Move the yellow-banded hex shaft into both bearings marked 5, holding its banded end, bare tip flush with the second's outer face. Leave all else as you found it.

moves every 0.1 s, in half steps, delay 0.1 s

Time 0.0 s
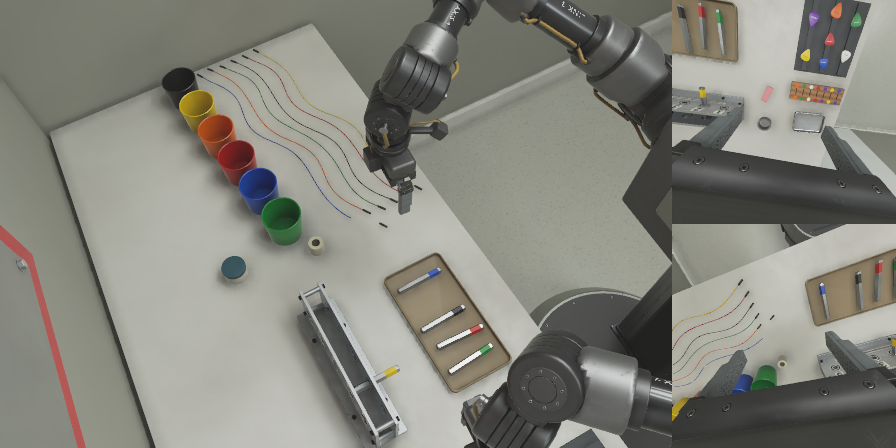C559 R508737411500600500537500407110e546655459 L536729287500600500537500407110e599651275

hold
R500496500 L500496500
R500486500e500488500 L500486500e500488500
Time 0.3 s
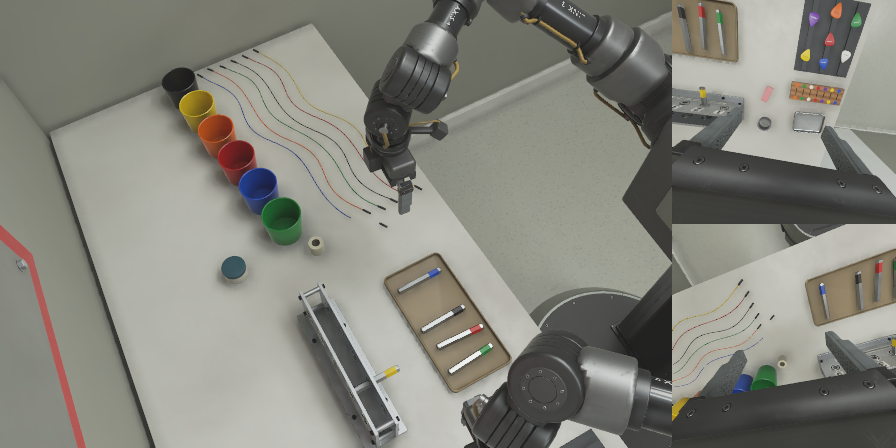C559 R508736411500600500537500407110e546655459 L536729287500600500537500407110e599651275

R500474500e500474500 L500474500e500474500
R501462499e500462500 L501462499e500462500
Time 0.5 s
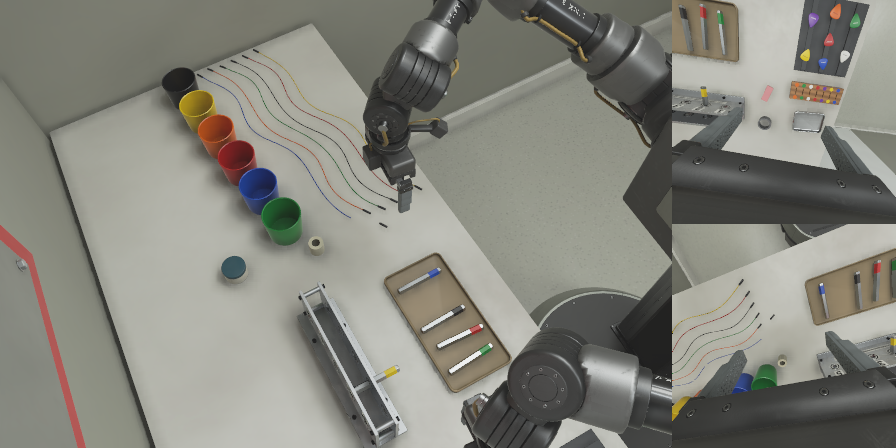C559 R508734411500600500537500407110e546654459 L536727287500600500537500407110e599650275

R503454500e501456499 L503454500e501456501
R501450501e503454500 L500450500e501454501
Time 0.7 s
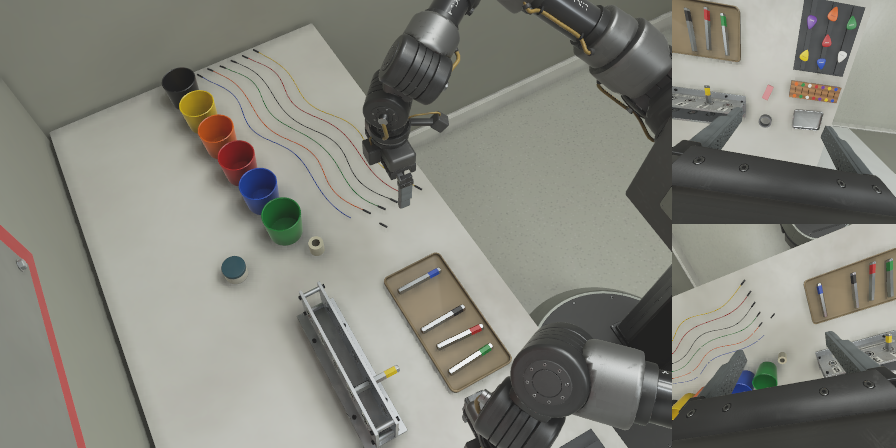C559 R508730411500600500537500407110e546650459 L536722287500600500537500407110e599646275

R500452500e501456499 L500452500e500456503
R500456500e501458499 L500458500e500458500
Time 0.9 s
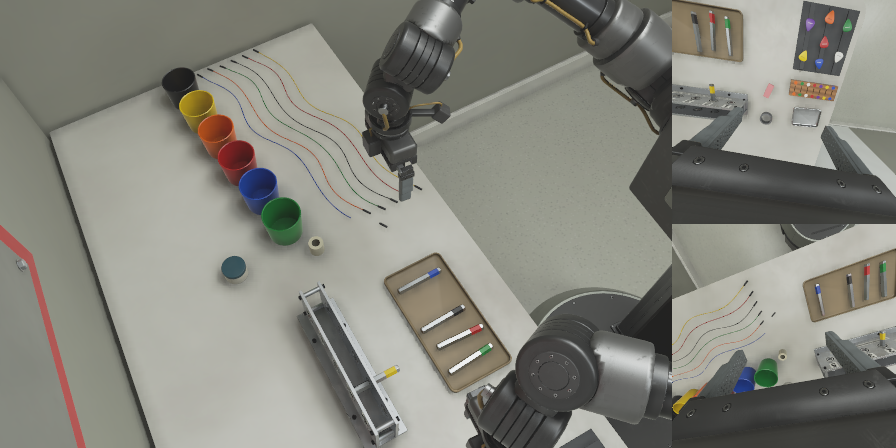C559 R509724411500600500537500407110e546645459 L536716287500600500537500407110e599641276

R500458500e500458500 L500460500e500460500
R500460500e500460500 L500460500e500460500
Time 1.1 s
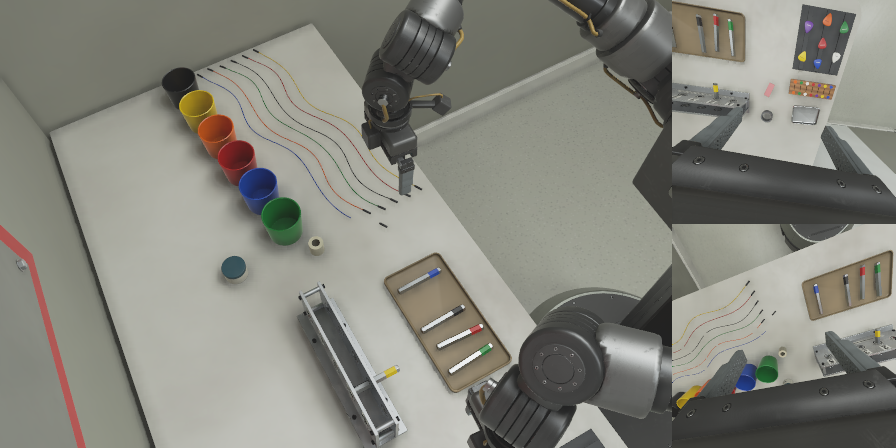C559 R508719411500600500537500407110e546640459 L536712287500600500537500407110e599636276

R501462499e500462500 L500462500e500460500
R501462499e500460500 L500460500e500460500
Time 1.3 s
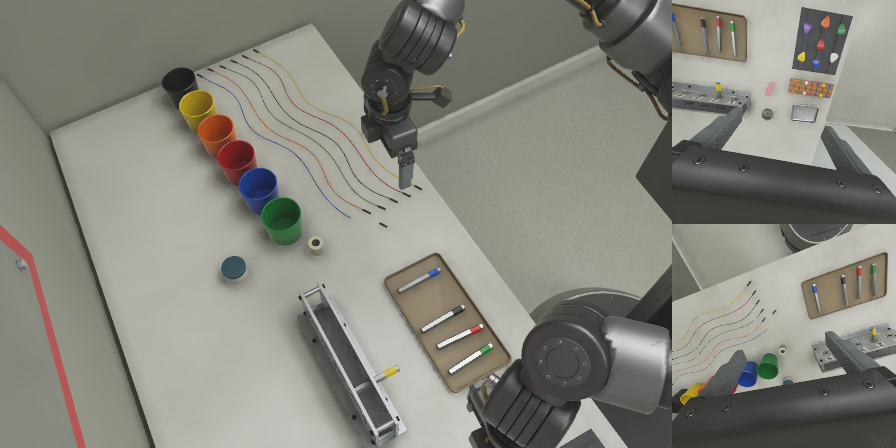C559 R508715411500600500537500407110e546636459 L536707287500600500537500407110e599632276

R500460500e500460500 L500460500e500460497
R500458500e500460500 L500458500e500460497
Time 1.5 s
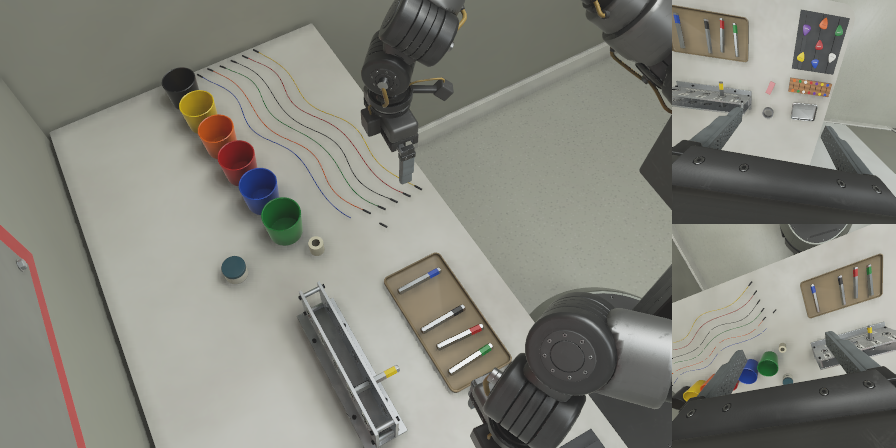C559 R509711411500600500537500407110e546631459 L536703287500600500537500407110e599627276

R500458500e500458500 L501458499e501458499
R500460500e500460500 L503460500e500458500
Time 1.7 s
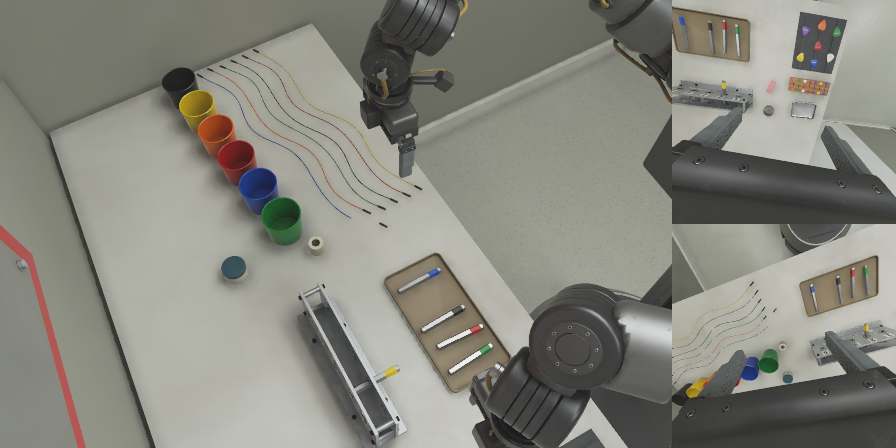C559 R508706411500600500537500407110e546627459 L536698287500600500537500407110e599623276

R500458500e500460500 L501460501e500460500
R500462500e500462500 L500462500e499462499
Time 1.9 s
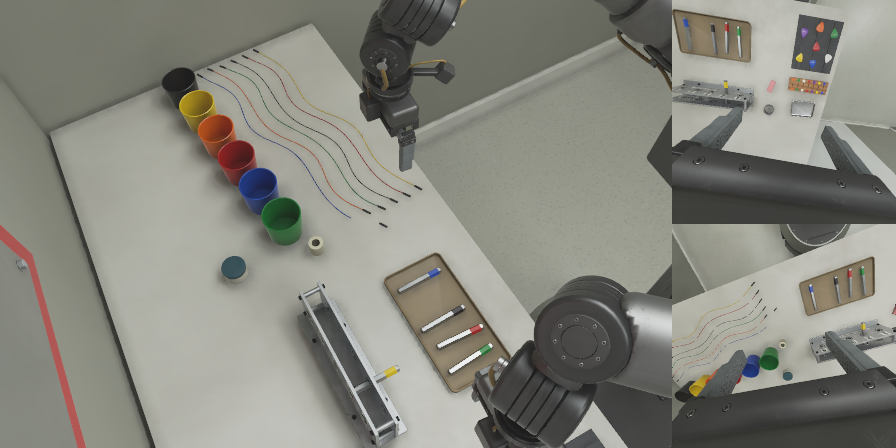C559 R508702411500600500537500407110e546622459 L537694287500600500537500407110e599618276

R500472500e496466501 L500472500e499466496
R500484500e496478501 L500484500e499476496
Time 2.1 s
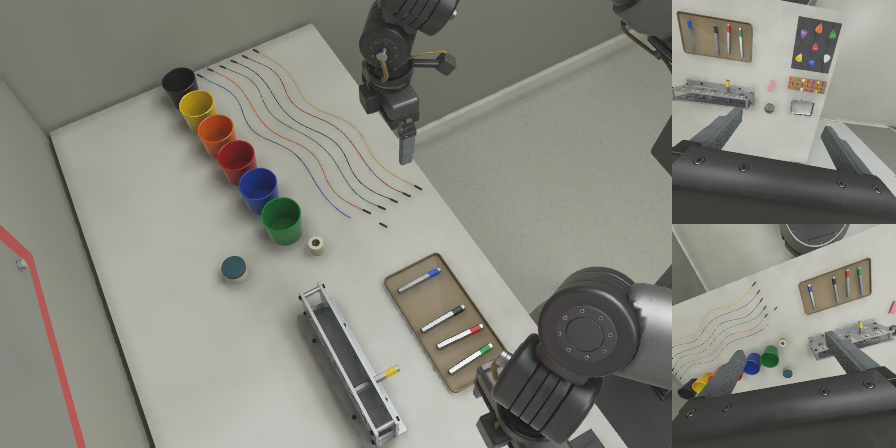C559 R508698411500600500537500407110e546618459 L536690287500600500537500407110e599614276

hold
hold
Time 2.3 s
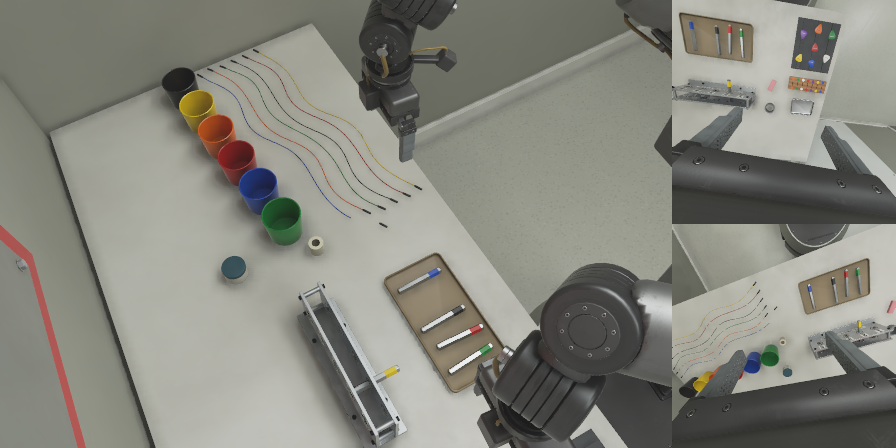C559 R508697411500600500537500407110e546615459 L537689287500600500537500407110e599611275

hold
hold
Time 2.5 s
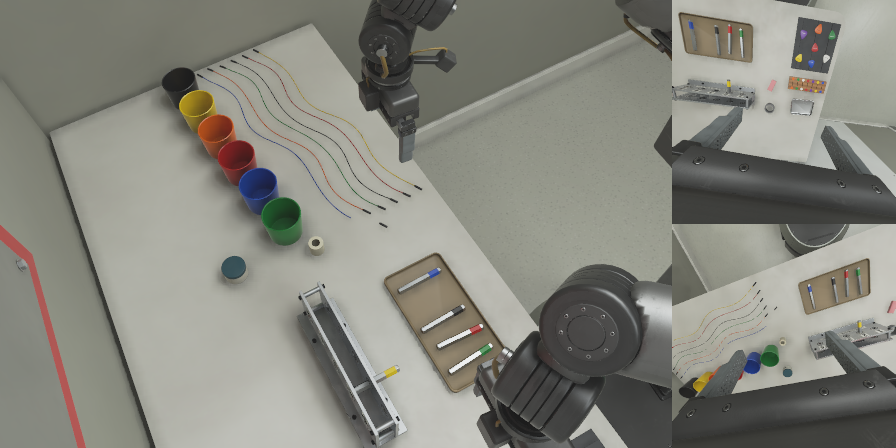C559 R508697411500600500537500407110e546615459 L536689287500600500537500407110e599611275

hold
hold
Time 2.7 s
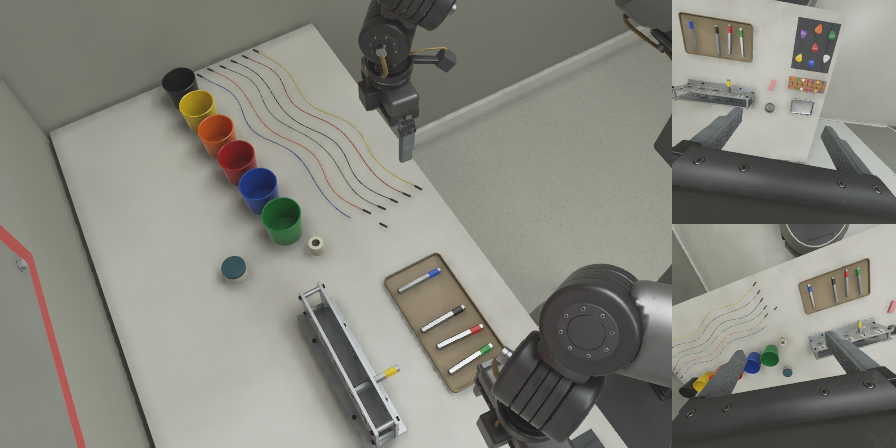C559 R508697411500600500537500407110e546615459 L536689287500600500537500407110e599611275

R499498504499498501500
R494498514499496504500
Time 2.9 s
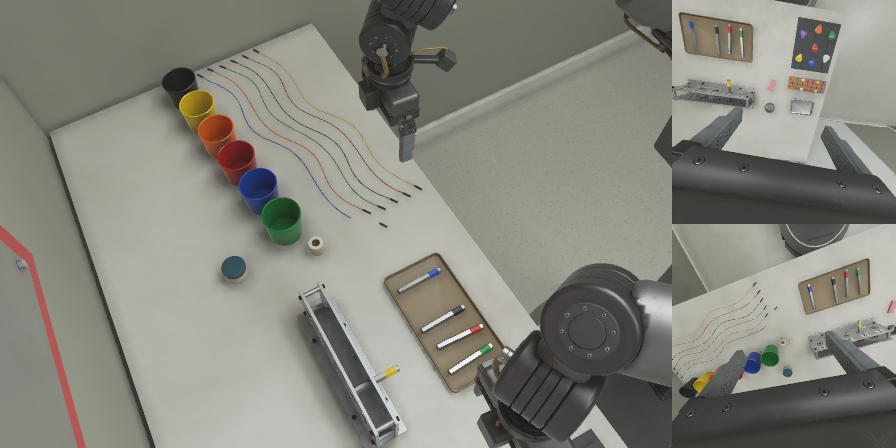C559 R508697411500600500537500407110e546615459 L537689287500600500537500407110e599611275

R490496527499492504500
R486494540497488506500e520492531
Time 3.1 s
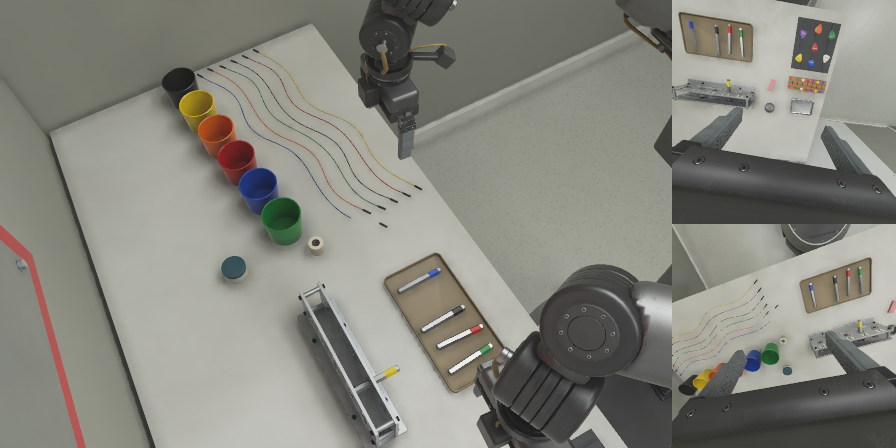C559 R507696413498600499539500408110e546615461 L536689287500600500537500407110e599611275

R482494550496484510500e527490541
R482496558496480513500e531494554
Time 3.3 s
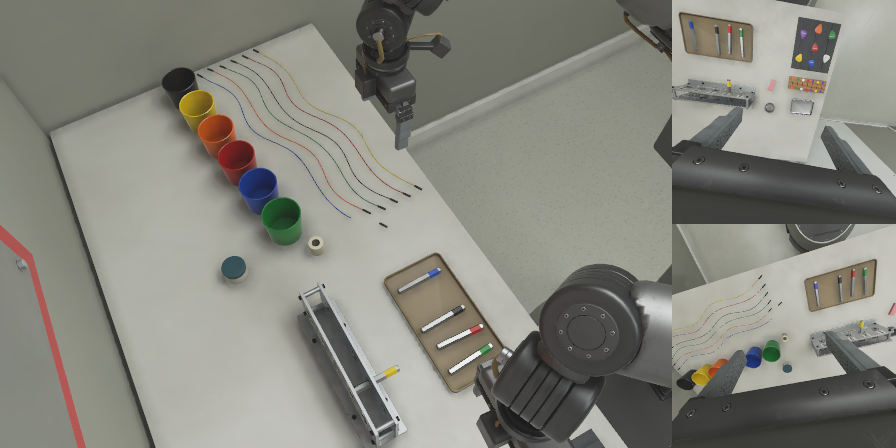C559 R506696417496600497544500410110e548615464 L536689287500600500537500407110e599611275

R483498565494476514500e535500564
R484502572493474516500e541504569
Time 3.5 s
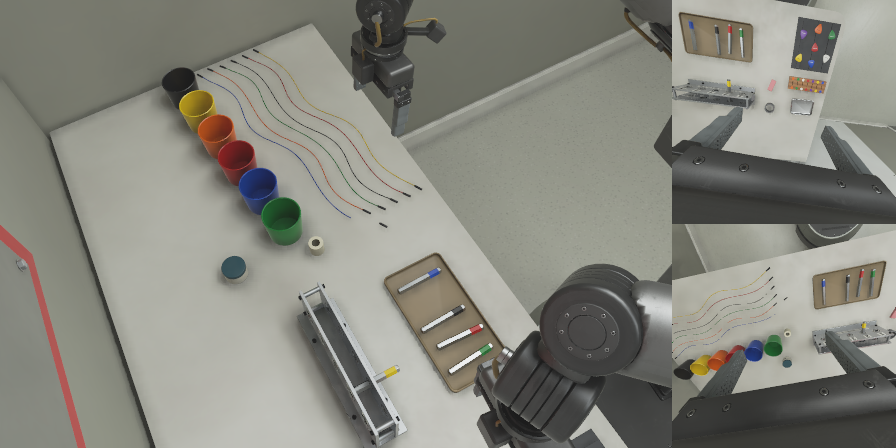C559 R503695424491599495551500414110e551614470 L536689287500600500537500407110e599611275

R486508576492470517500e547510575
R492514576492466520500e551520579
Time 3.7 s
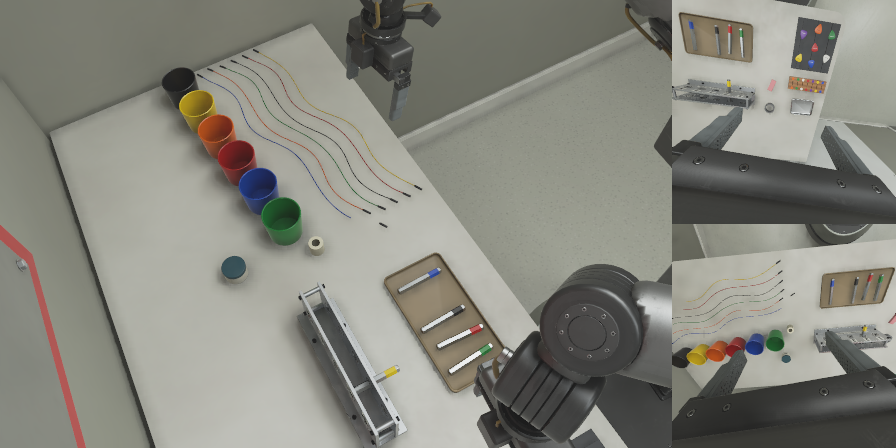C559 R502696432486599491560501420110e556615477 L536689287500600500537500407110e599611275

R494522574493464521500e555530581
R501532566492460523500e557542582
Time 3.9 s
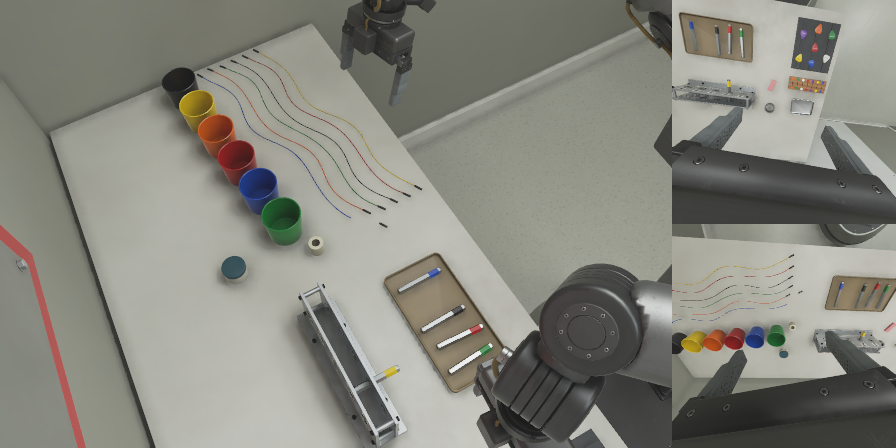C559 R501698441480597485570503429110e561617486 L536689287500600500537500407110e599611275

R506542554489458525500e557556582
R509552537489454528500e555568578
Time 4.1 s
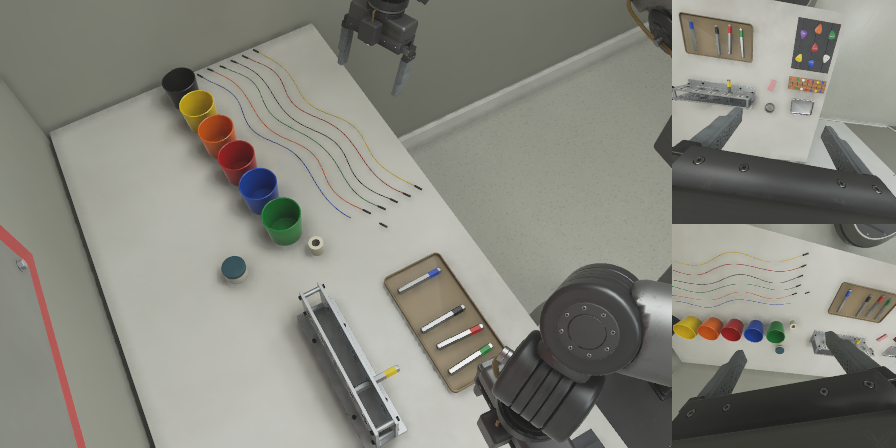C559 R501702447474594478580508440110e567621495 L536689287500600500537500407110e599611275

R511560517489452531500e550580569
R514564492489452534500e544592561
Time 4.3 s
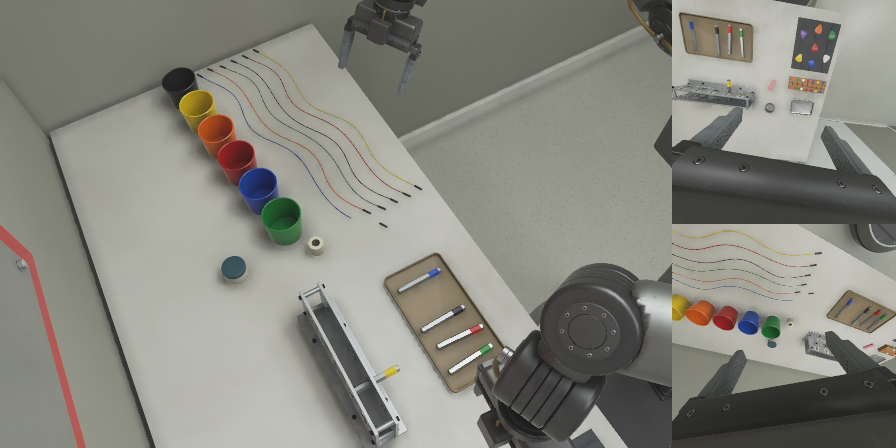C559 R502708451469590469588515455110e573628504 L537689287500600500537500407110e599611275

R516564465487450538500e535602549
R517564438487448544500e527614538
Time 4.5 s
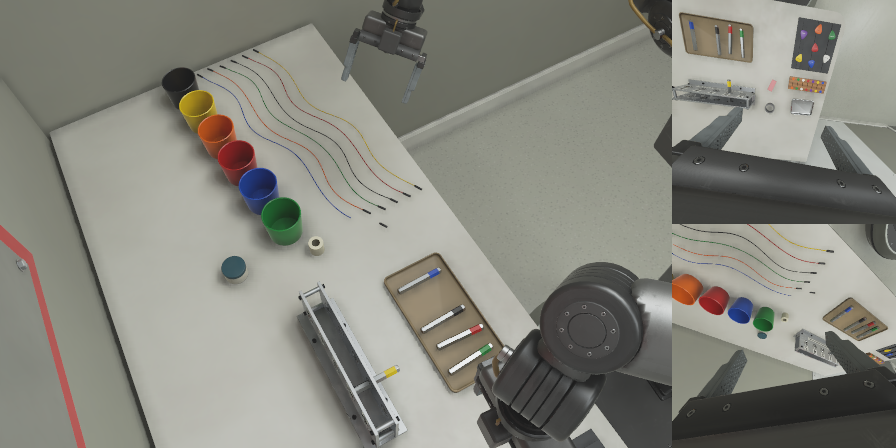C559 R503715449464584458592525471110e578638510 L536689287500600500537500407110e599611275

R514558415487450547500e514620523
R510550397490452550500e499620507
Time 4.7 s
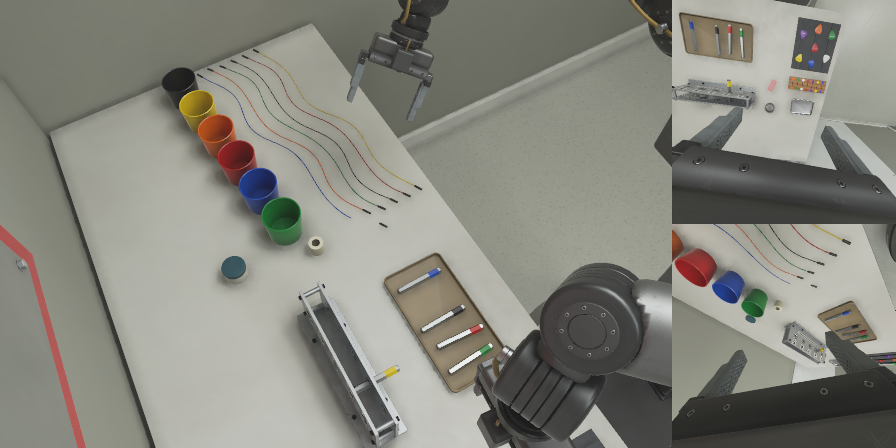C559 R505722441460575447591540487110e581651515 L537689287500600500537500407110e599611275

R501540388494456551500e484614490
R493536388500462554500e476612476
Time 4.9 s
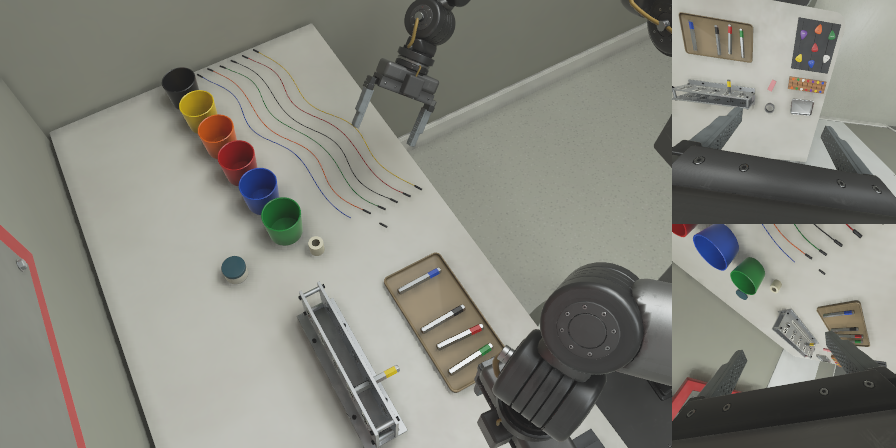C559 R506727430457565437583556501110e581664515 L537689287500600500537500407110e599611275

R484532391506466554500e467604465
R479534400514472551500e460592455
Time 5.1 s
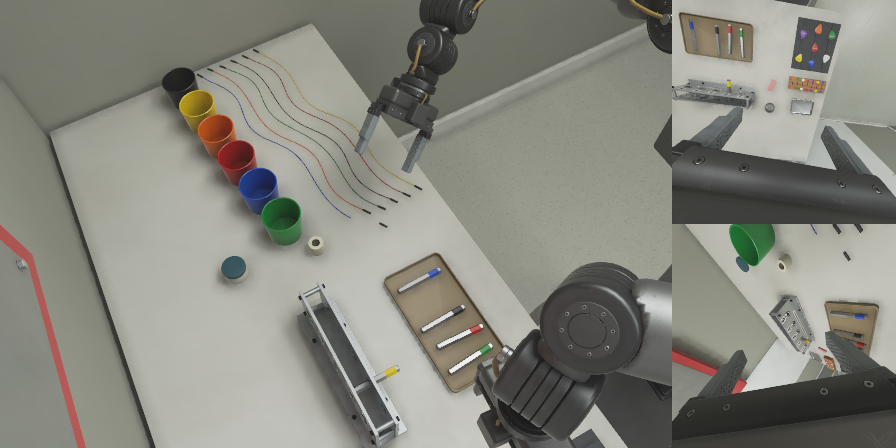C559 R505731417454556431569572512110e578677513 L536689287500600500537500407110e599611275

R473532402521476549500e453586442
R472532404527476547500e452576438
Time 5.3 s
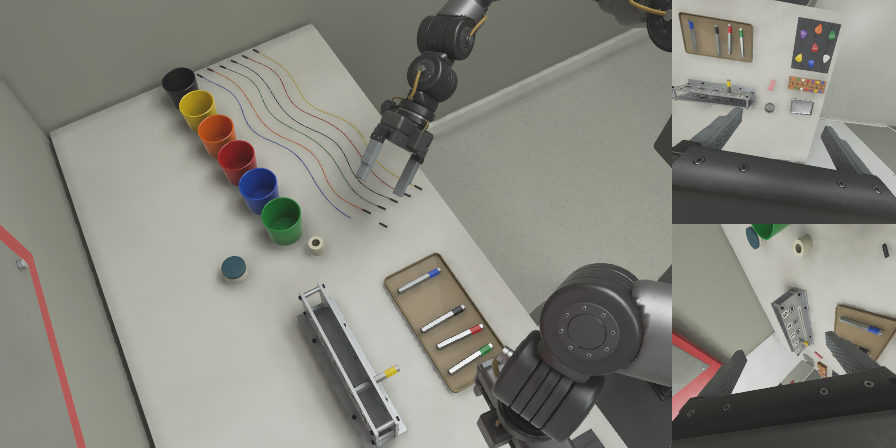C559 R503734409452552429556580520110e574687508 L536689287500600500537500407110e599611275

R472530407531478545500e450566431
R474524410533478544500e450552428
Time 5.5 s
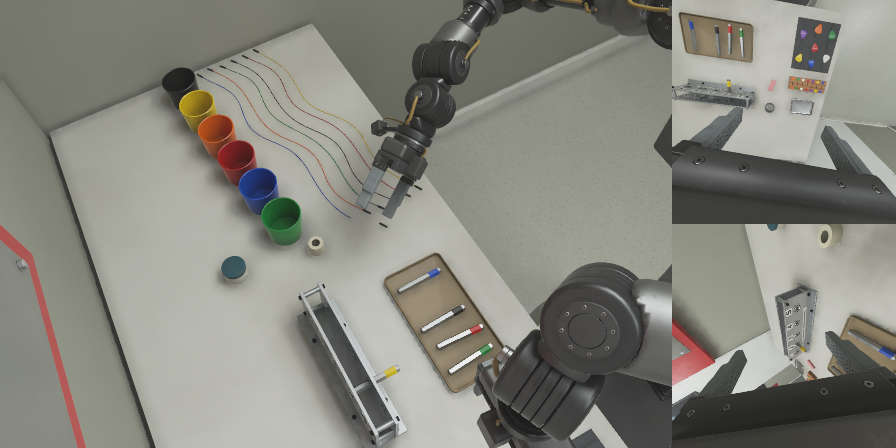C559 R499738395449549430534587536110e568696500 L536689287500600500537500407110e599611275

R479520414533478541500e452542426
R483514415534480540500e455534426
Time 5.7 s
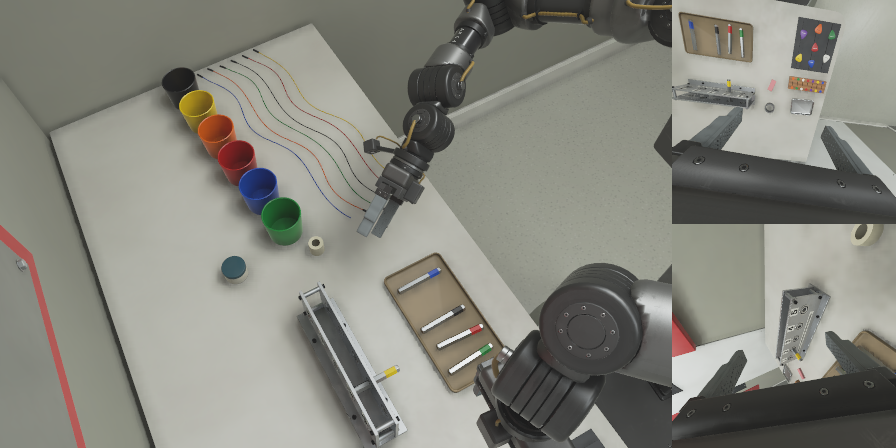C559 R497740385447549431516586549110e562702492 L536689287500600500537500407110e599611275

R489508415534480537500e455524426
R493504422531480534500e460516432
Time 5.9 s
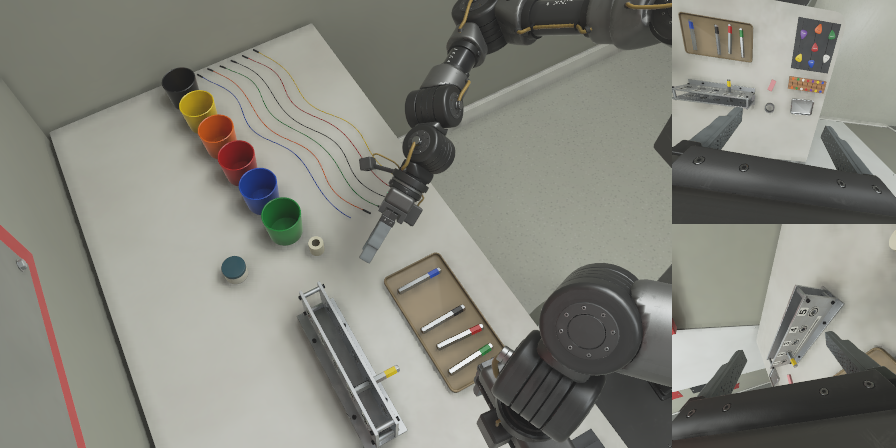C559 R495741375445550433499580560110e557706484 L536689287500600500537500407110e599611275

R497500426528480531500e465512436
R499496436527484527500e470506442
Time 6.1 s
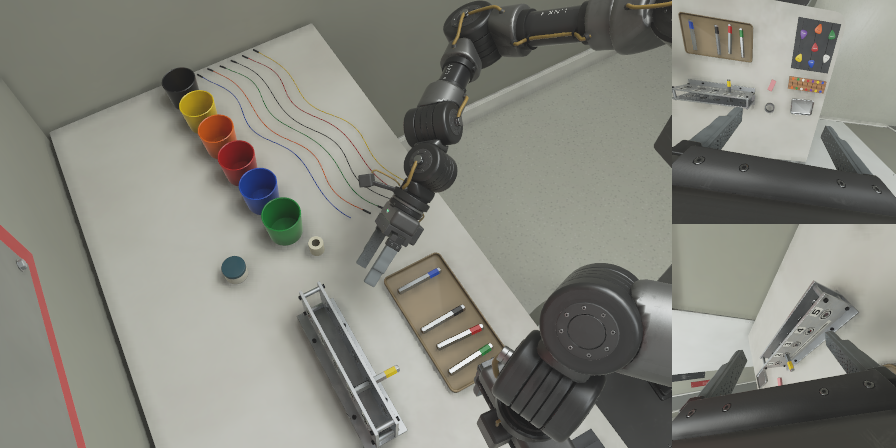C559 R495742366444550435484571568110e553708476 L536689287500600500537500407110e599611275

R500494443524486524500e475502449
R501494453518486521500
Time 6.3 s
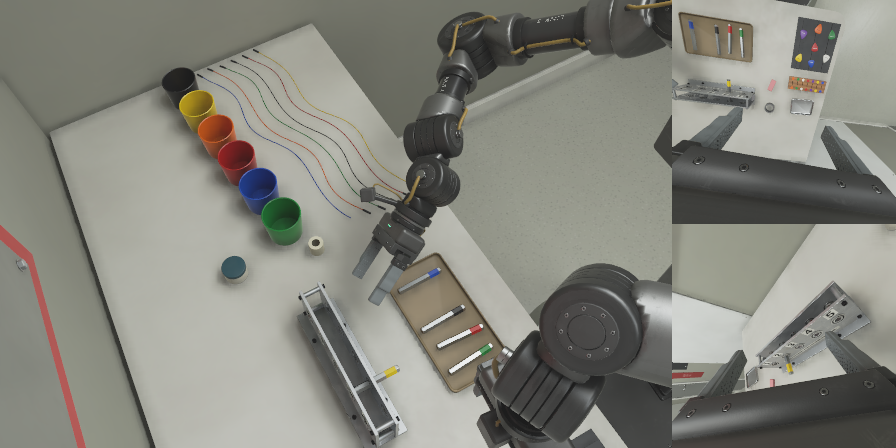C559 R494741360442551436473562574110e549709469 L536689287500600500537500407110e599611275

R501496465516488516500
R500494475510492510500
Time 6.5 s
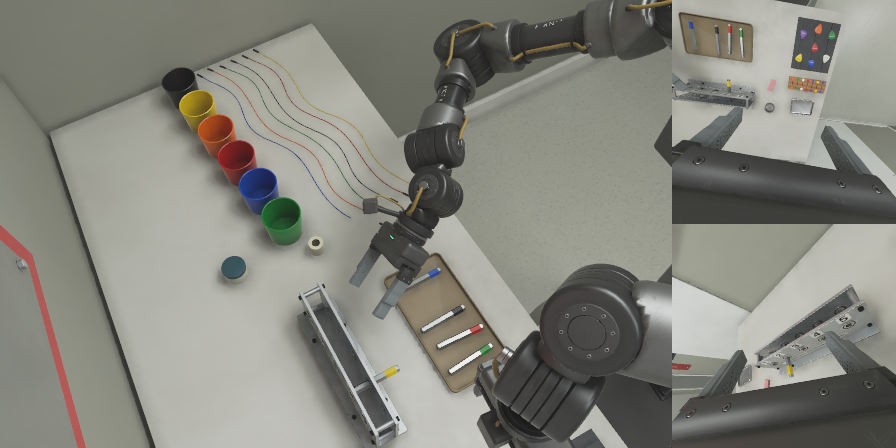C559 R494741356442551436467556576110e547709465 L536689287500600500537500407110e599611275

R501496484506496506500
hold
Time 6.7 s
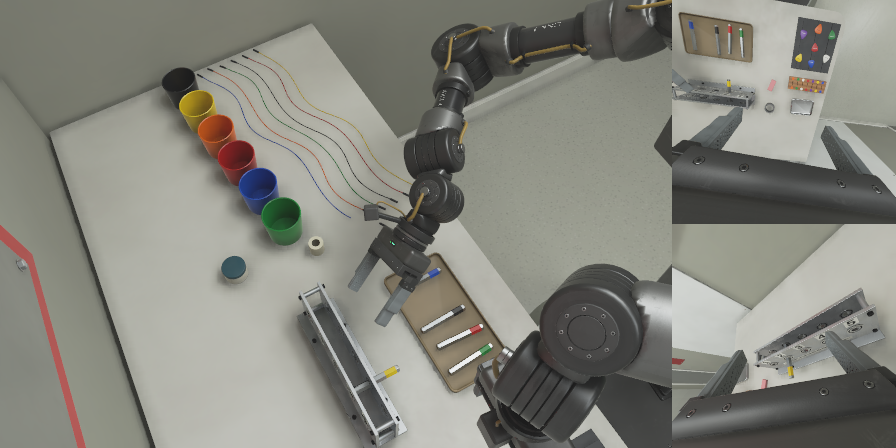C559 R494740352442551437461551577110e546708462 L536689287500600500537500407110e599611275

R501500499501500501500
hold
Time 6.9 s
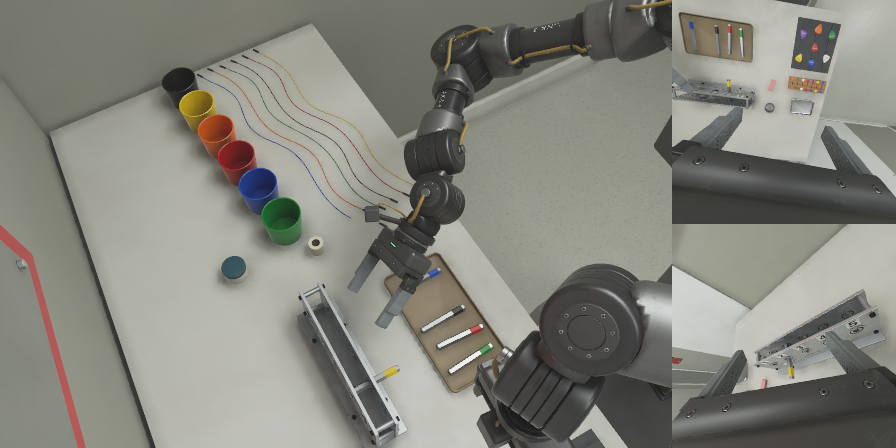C559 R495740352441551437461550577110e545708461 L536689287500600500537500407110e599611275

hold
R504508496497502500494
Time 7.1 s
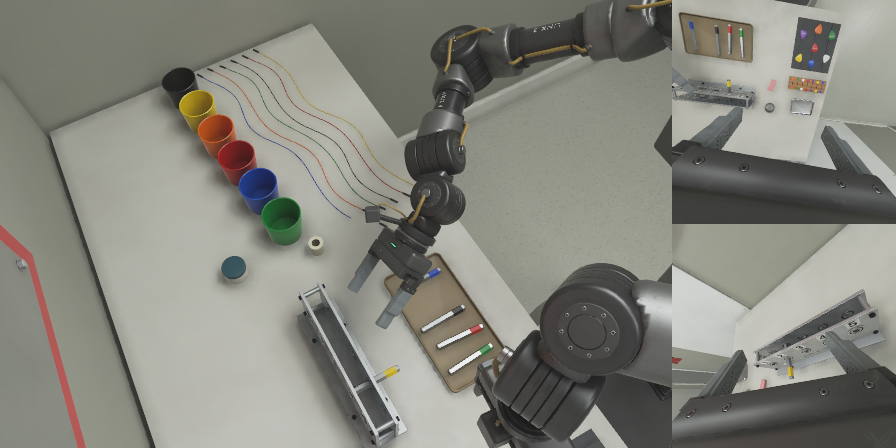C559 R495740352441551437461550577110e545709461 L536689287500600500537500407110e599611275

R507518490496502501475
R514536480493502501500
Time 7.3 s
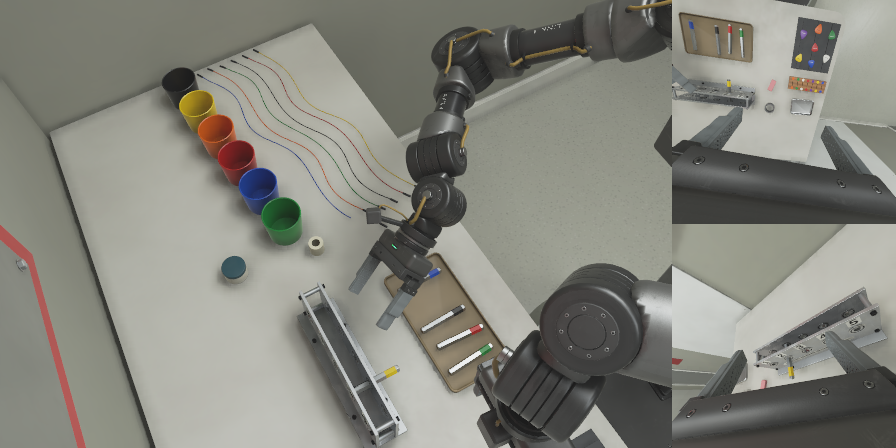C559 R495741352441551437461550577110e546709461 L536689287500600500537500407110e599611275

R523552472489504503460
R528566463487506504470
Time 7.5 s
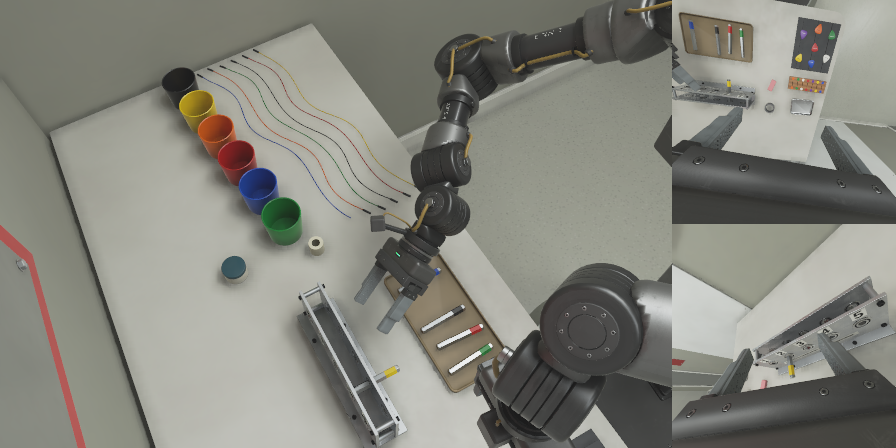C559 R497746349440548436462553576083e548713459 L536689287500600500537500407110e599611275

R530574462486508506464
R528572460486508506500
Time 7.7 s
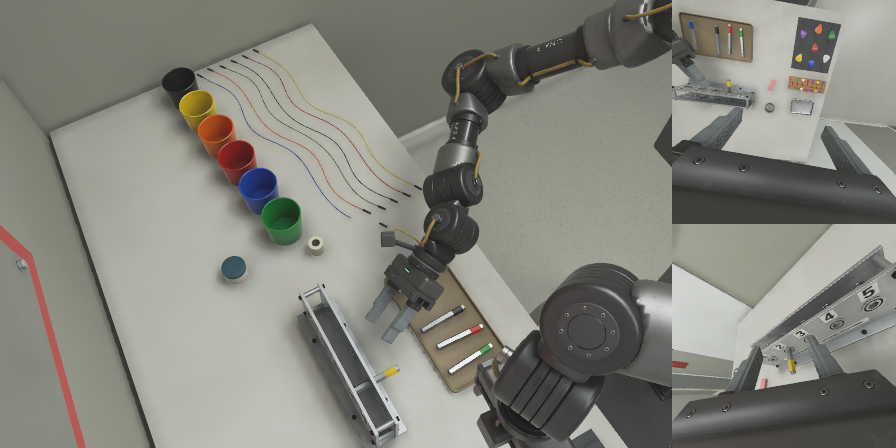C559 R500754345438544435463556574055e552720456 L536689287500600500537500407110e599611275

R525568460487506504487
R516554465492504503500
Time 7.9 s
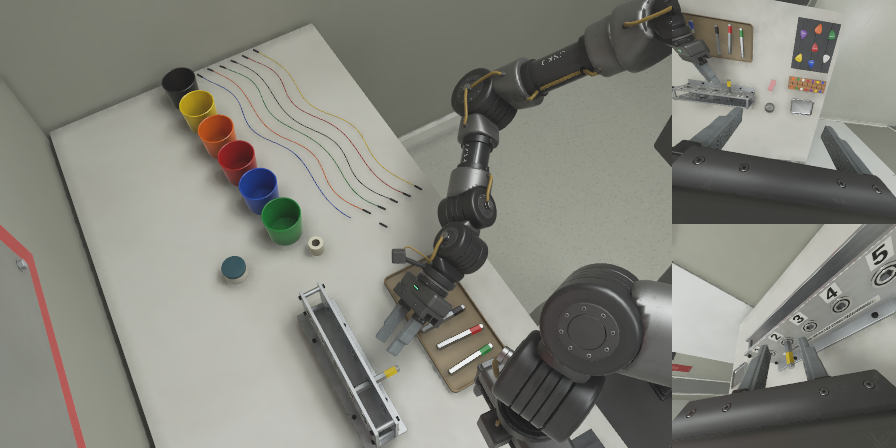C559 R503762340436540435464559572035e556727452 L536689287500600500537500407110e599611275

R504542467494504503500
R496530473
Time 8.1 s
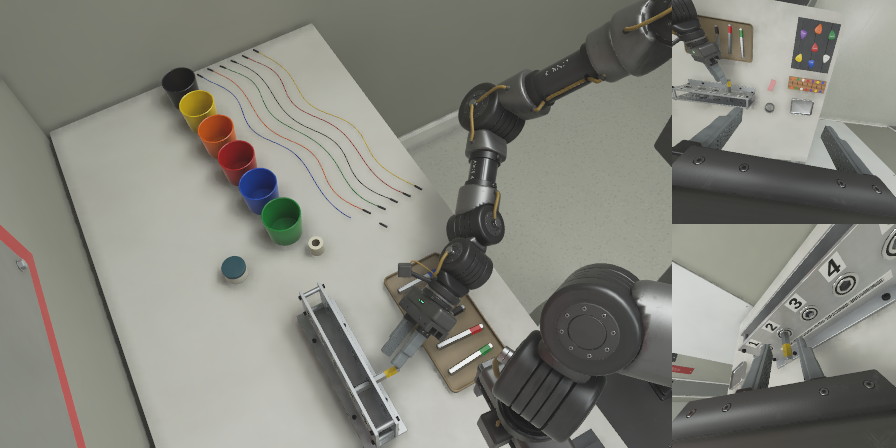C559 R504767337434538435464561571034e560732447 L536689287500600500537500407110e599611275

R493524476
R492518480
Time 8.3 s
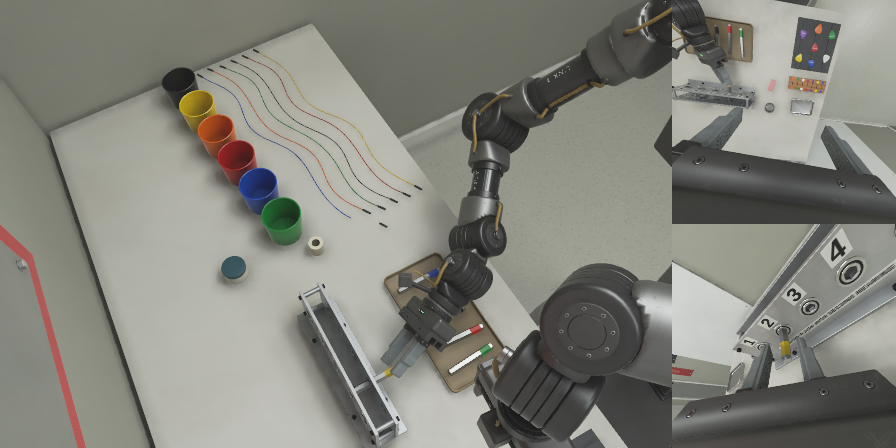C559 R503771334434537435464561571034e561734443 L536689287500600500537500407110e599611275

R494514486
R497506492
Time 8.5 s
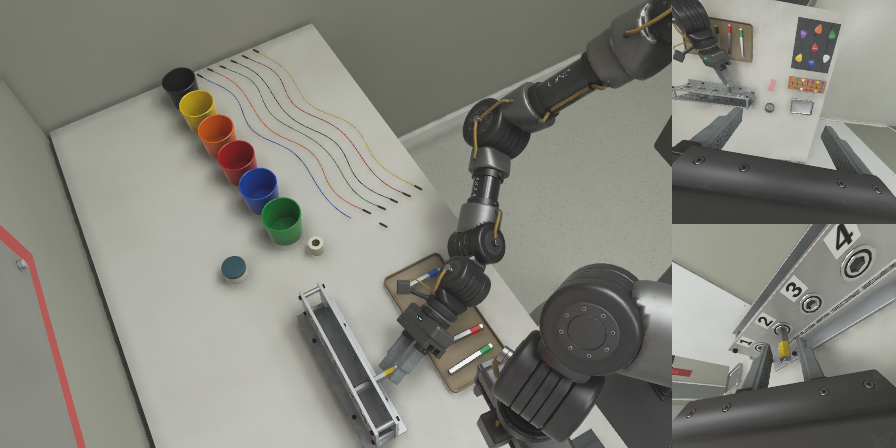C559 R503772332434537435464561571034e561734439 L536689287500600500537500407110e599611275

R500500497
hold
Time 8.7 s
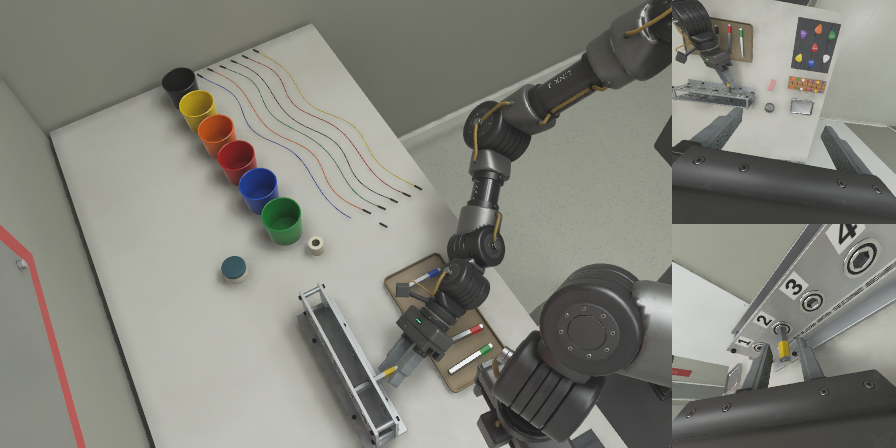C559 R502773331434537435464561571034e562735438 L536689287500600500537500407110e599611275

hold
R499500501501500499494
R499500501503500500488
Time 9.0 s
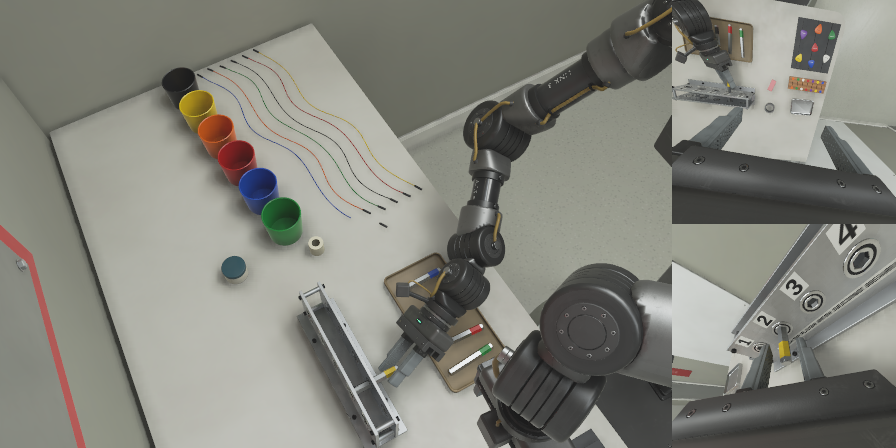C559 R502773331434537435464561571034e562735438 L536689287500600500537500407110e599611275

R499500501504500501500
R501500501506500503500
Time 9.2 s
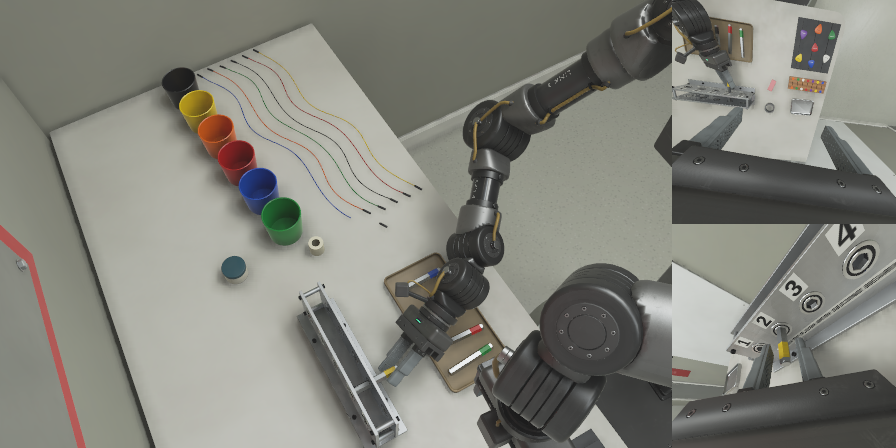C559 R502773331434538435464560571025e561734438 L536689287500600500537500407110e599611275

R500500500
hold
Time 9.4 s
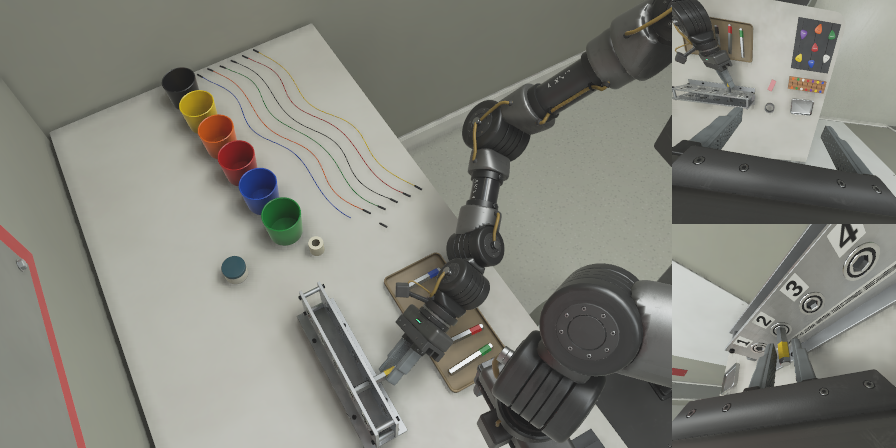C559 R502773331433538436464559573022e561734438 L536689287500600500537500407110e599611275

R500500500
R500500500500500500478
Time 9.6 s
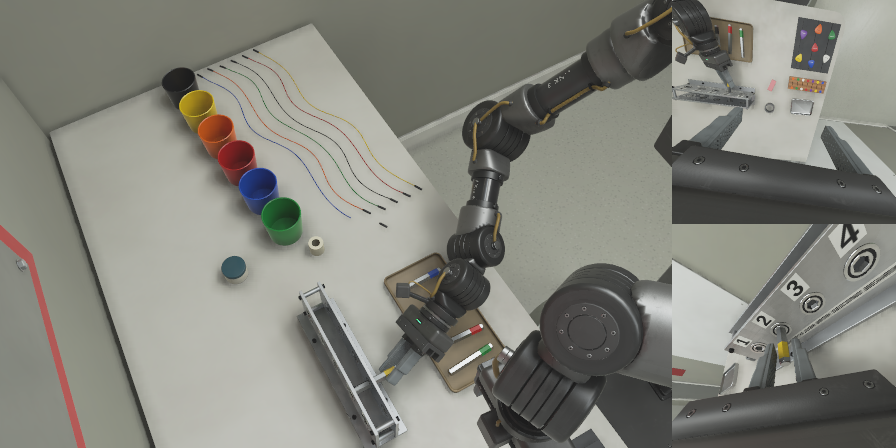C559 R502773331433538436464558573022e561734438 L536689287500600500537500407110e599611275

hold
hold
hold
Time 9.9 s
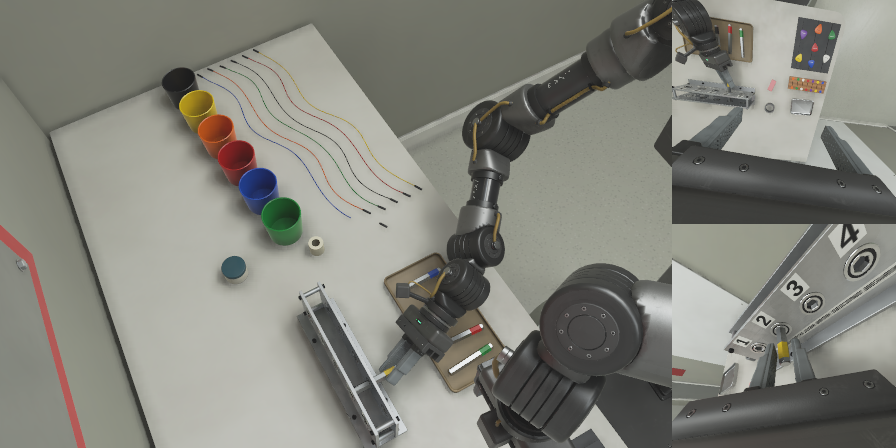C559 R502773331433538436464558573021e561734438 L536689287500600500537500407110e599611275

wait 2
R501500501
R507500504
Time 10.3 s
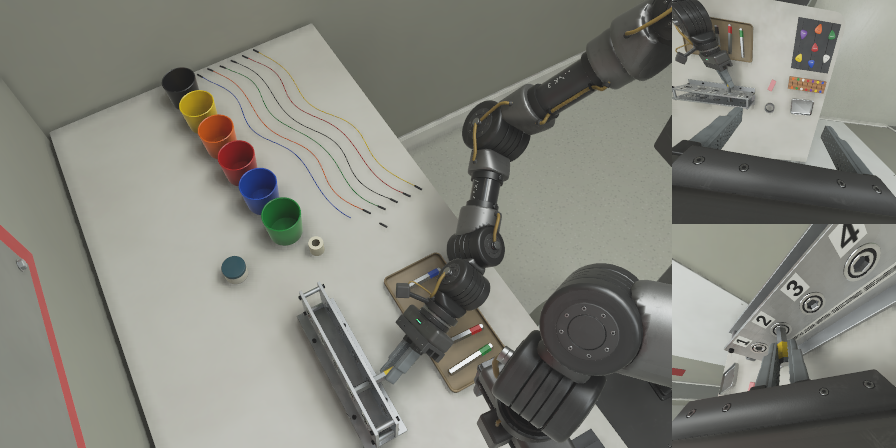C559 R502773331433538436464558573012e561734438 L536689287500600500537500407110e599611275

R517500508
R527500513
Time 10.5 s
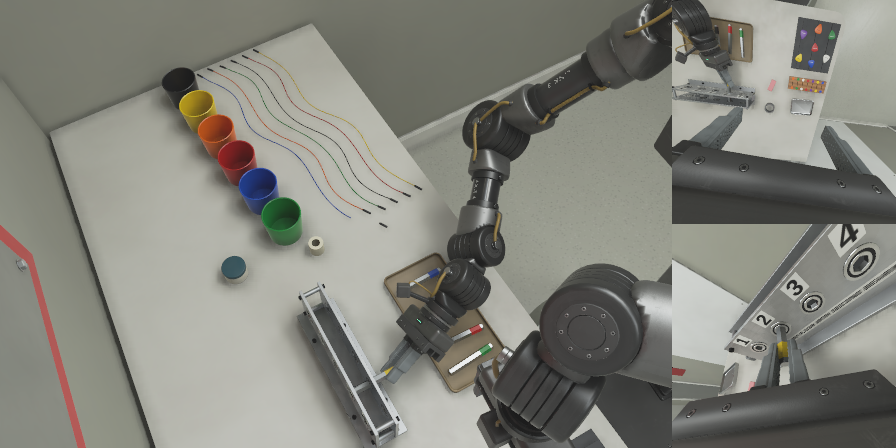C559 R503773331433538436464558573012e561734438 L536689287500600500537500407110e599611275

R533500516
R535500518
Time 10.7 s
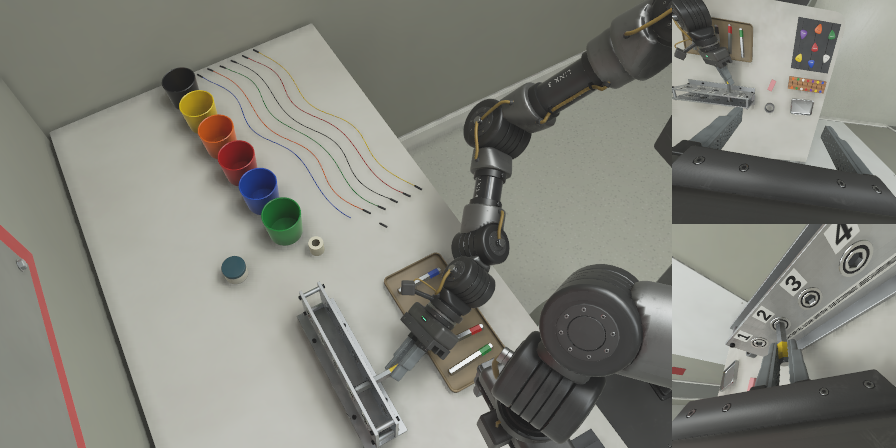C559 R505773333433538436464558573012e562735440 L536689287500600500537500407110e599611275

R538500518e507502524
R538500518e507502524
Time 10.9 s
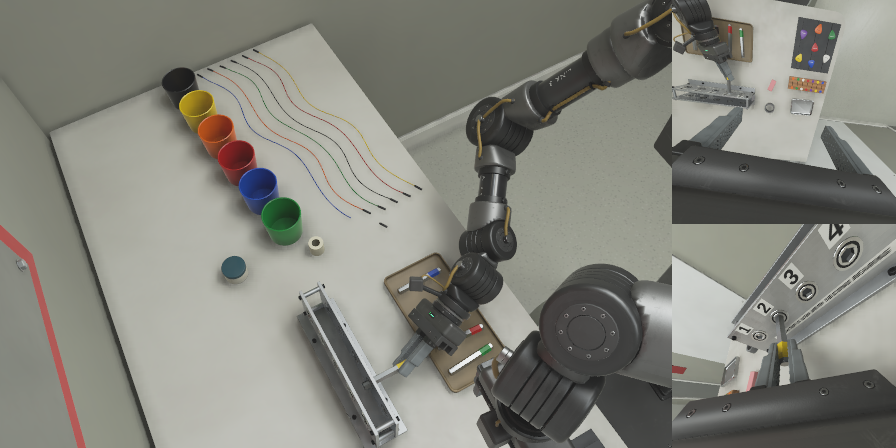C559 R509773335433538436464558573012e564736442 L536689287500600500537500407110e599611275

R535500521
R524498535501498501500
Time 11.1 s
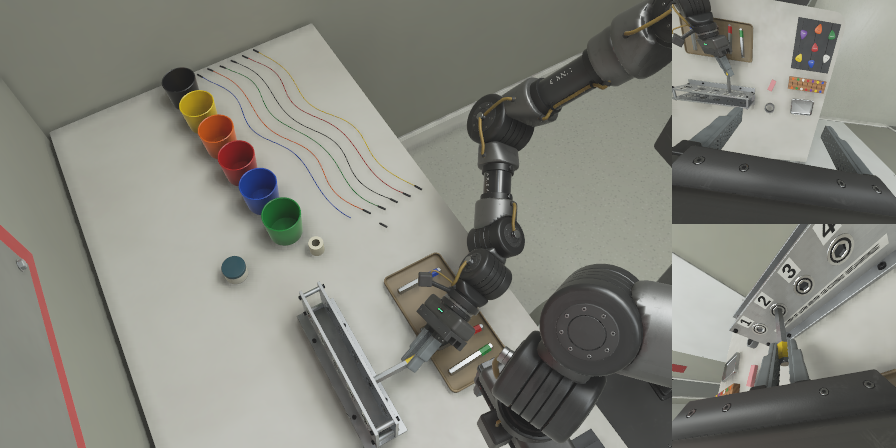C559 R513773337433539437464558573012e565736445 L536689287500600500537500407110e599611275

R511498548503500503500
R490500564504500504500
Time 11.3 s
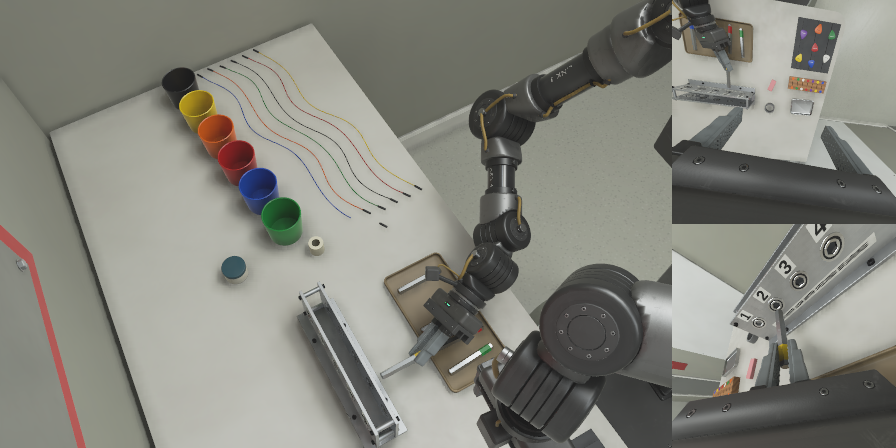C559 R516773340433539436463557573012e566736449 L536689287500600500537500407110e599611275

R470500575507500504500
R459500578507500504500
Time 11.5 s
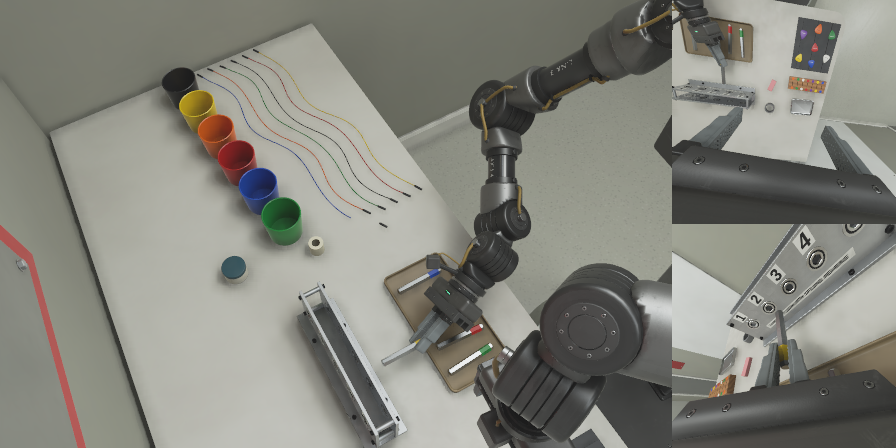C559 R516773345433539437463556574012e566735455 L536689287500600500537500407110e599611275

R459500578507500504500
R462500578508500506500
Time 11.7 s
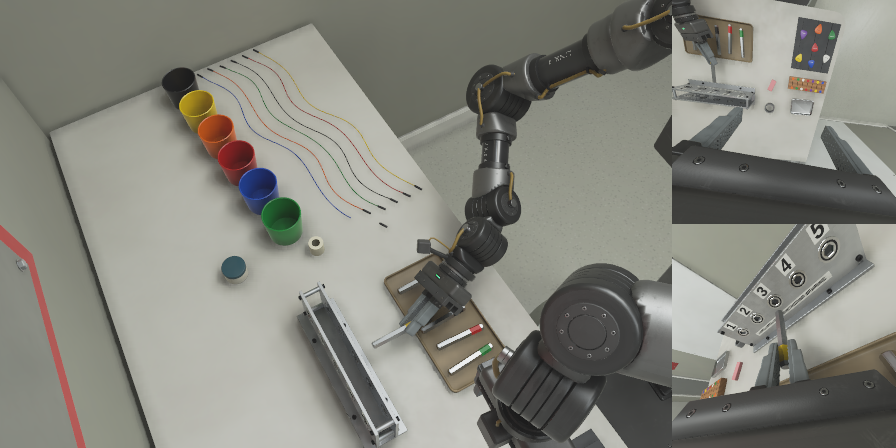C559 R511773356432540438462553576012e565731461 L536689287500600500537500407110e599611275

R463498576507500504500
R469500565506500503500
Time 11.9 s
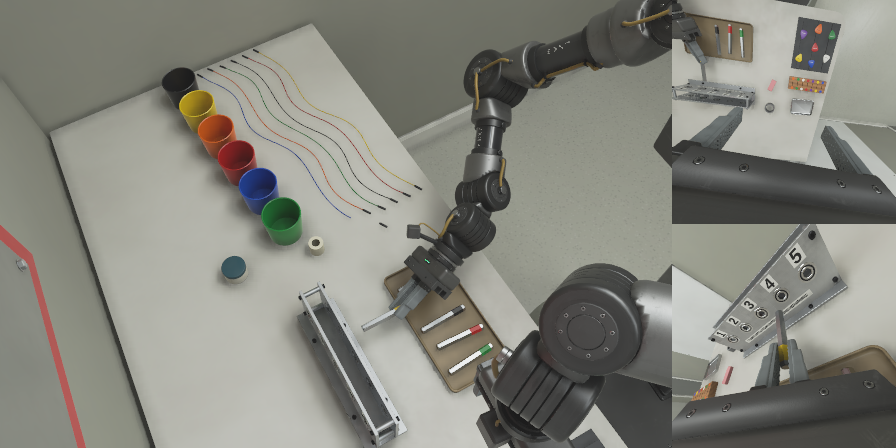C559 R507774364431540440461550578012e564728468 L536689287500600500537500407110e599611275

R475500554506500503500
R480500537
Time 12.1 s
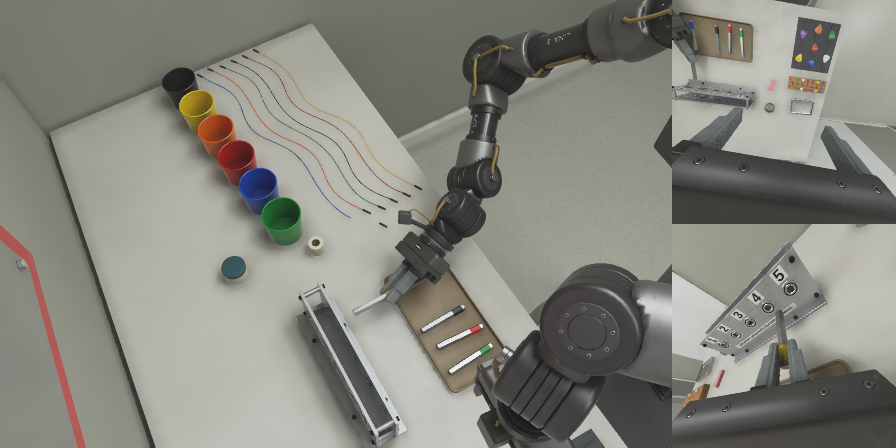C559 R503774372431541440460548579012e564724473 L536689287500600500537500407110e599611275

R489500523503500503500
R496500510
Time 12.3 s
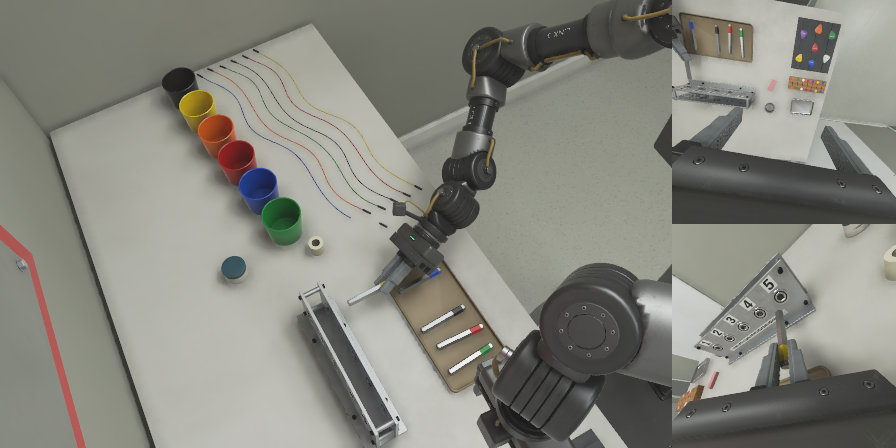C559 R501774376431541441460546579012e564722475 L536689287500600500537500407110e599611275

hold
hold
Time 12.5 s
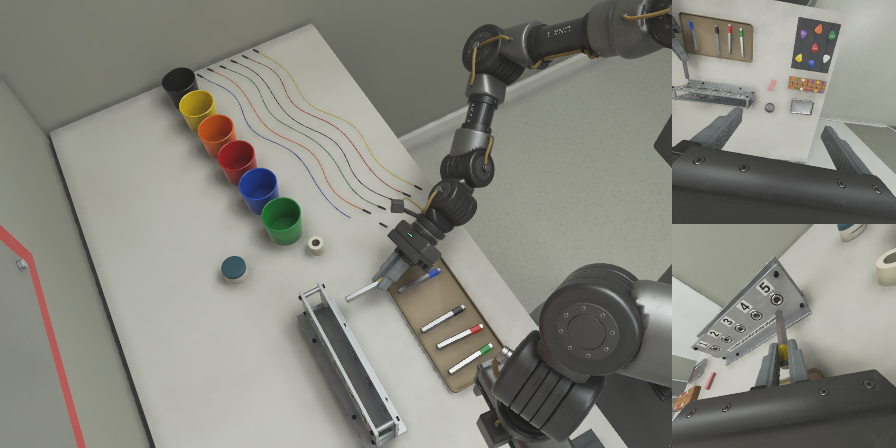C559 R500774377430541441460545580012e564722476 L536689287500600500537500407110e599611275

hold
R490496496
R482494493501500501500
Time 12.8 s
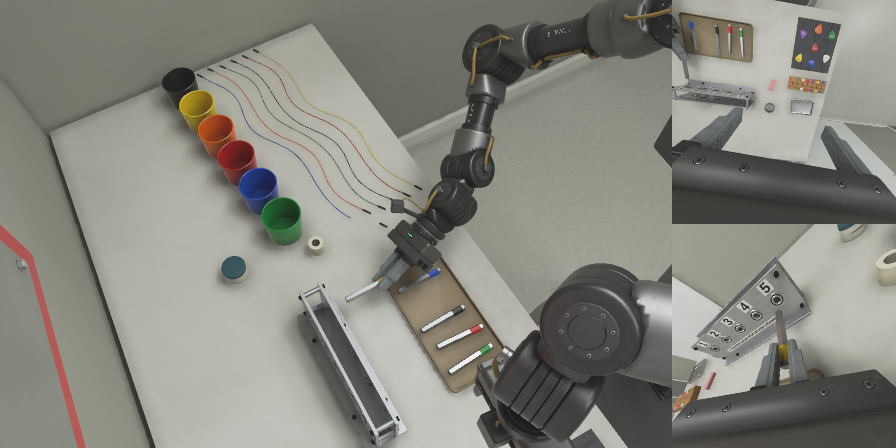C559 R500774377430541441460545580012e564722476 L536689287500600500537500407110e599611275

R476494490
R477494489501500501500
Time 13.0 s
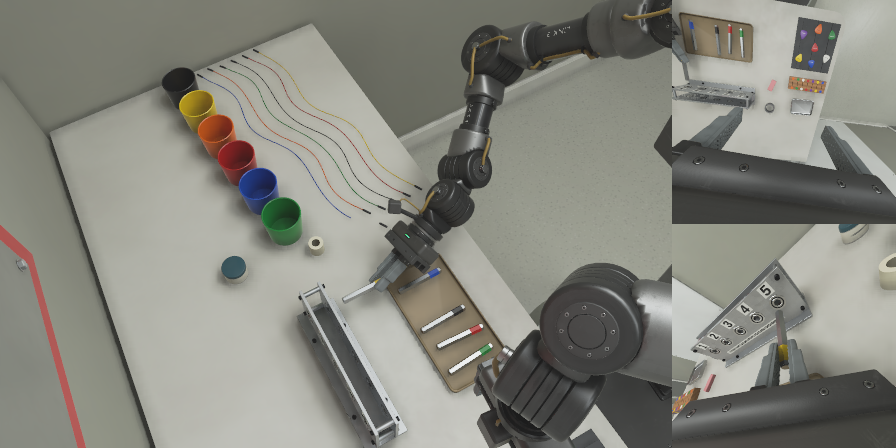C559 R499773377430541441460545580012e563721475 L536689287500600500537500407110e599611275

R482496490501500501500
R486498494
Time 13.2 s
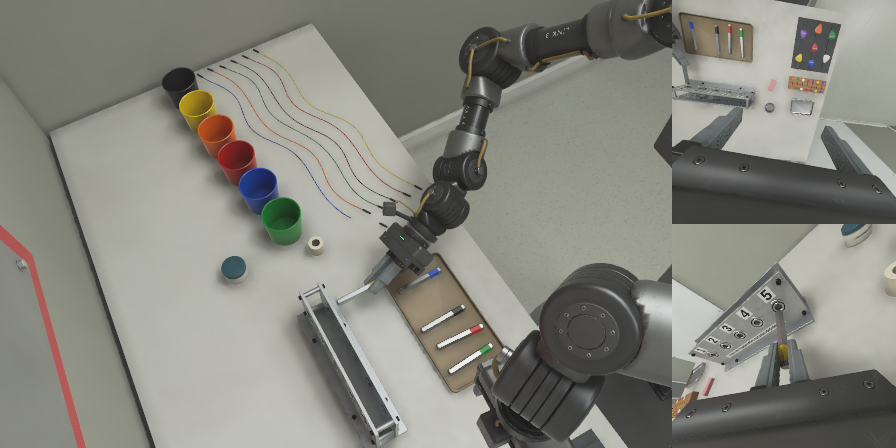C559 R496773376430541442459544580012e562721473 L536689287500600500537500407110e599611275

R490498496
R493498496
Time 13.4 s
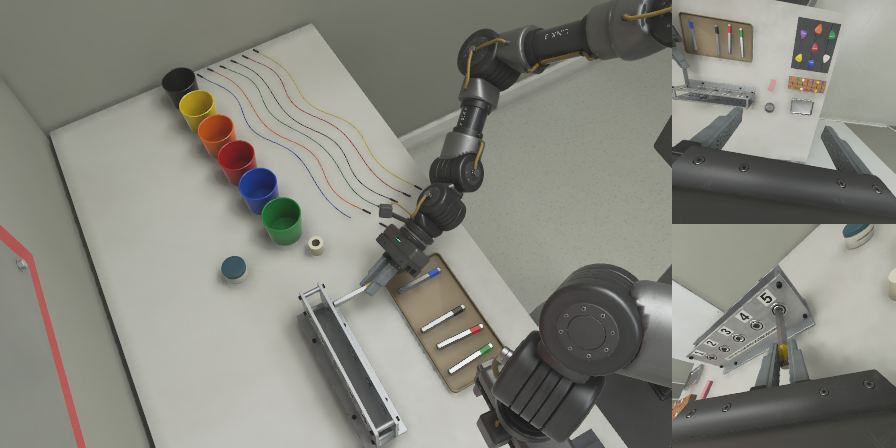C559 R494773375430541442459543580012e561721472 L536689287500600500537500407110e599611275

R493500496
R493500496
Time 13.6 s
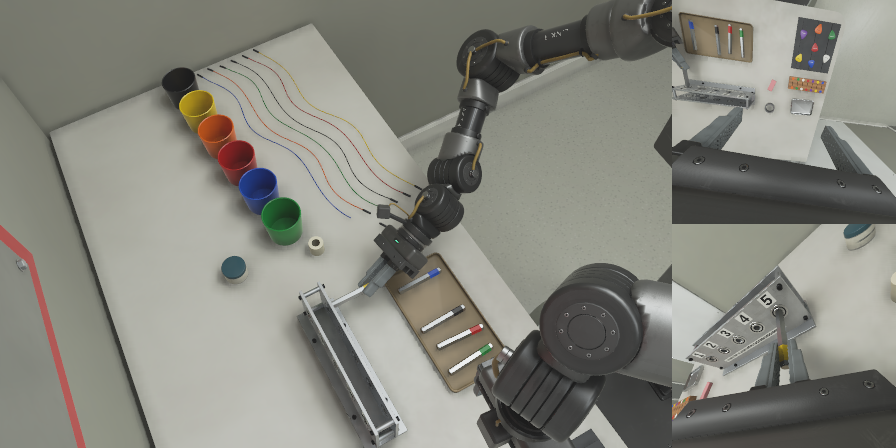C559 R493773374430541442459544580012e561721472 L536689287500600500537500407110e599611275

hold
hold
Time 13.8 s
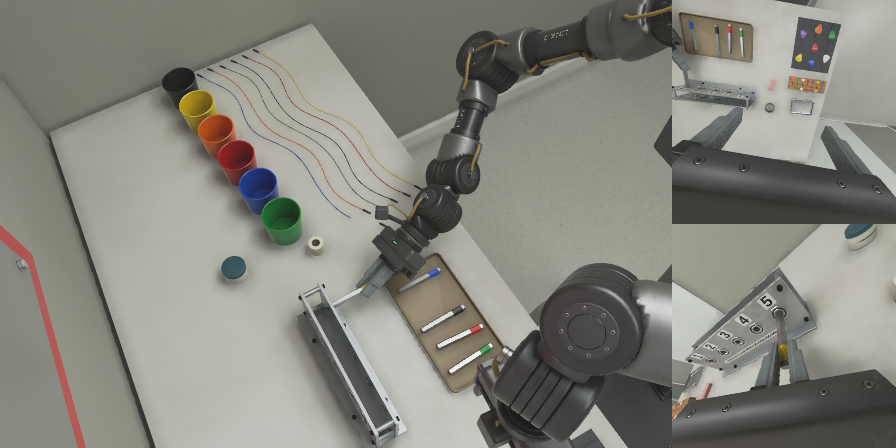C559 R492773374430541442459544580012e560721471 L536689287500600500537500407110e599611275

hold
R493498496489500494500
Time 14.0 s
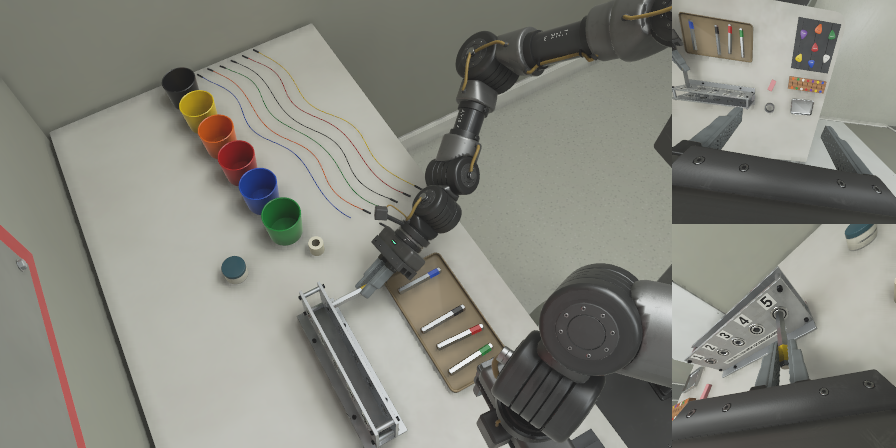C559 R492773374430541442459544580012e560721471 L536689287500600500537500407110e599611275

R483498492477500489500
R477498489473500487500e493500490
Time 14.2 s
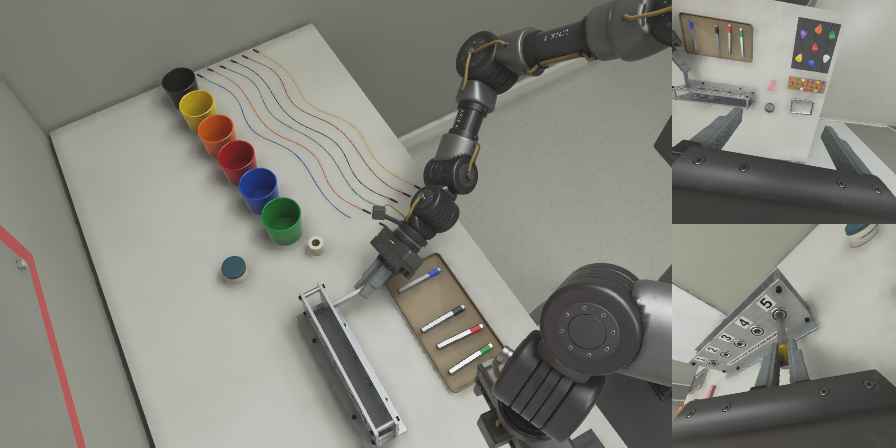C559 R491773373431540440461549578012e560722471 L536689287500600500537500407110e599611275

R479498490473502487500
R480498489473502487500
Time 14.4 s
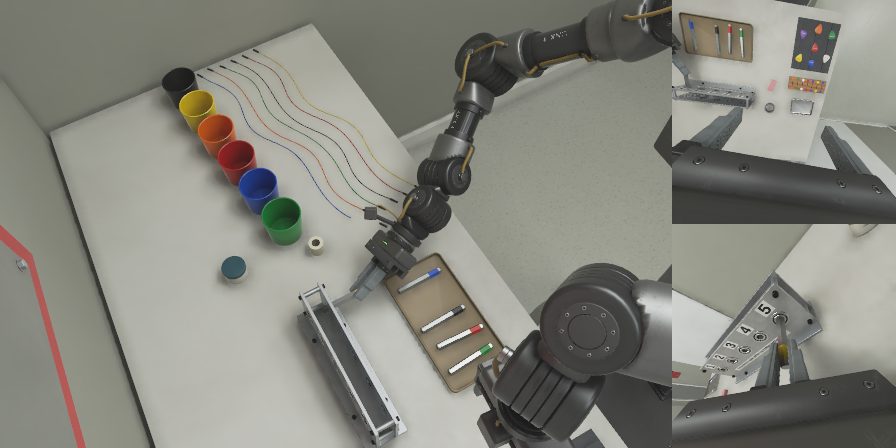C559 R489773372433538437463557573012e560722470 L536689287500600500537500407110e599611275

R480498489475500489500
R482498490484500493500
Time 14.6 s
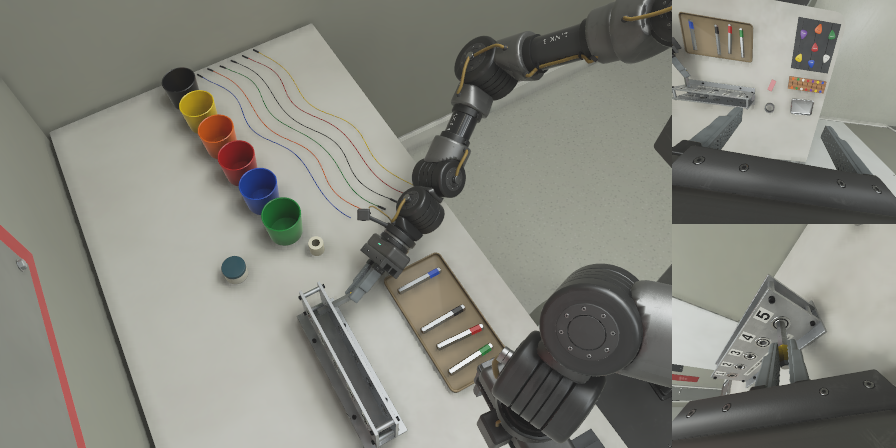C559 R486772370435534432467568566012e559722468 L536689287500600500537500407110e599611275

R483498492
R486500494
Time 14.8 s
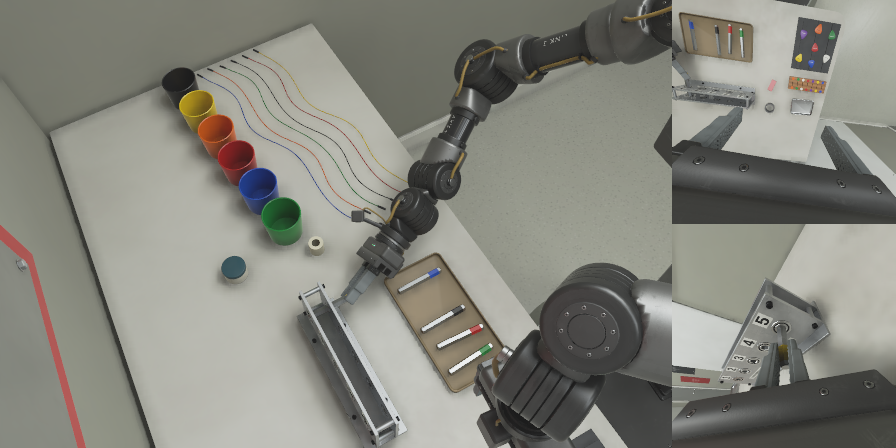C559 R484772369436532431468571562012e559723467 L536689287500600500537500407110e599611275

R492500497
hold
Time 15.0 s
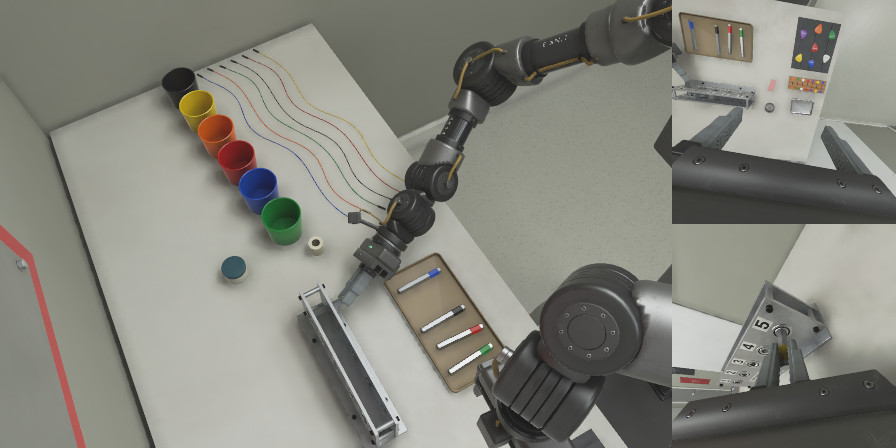C559 R483772369435532431468571562012e558723465 L536689287500600500537500407110e599611275

R499500499
hold
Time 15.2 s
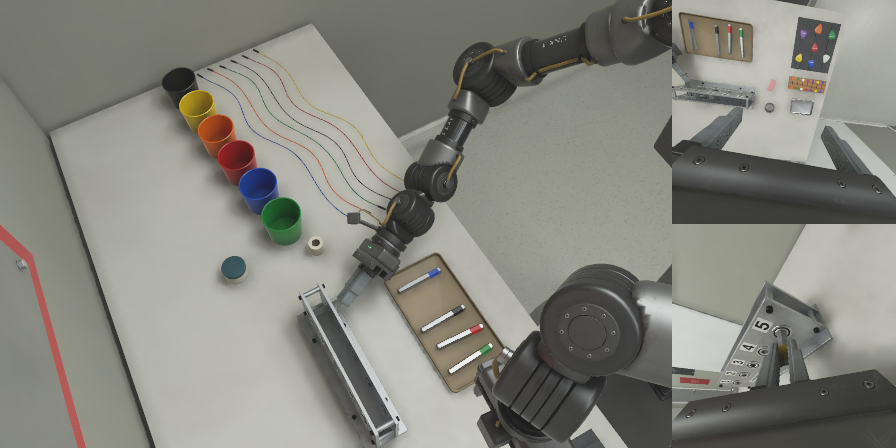C559 R483772369435532431468571563012e558723465 L536689287500600500537500407110e599611275

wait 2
R501500501500500500518
hold
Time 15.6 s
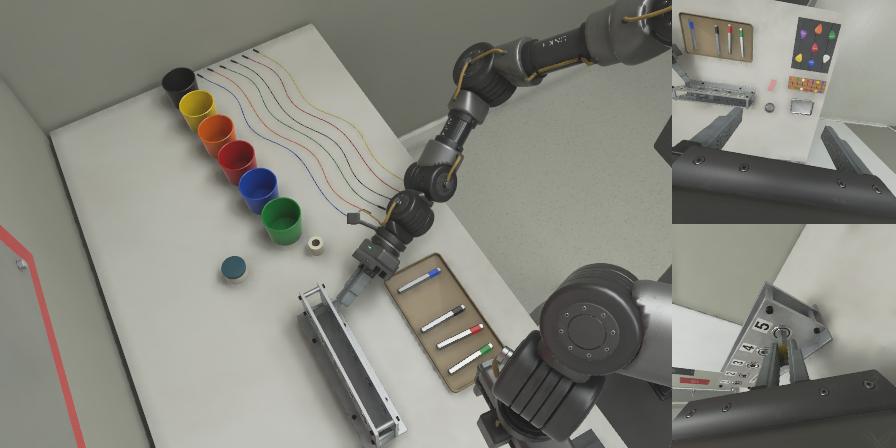C559 R482772368435532431468571563012e558723465 L536689287500600500537500407110e599611275

hold
hold
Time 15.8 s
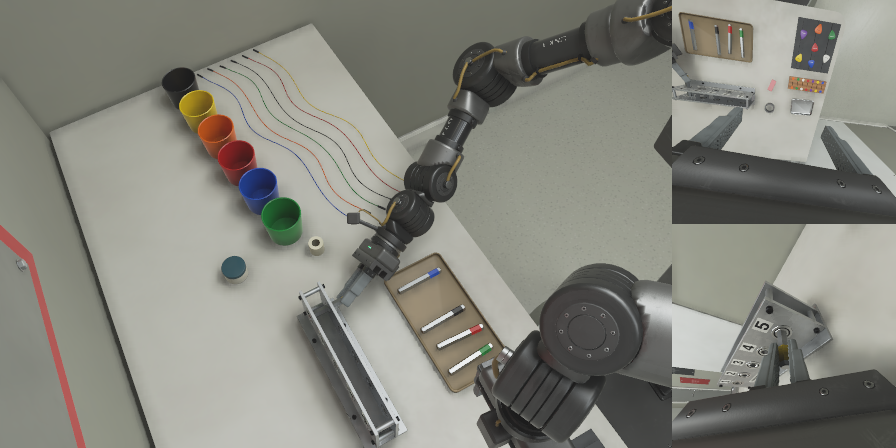C559 R482772369435532431468571562021e558723465 L536689287500600500537500407110e599611275

hold
hold
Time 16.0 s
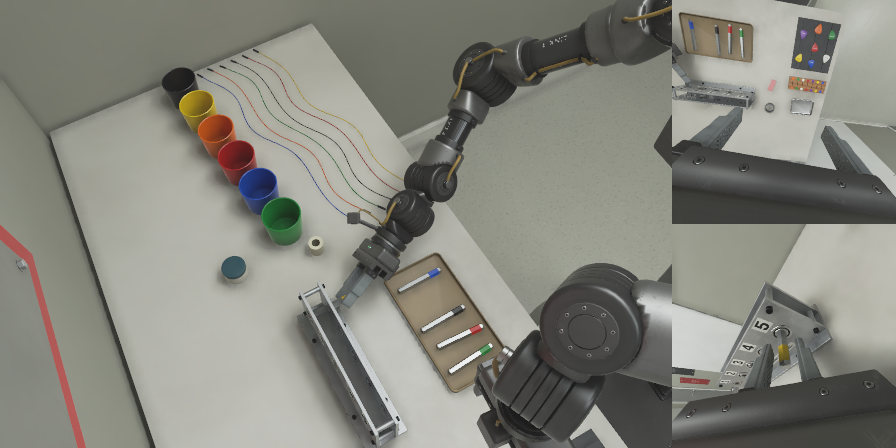C559 R482772369435532431468571563030e558723465 L536689287500600500537500407110e599611275

R503496506500500500506
R508490514
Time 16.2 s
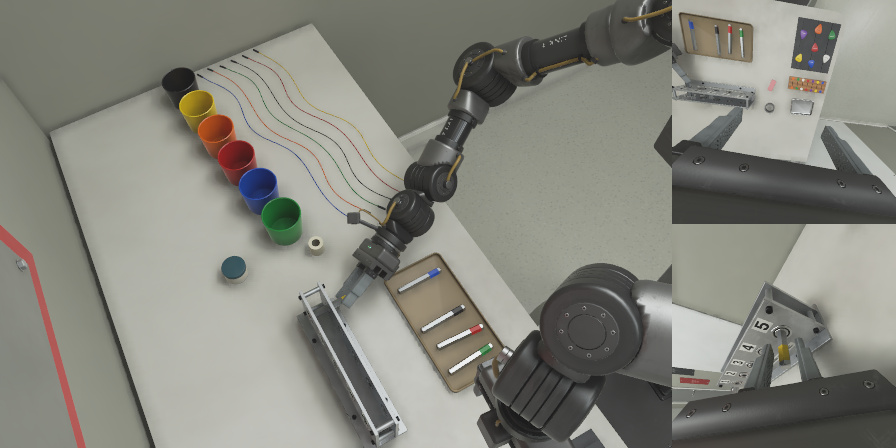C559 R483772369435532431468571563036e558723465 L536689287500600500537500407110e599611275

R517478525500500500518
R524466538
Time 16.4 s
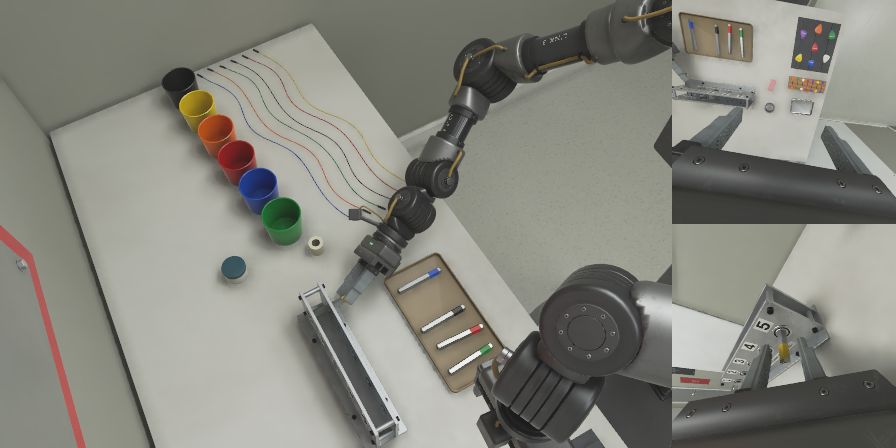C559 R484771371435532431468571563043e559722467 L536689287500600500537500407110e599611275

R530450541500500500530
R534434531
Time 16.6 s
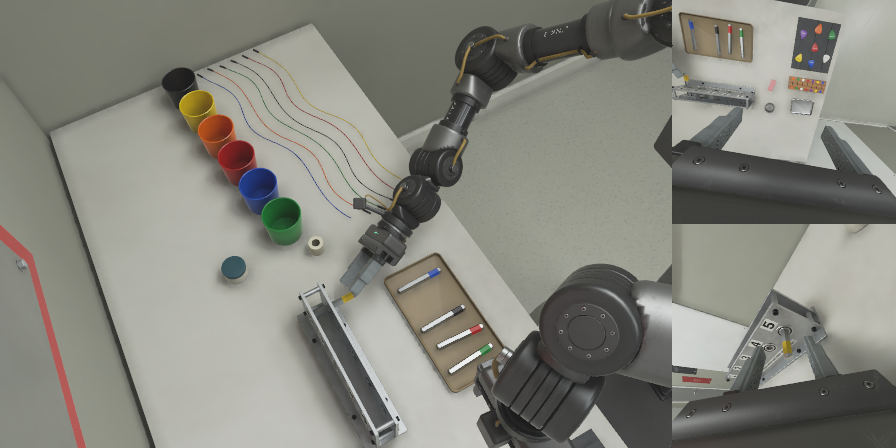C559 R487767375435532431468571563061e560720472 L536689287500600500537500407110e599611275

R530440518500500500522
R520456508
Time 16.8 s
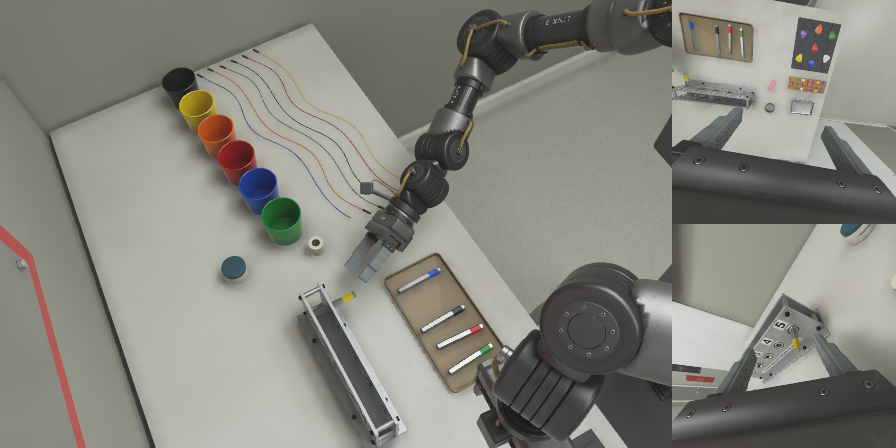C559 R490759379435532431468571563087e561716479 L536689287500600500537500407110e599611275

R510476504
R503490500
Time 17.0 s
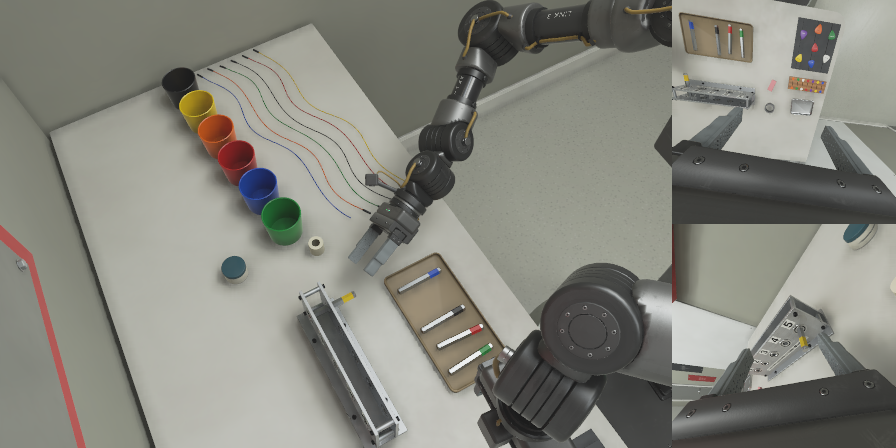C559 R492755379435532431469571563090e561713482 L537689287500600500537500407110e599611275

hold
R500500500
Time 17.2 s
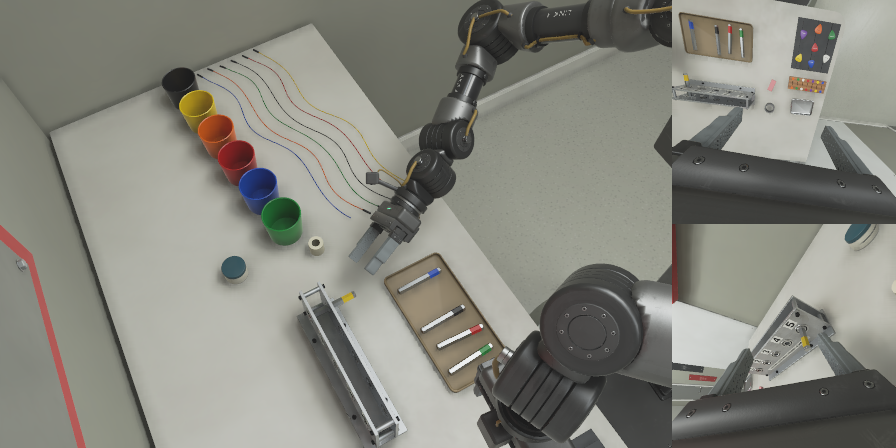C559 R492755379435532431469571563090e562713483 L536689287500600500537500407110e599611275

hold
hold
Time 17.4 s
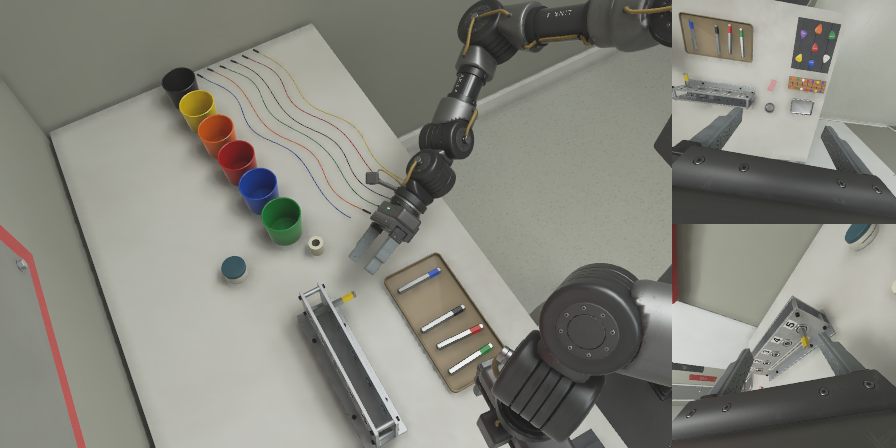C559 R492755379435532431469571563090e562713483 L536689287500600500537500407110e599611275

hold
hold
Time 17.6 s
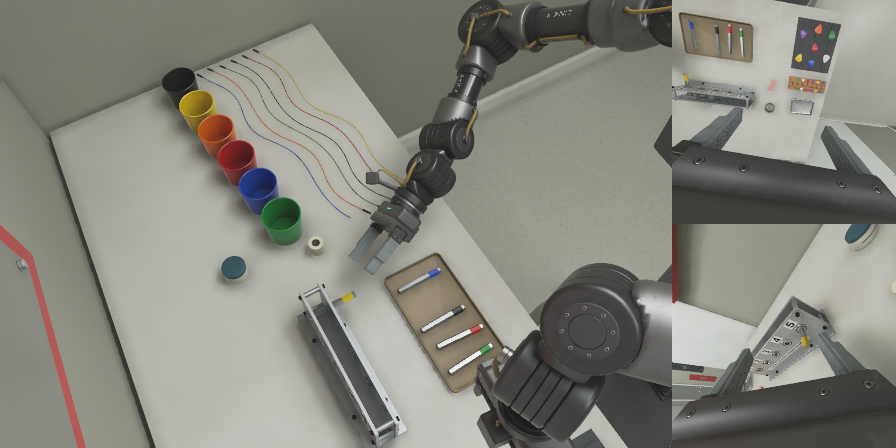C559 R492755379435532431468571563090e562713483 L536689287500600500537500407110e599611275

hold
hold
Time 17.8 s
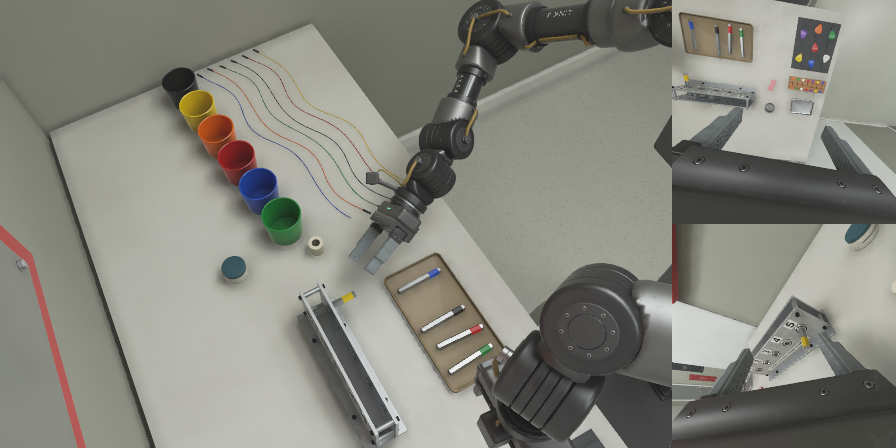C559 R492755379435532431469571563090e562713483 L536689287500600500537500407110e599611275

done
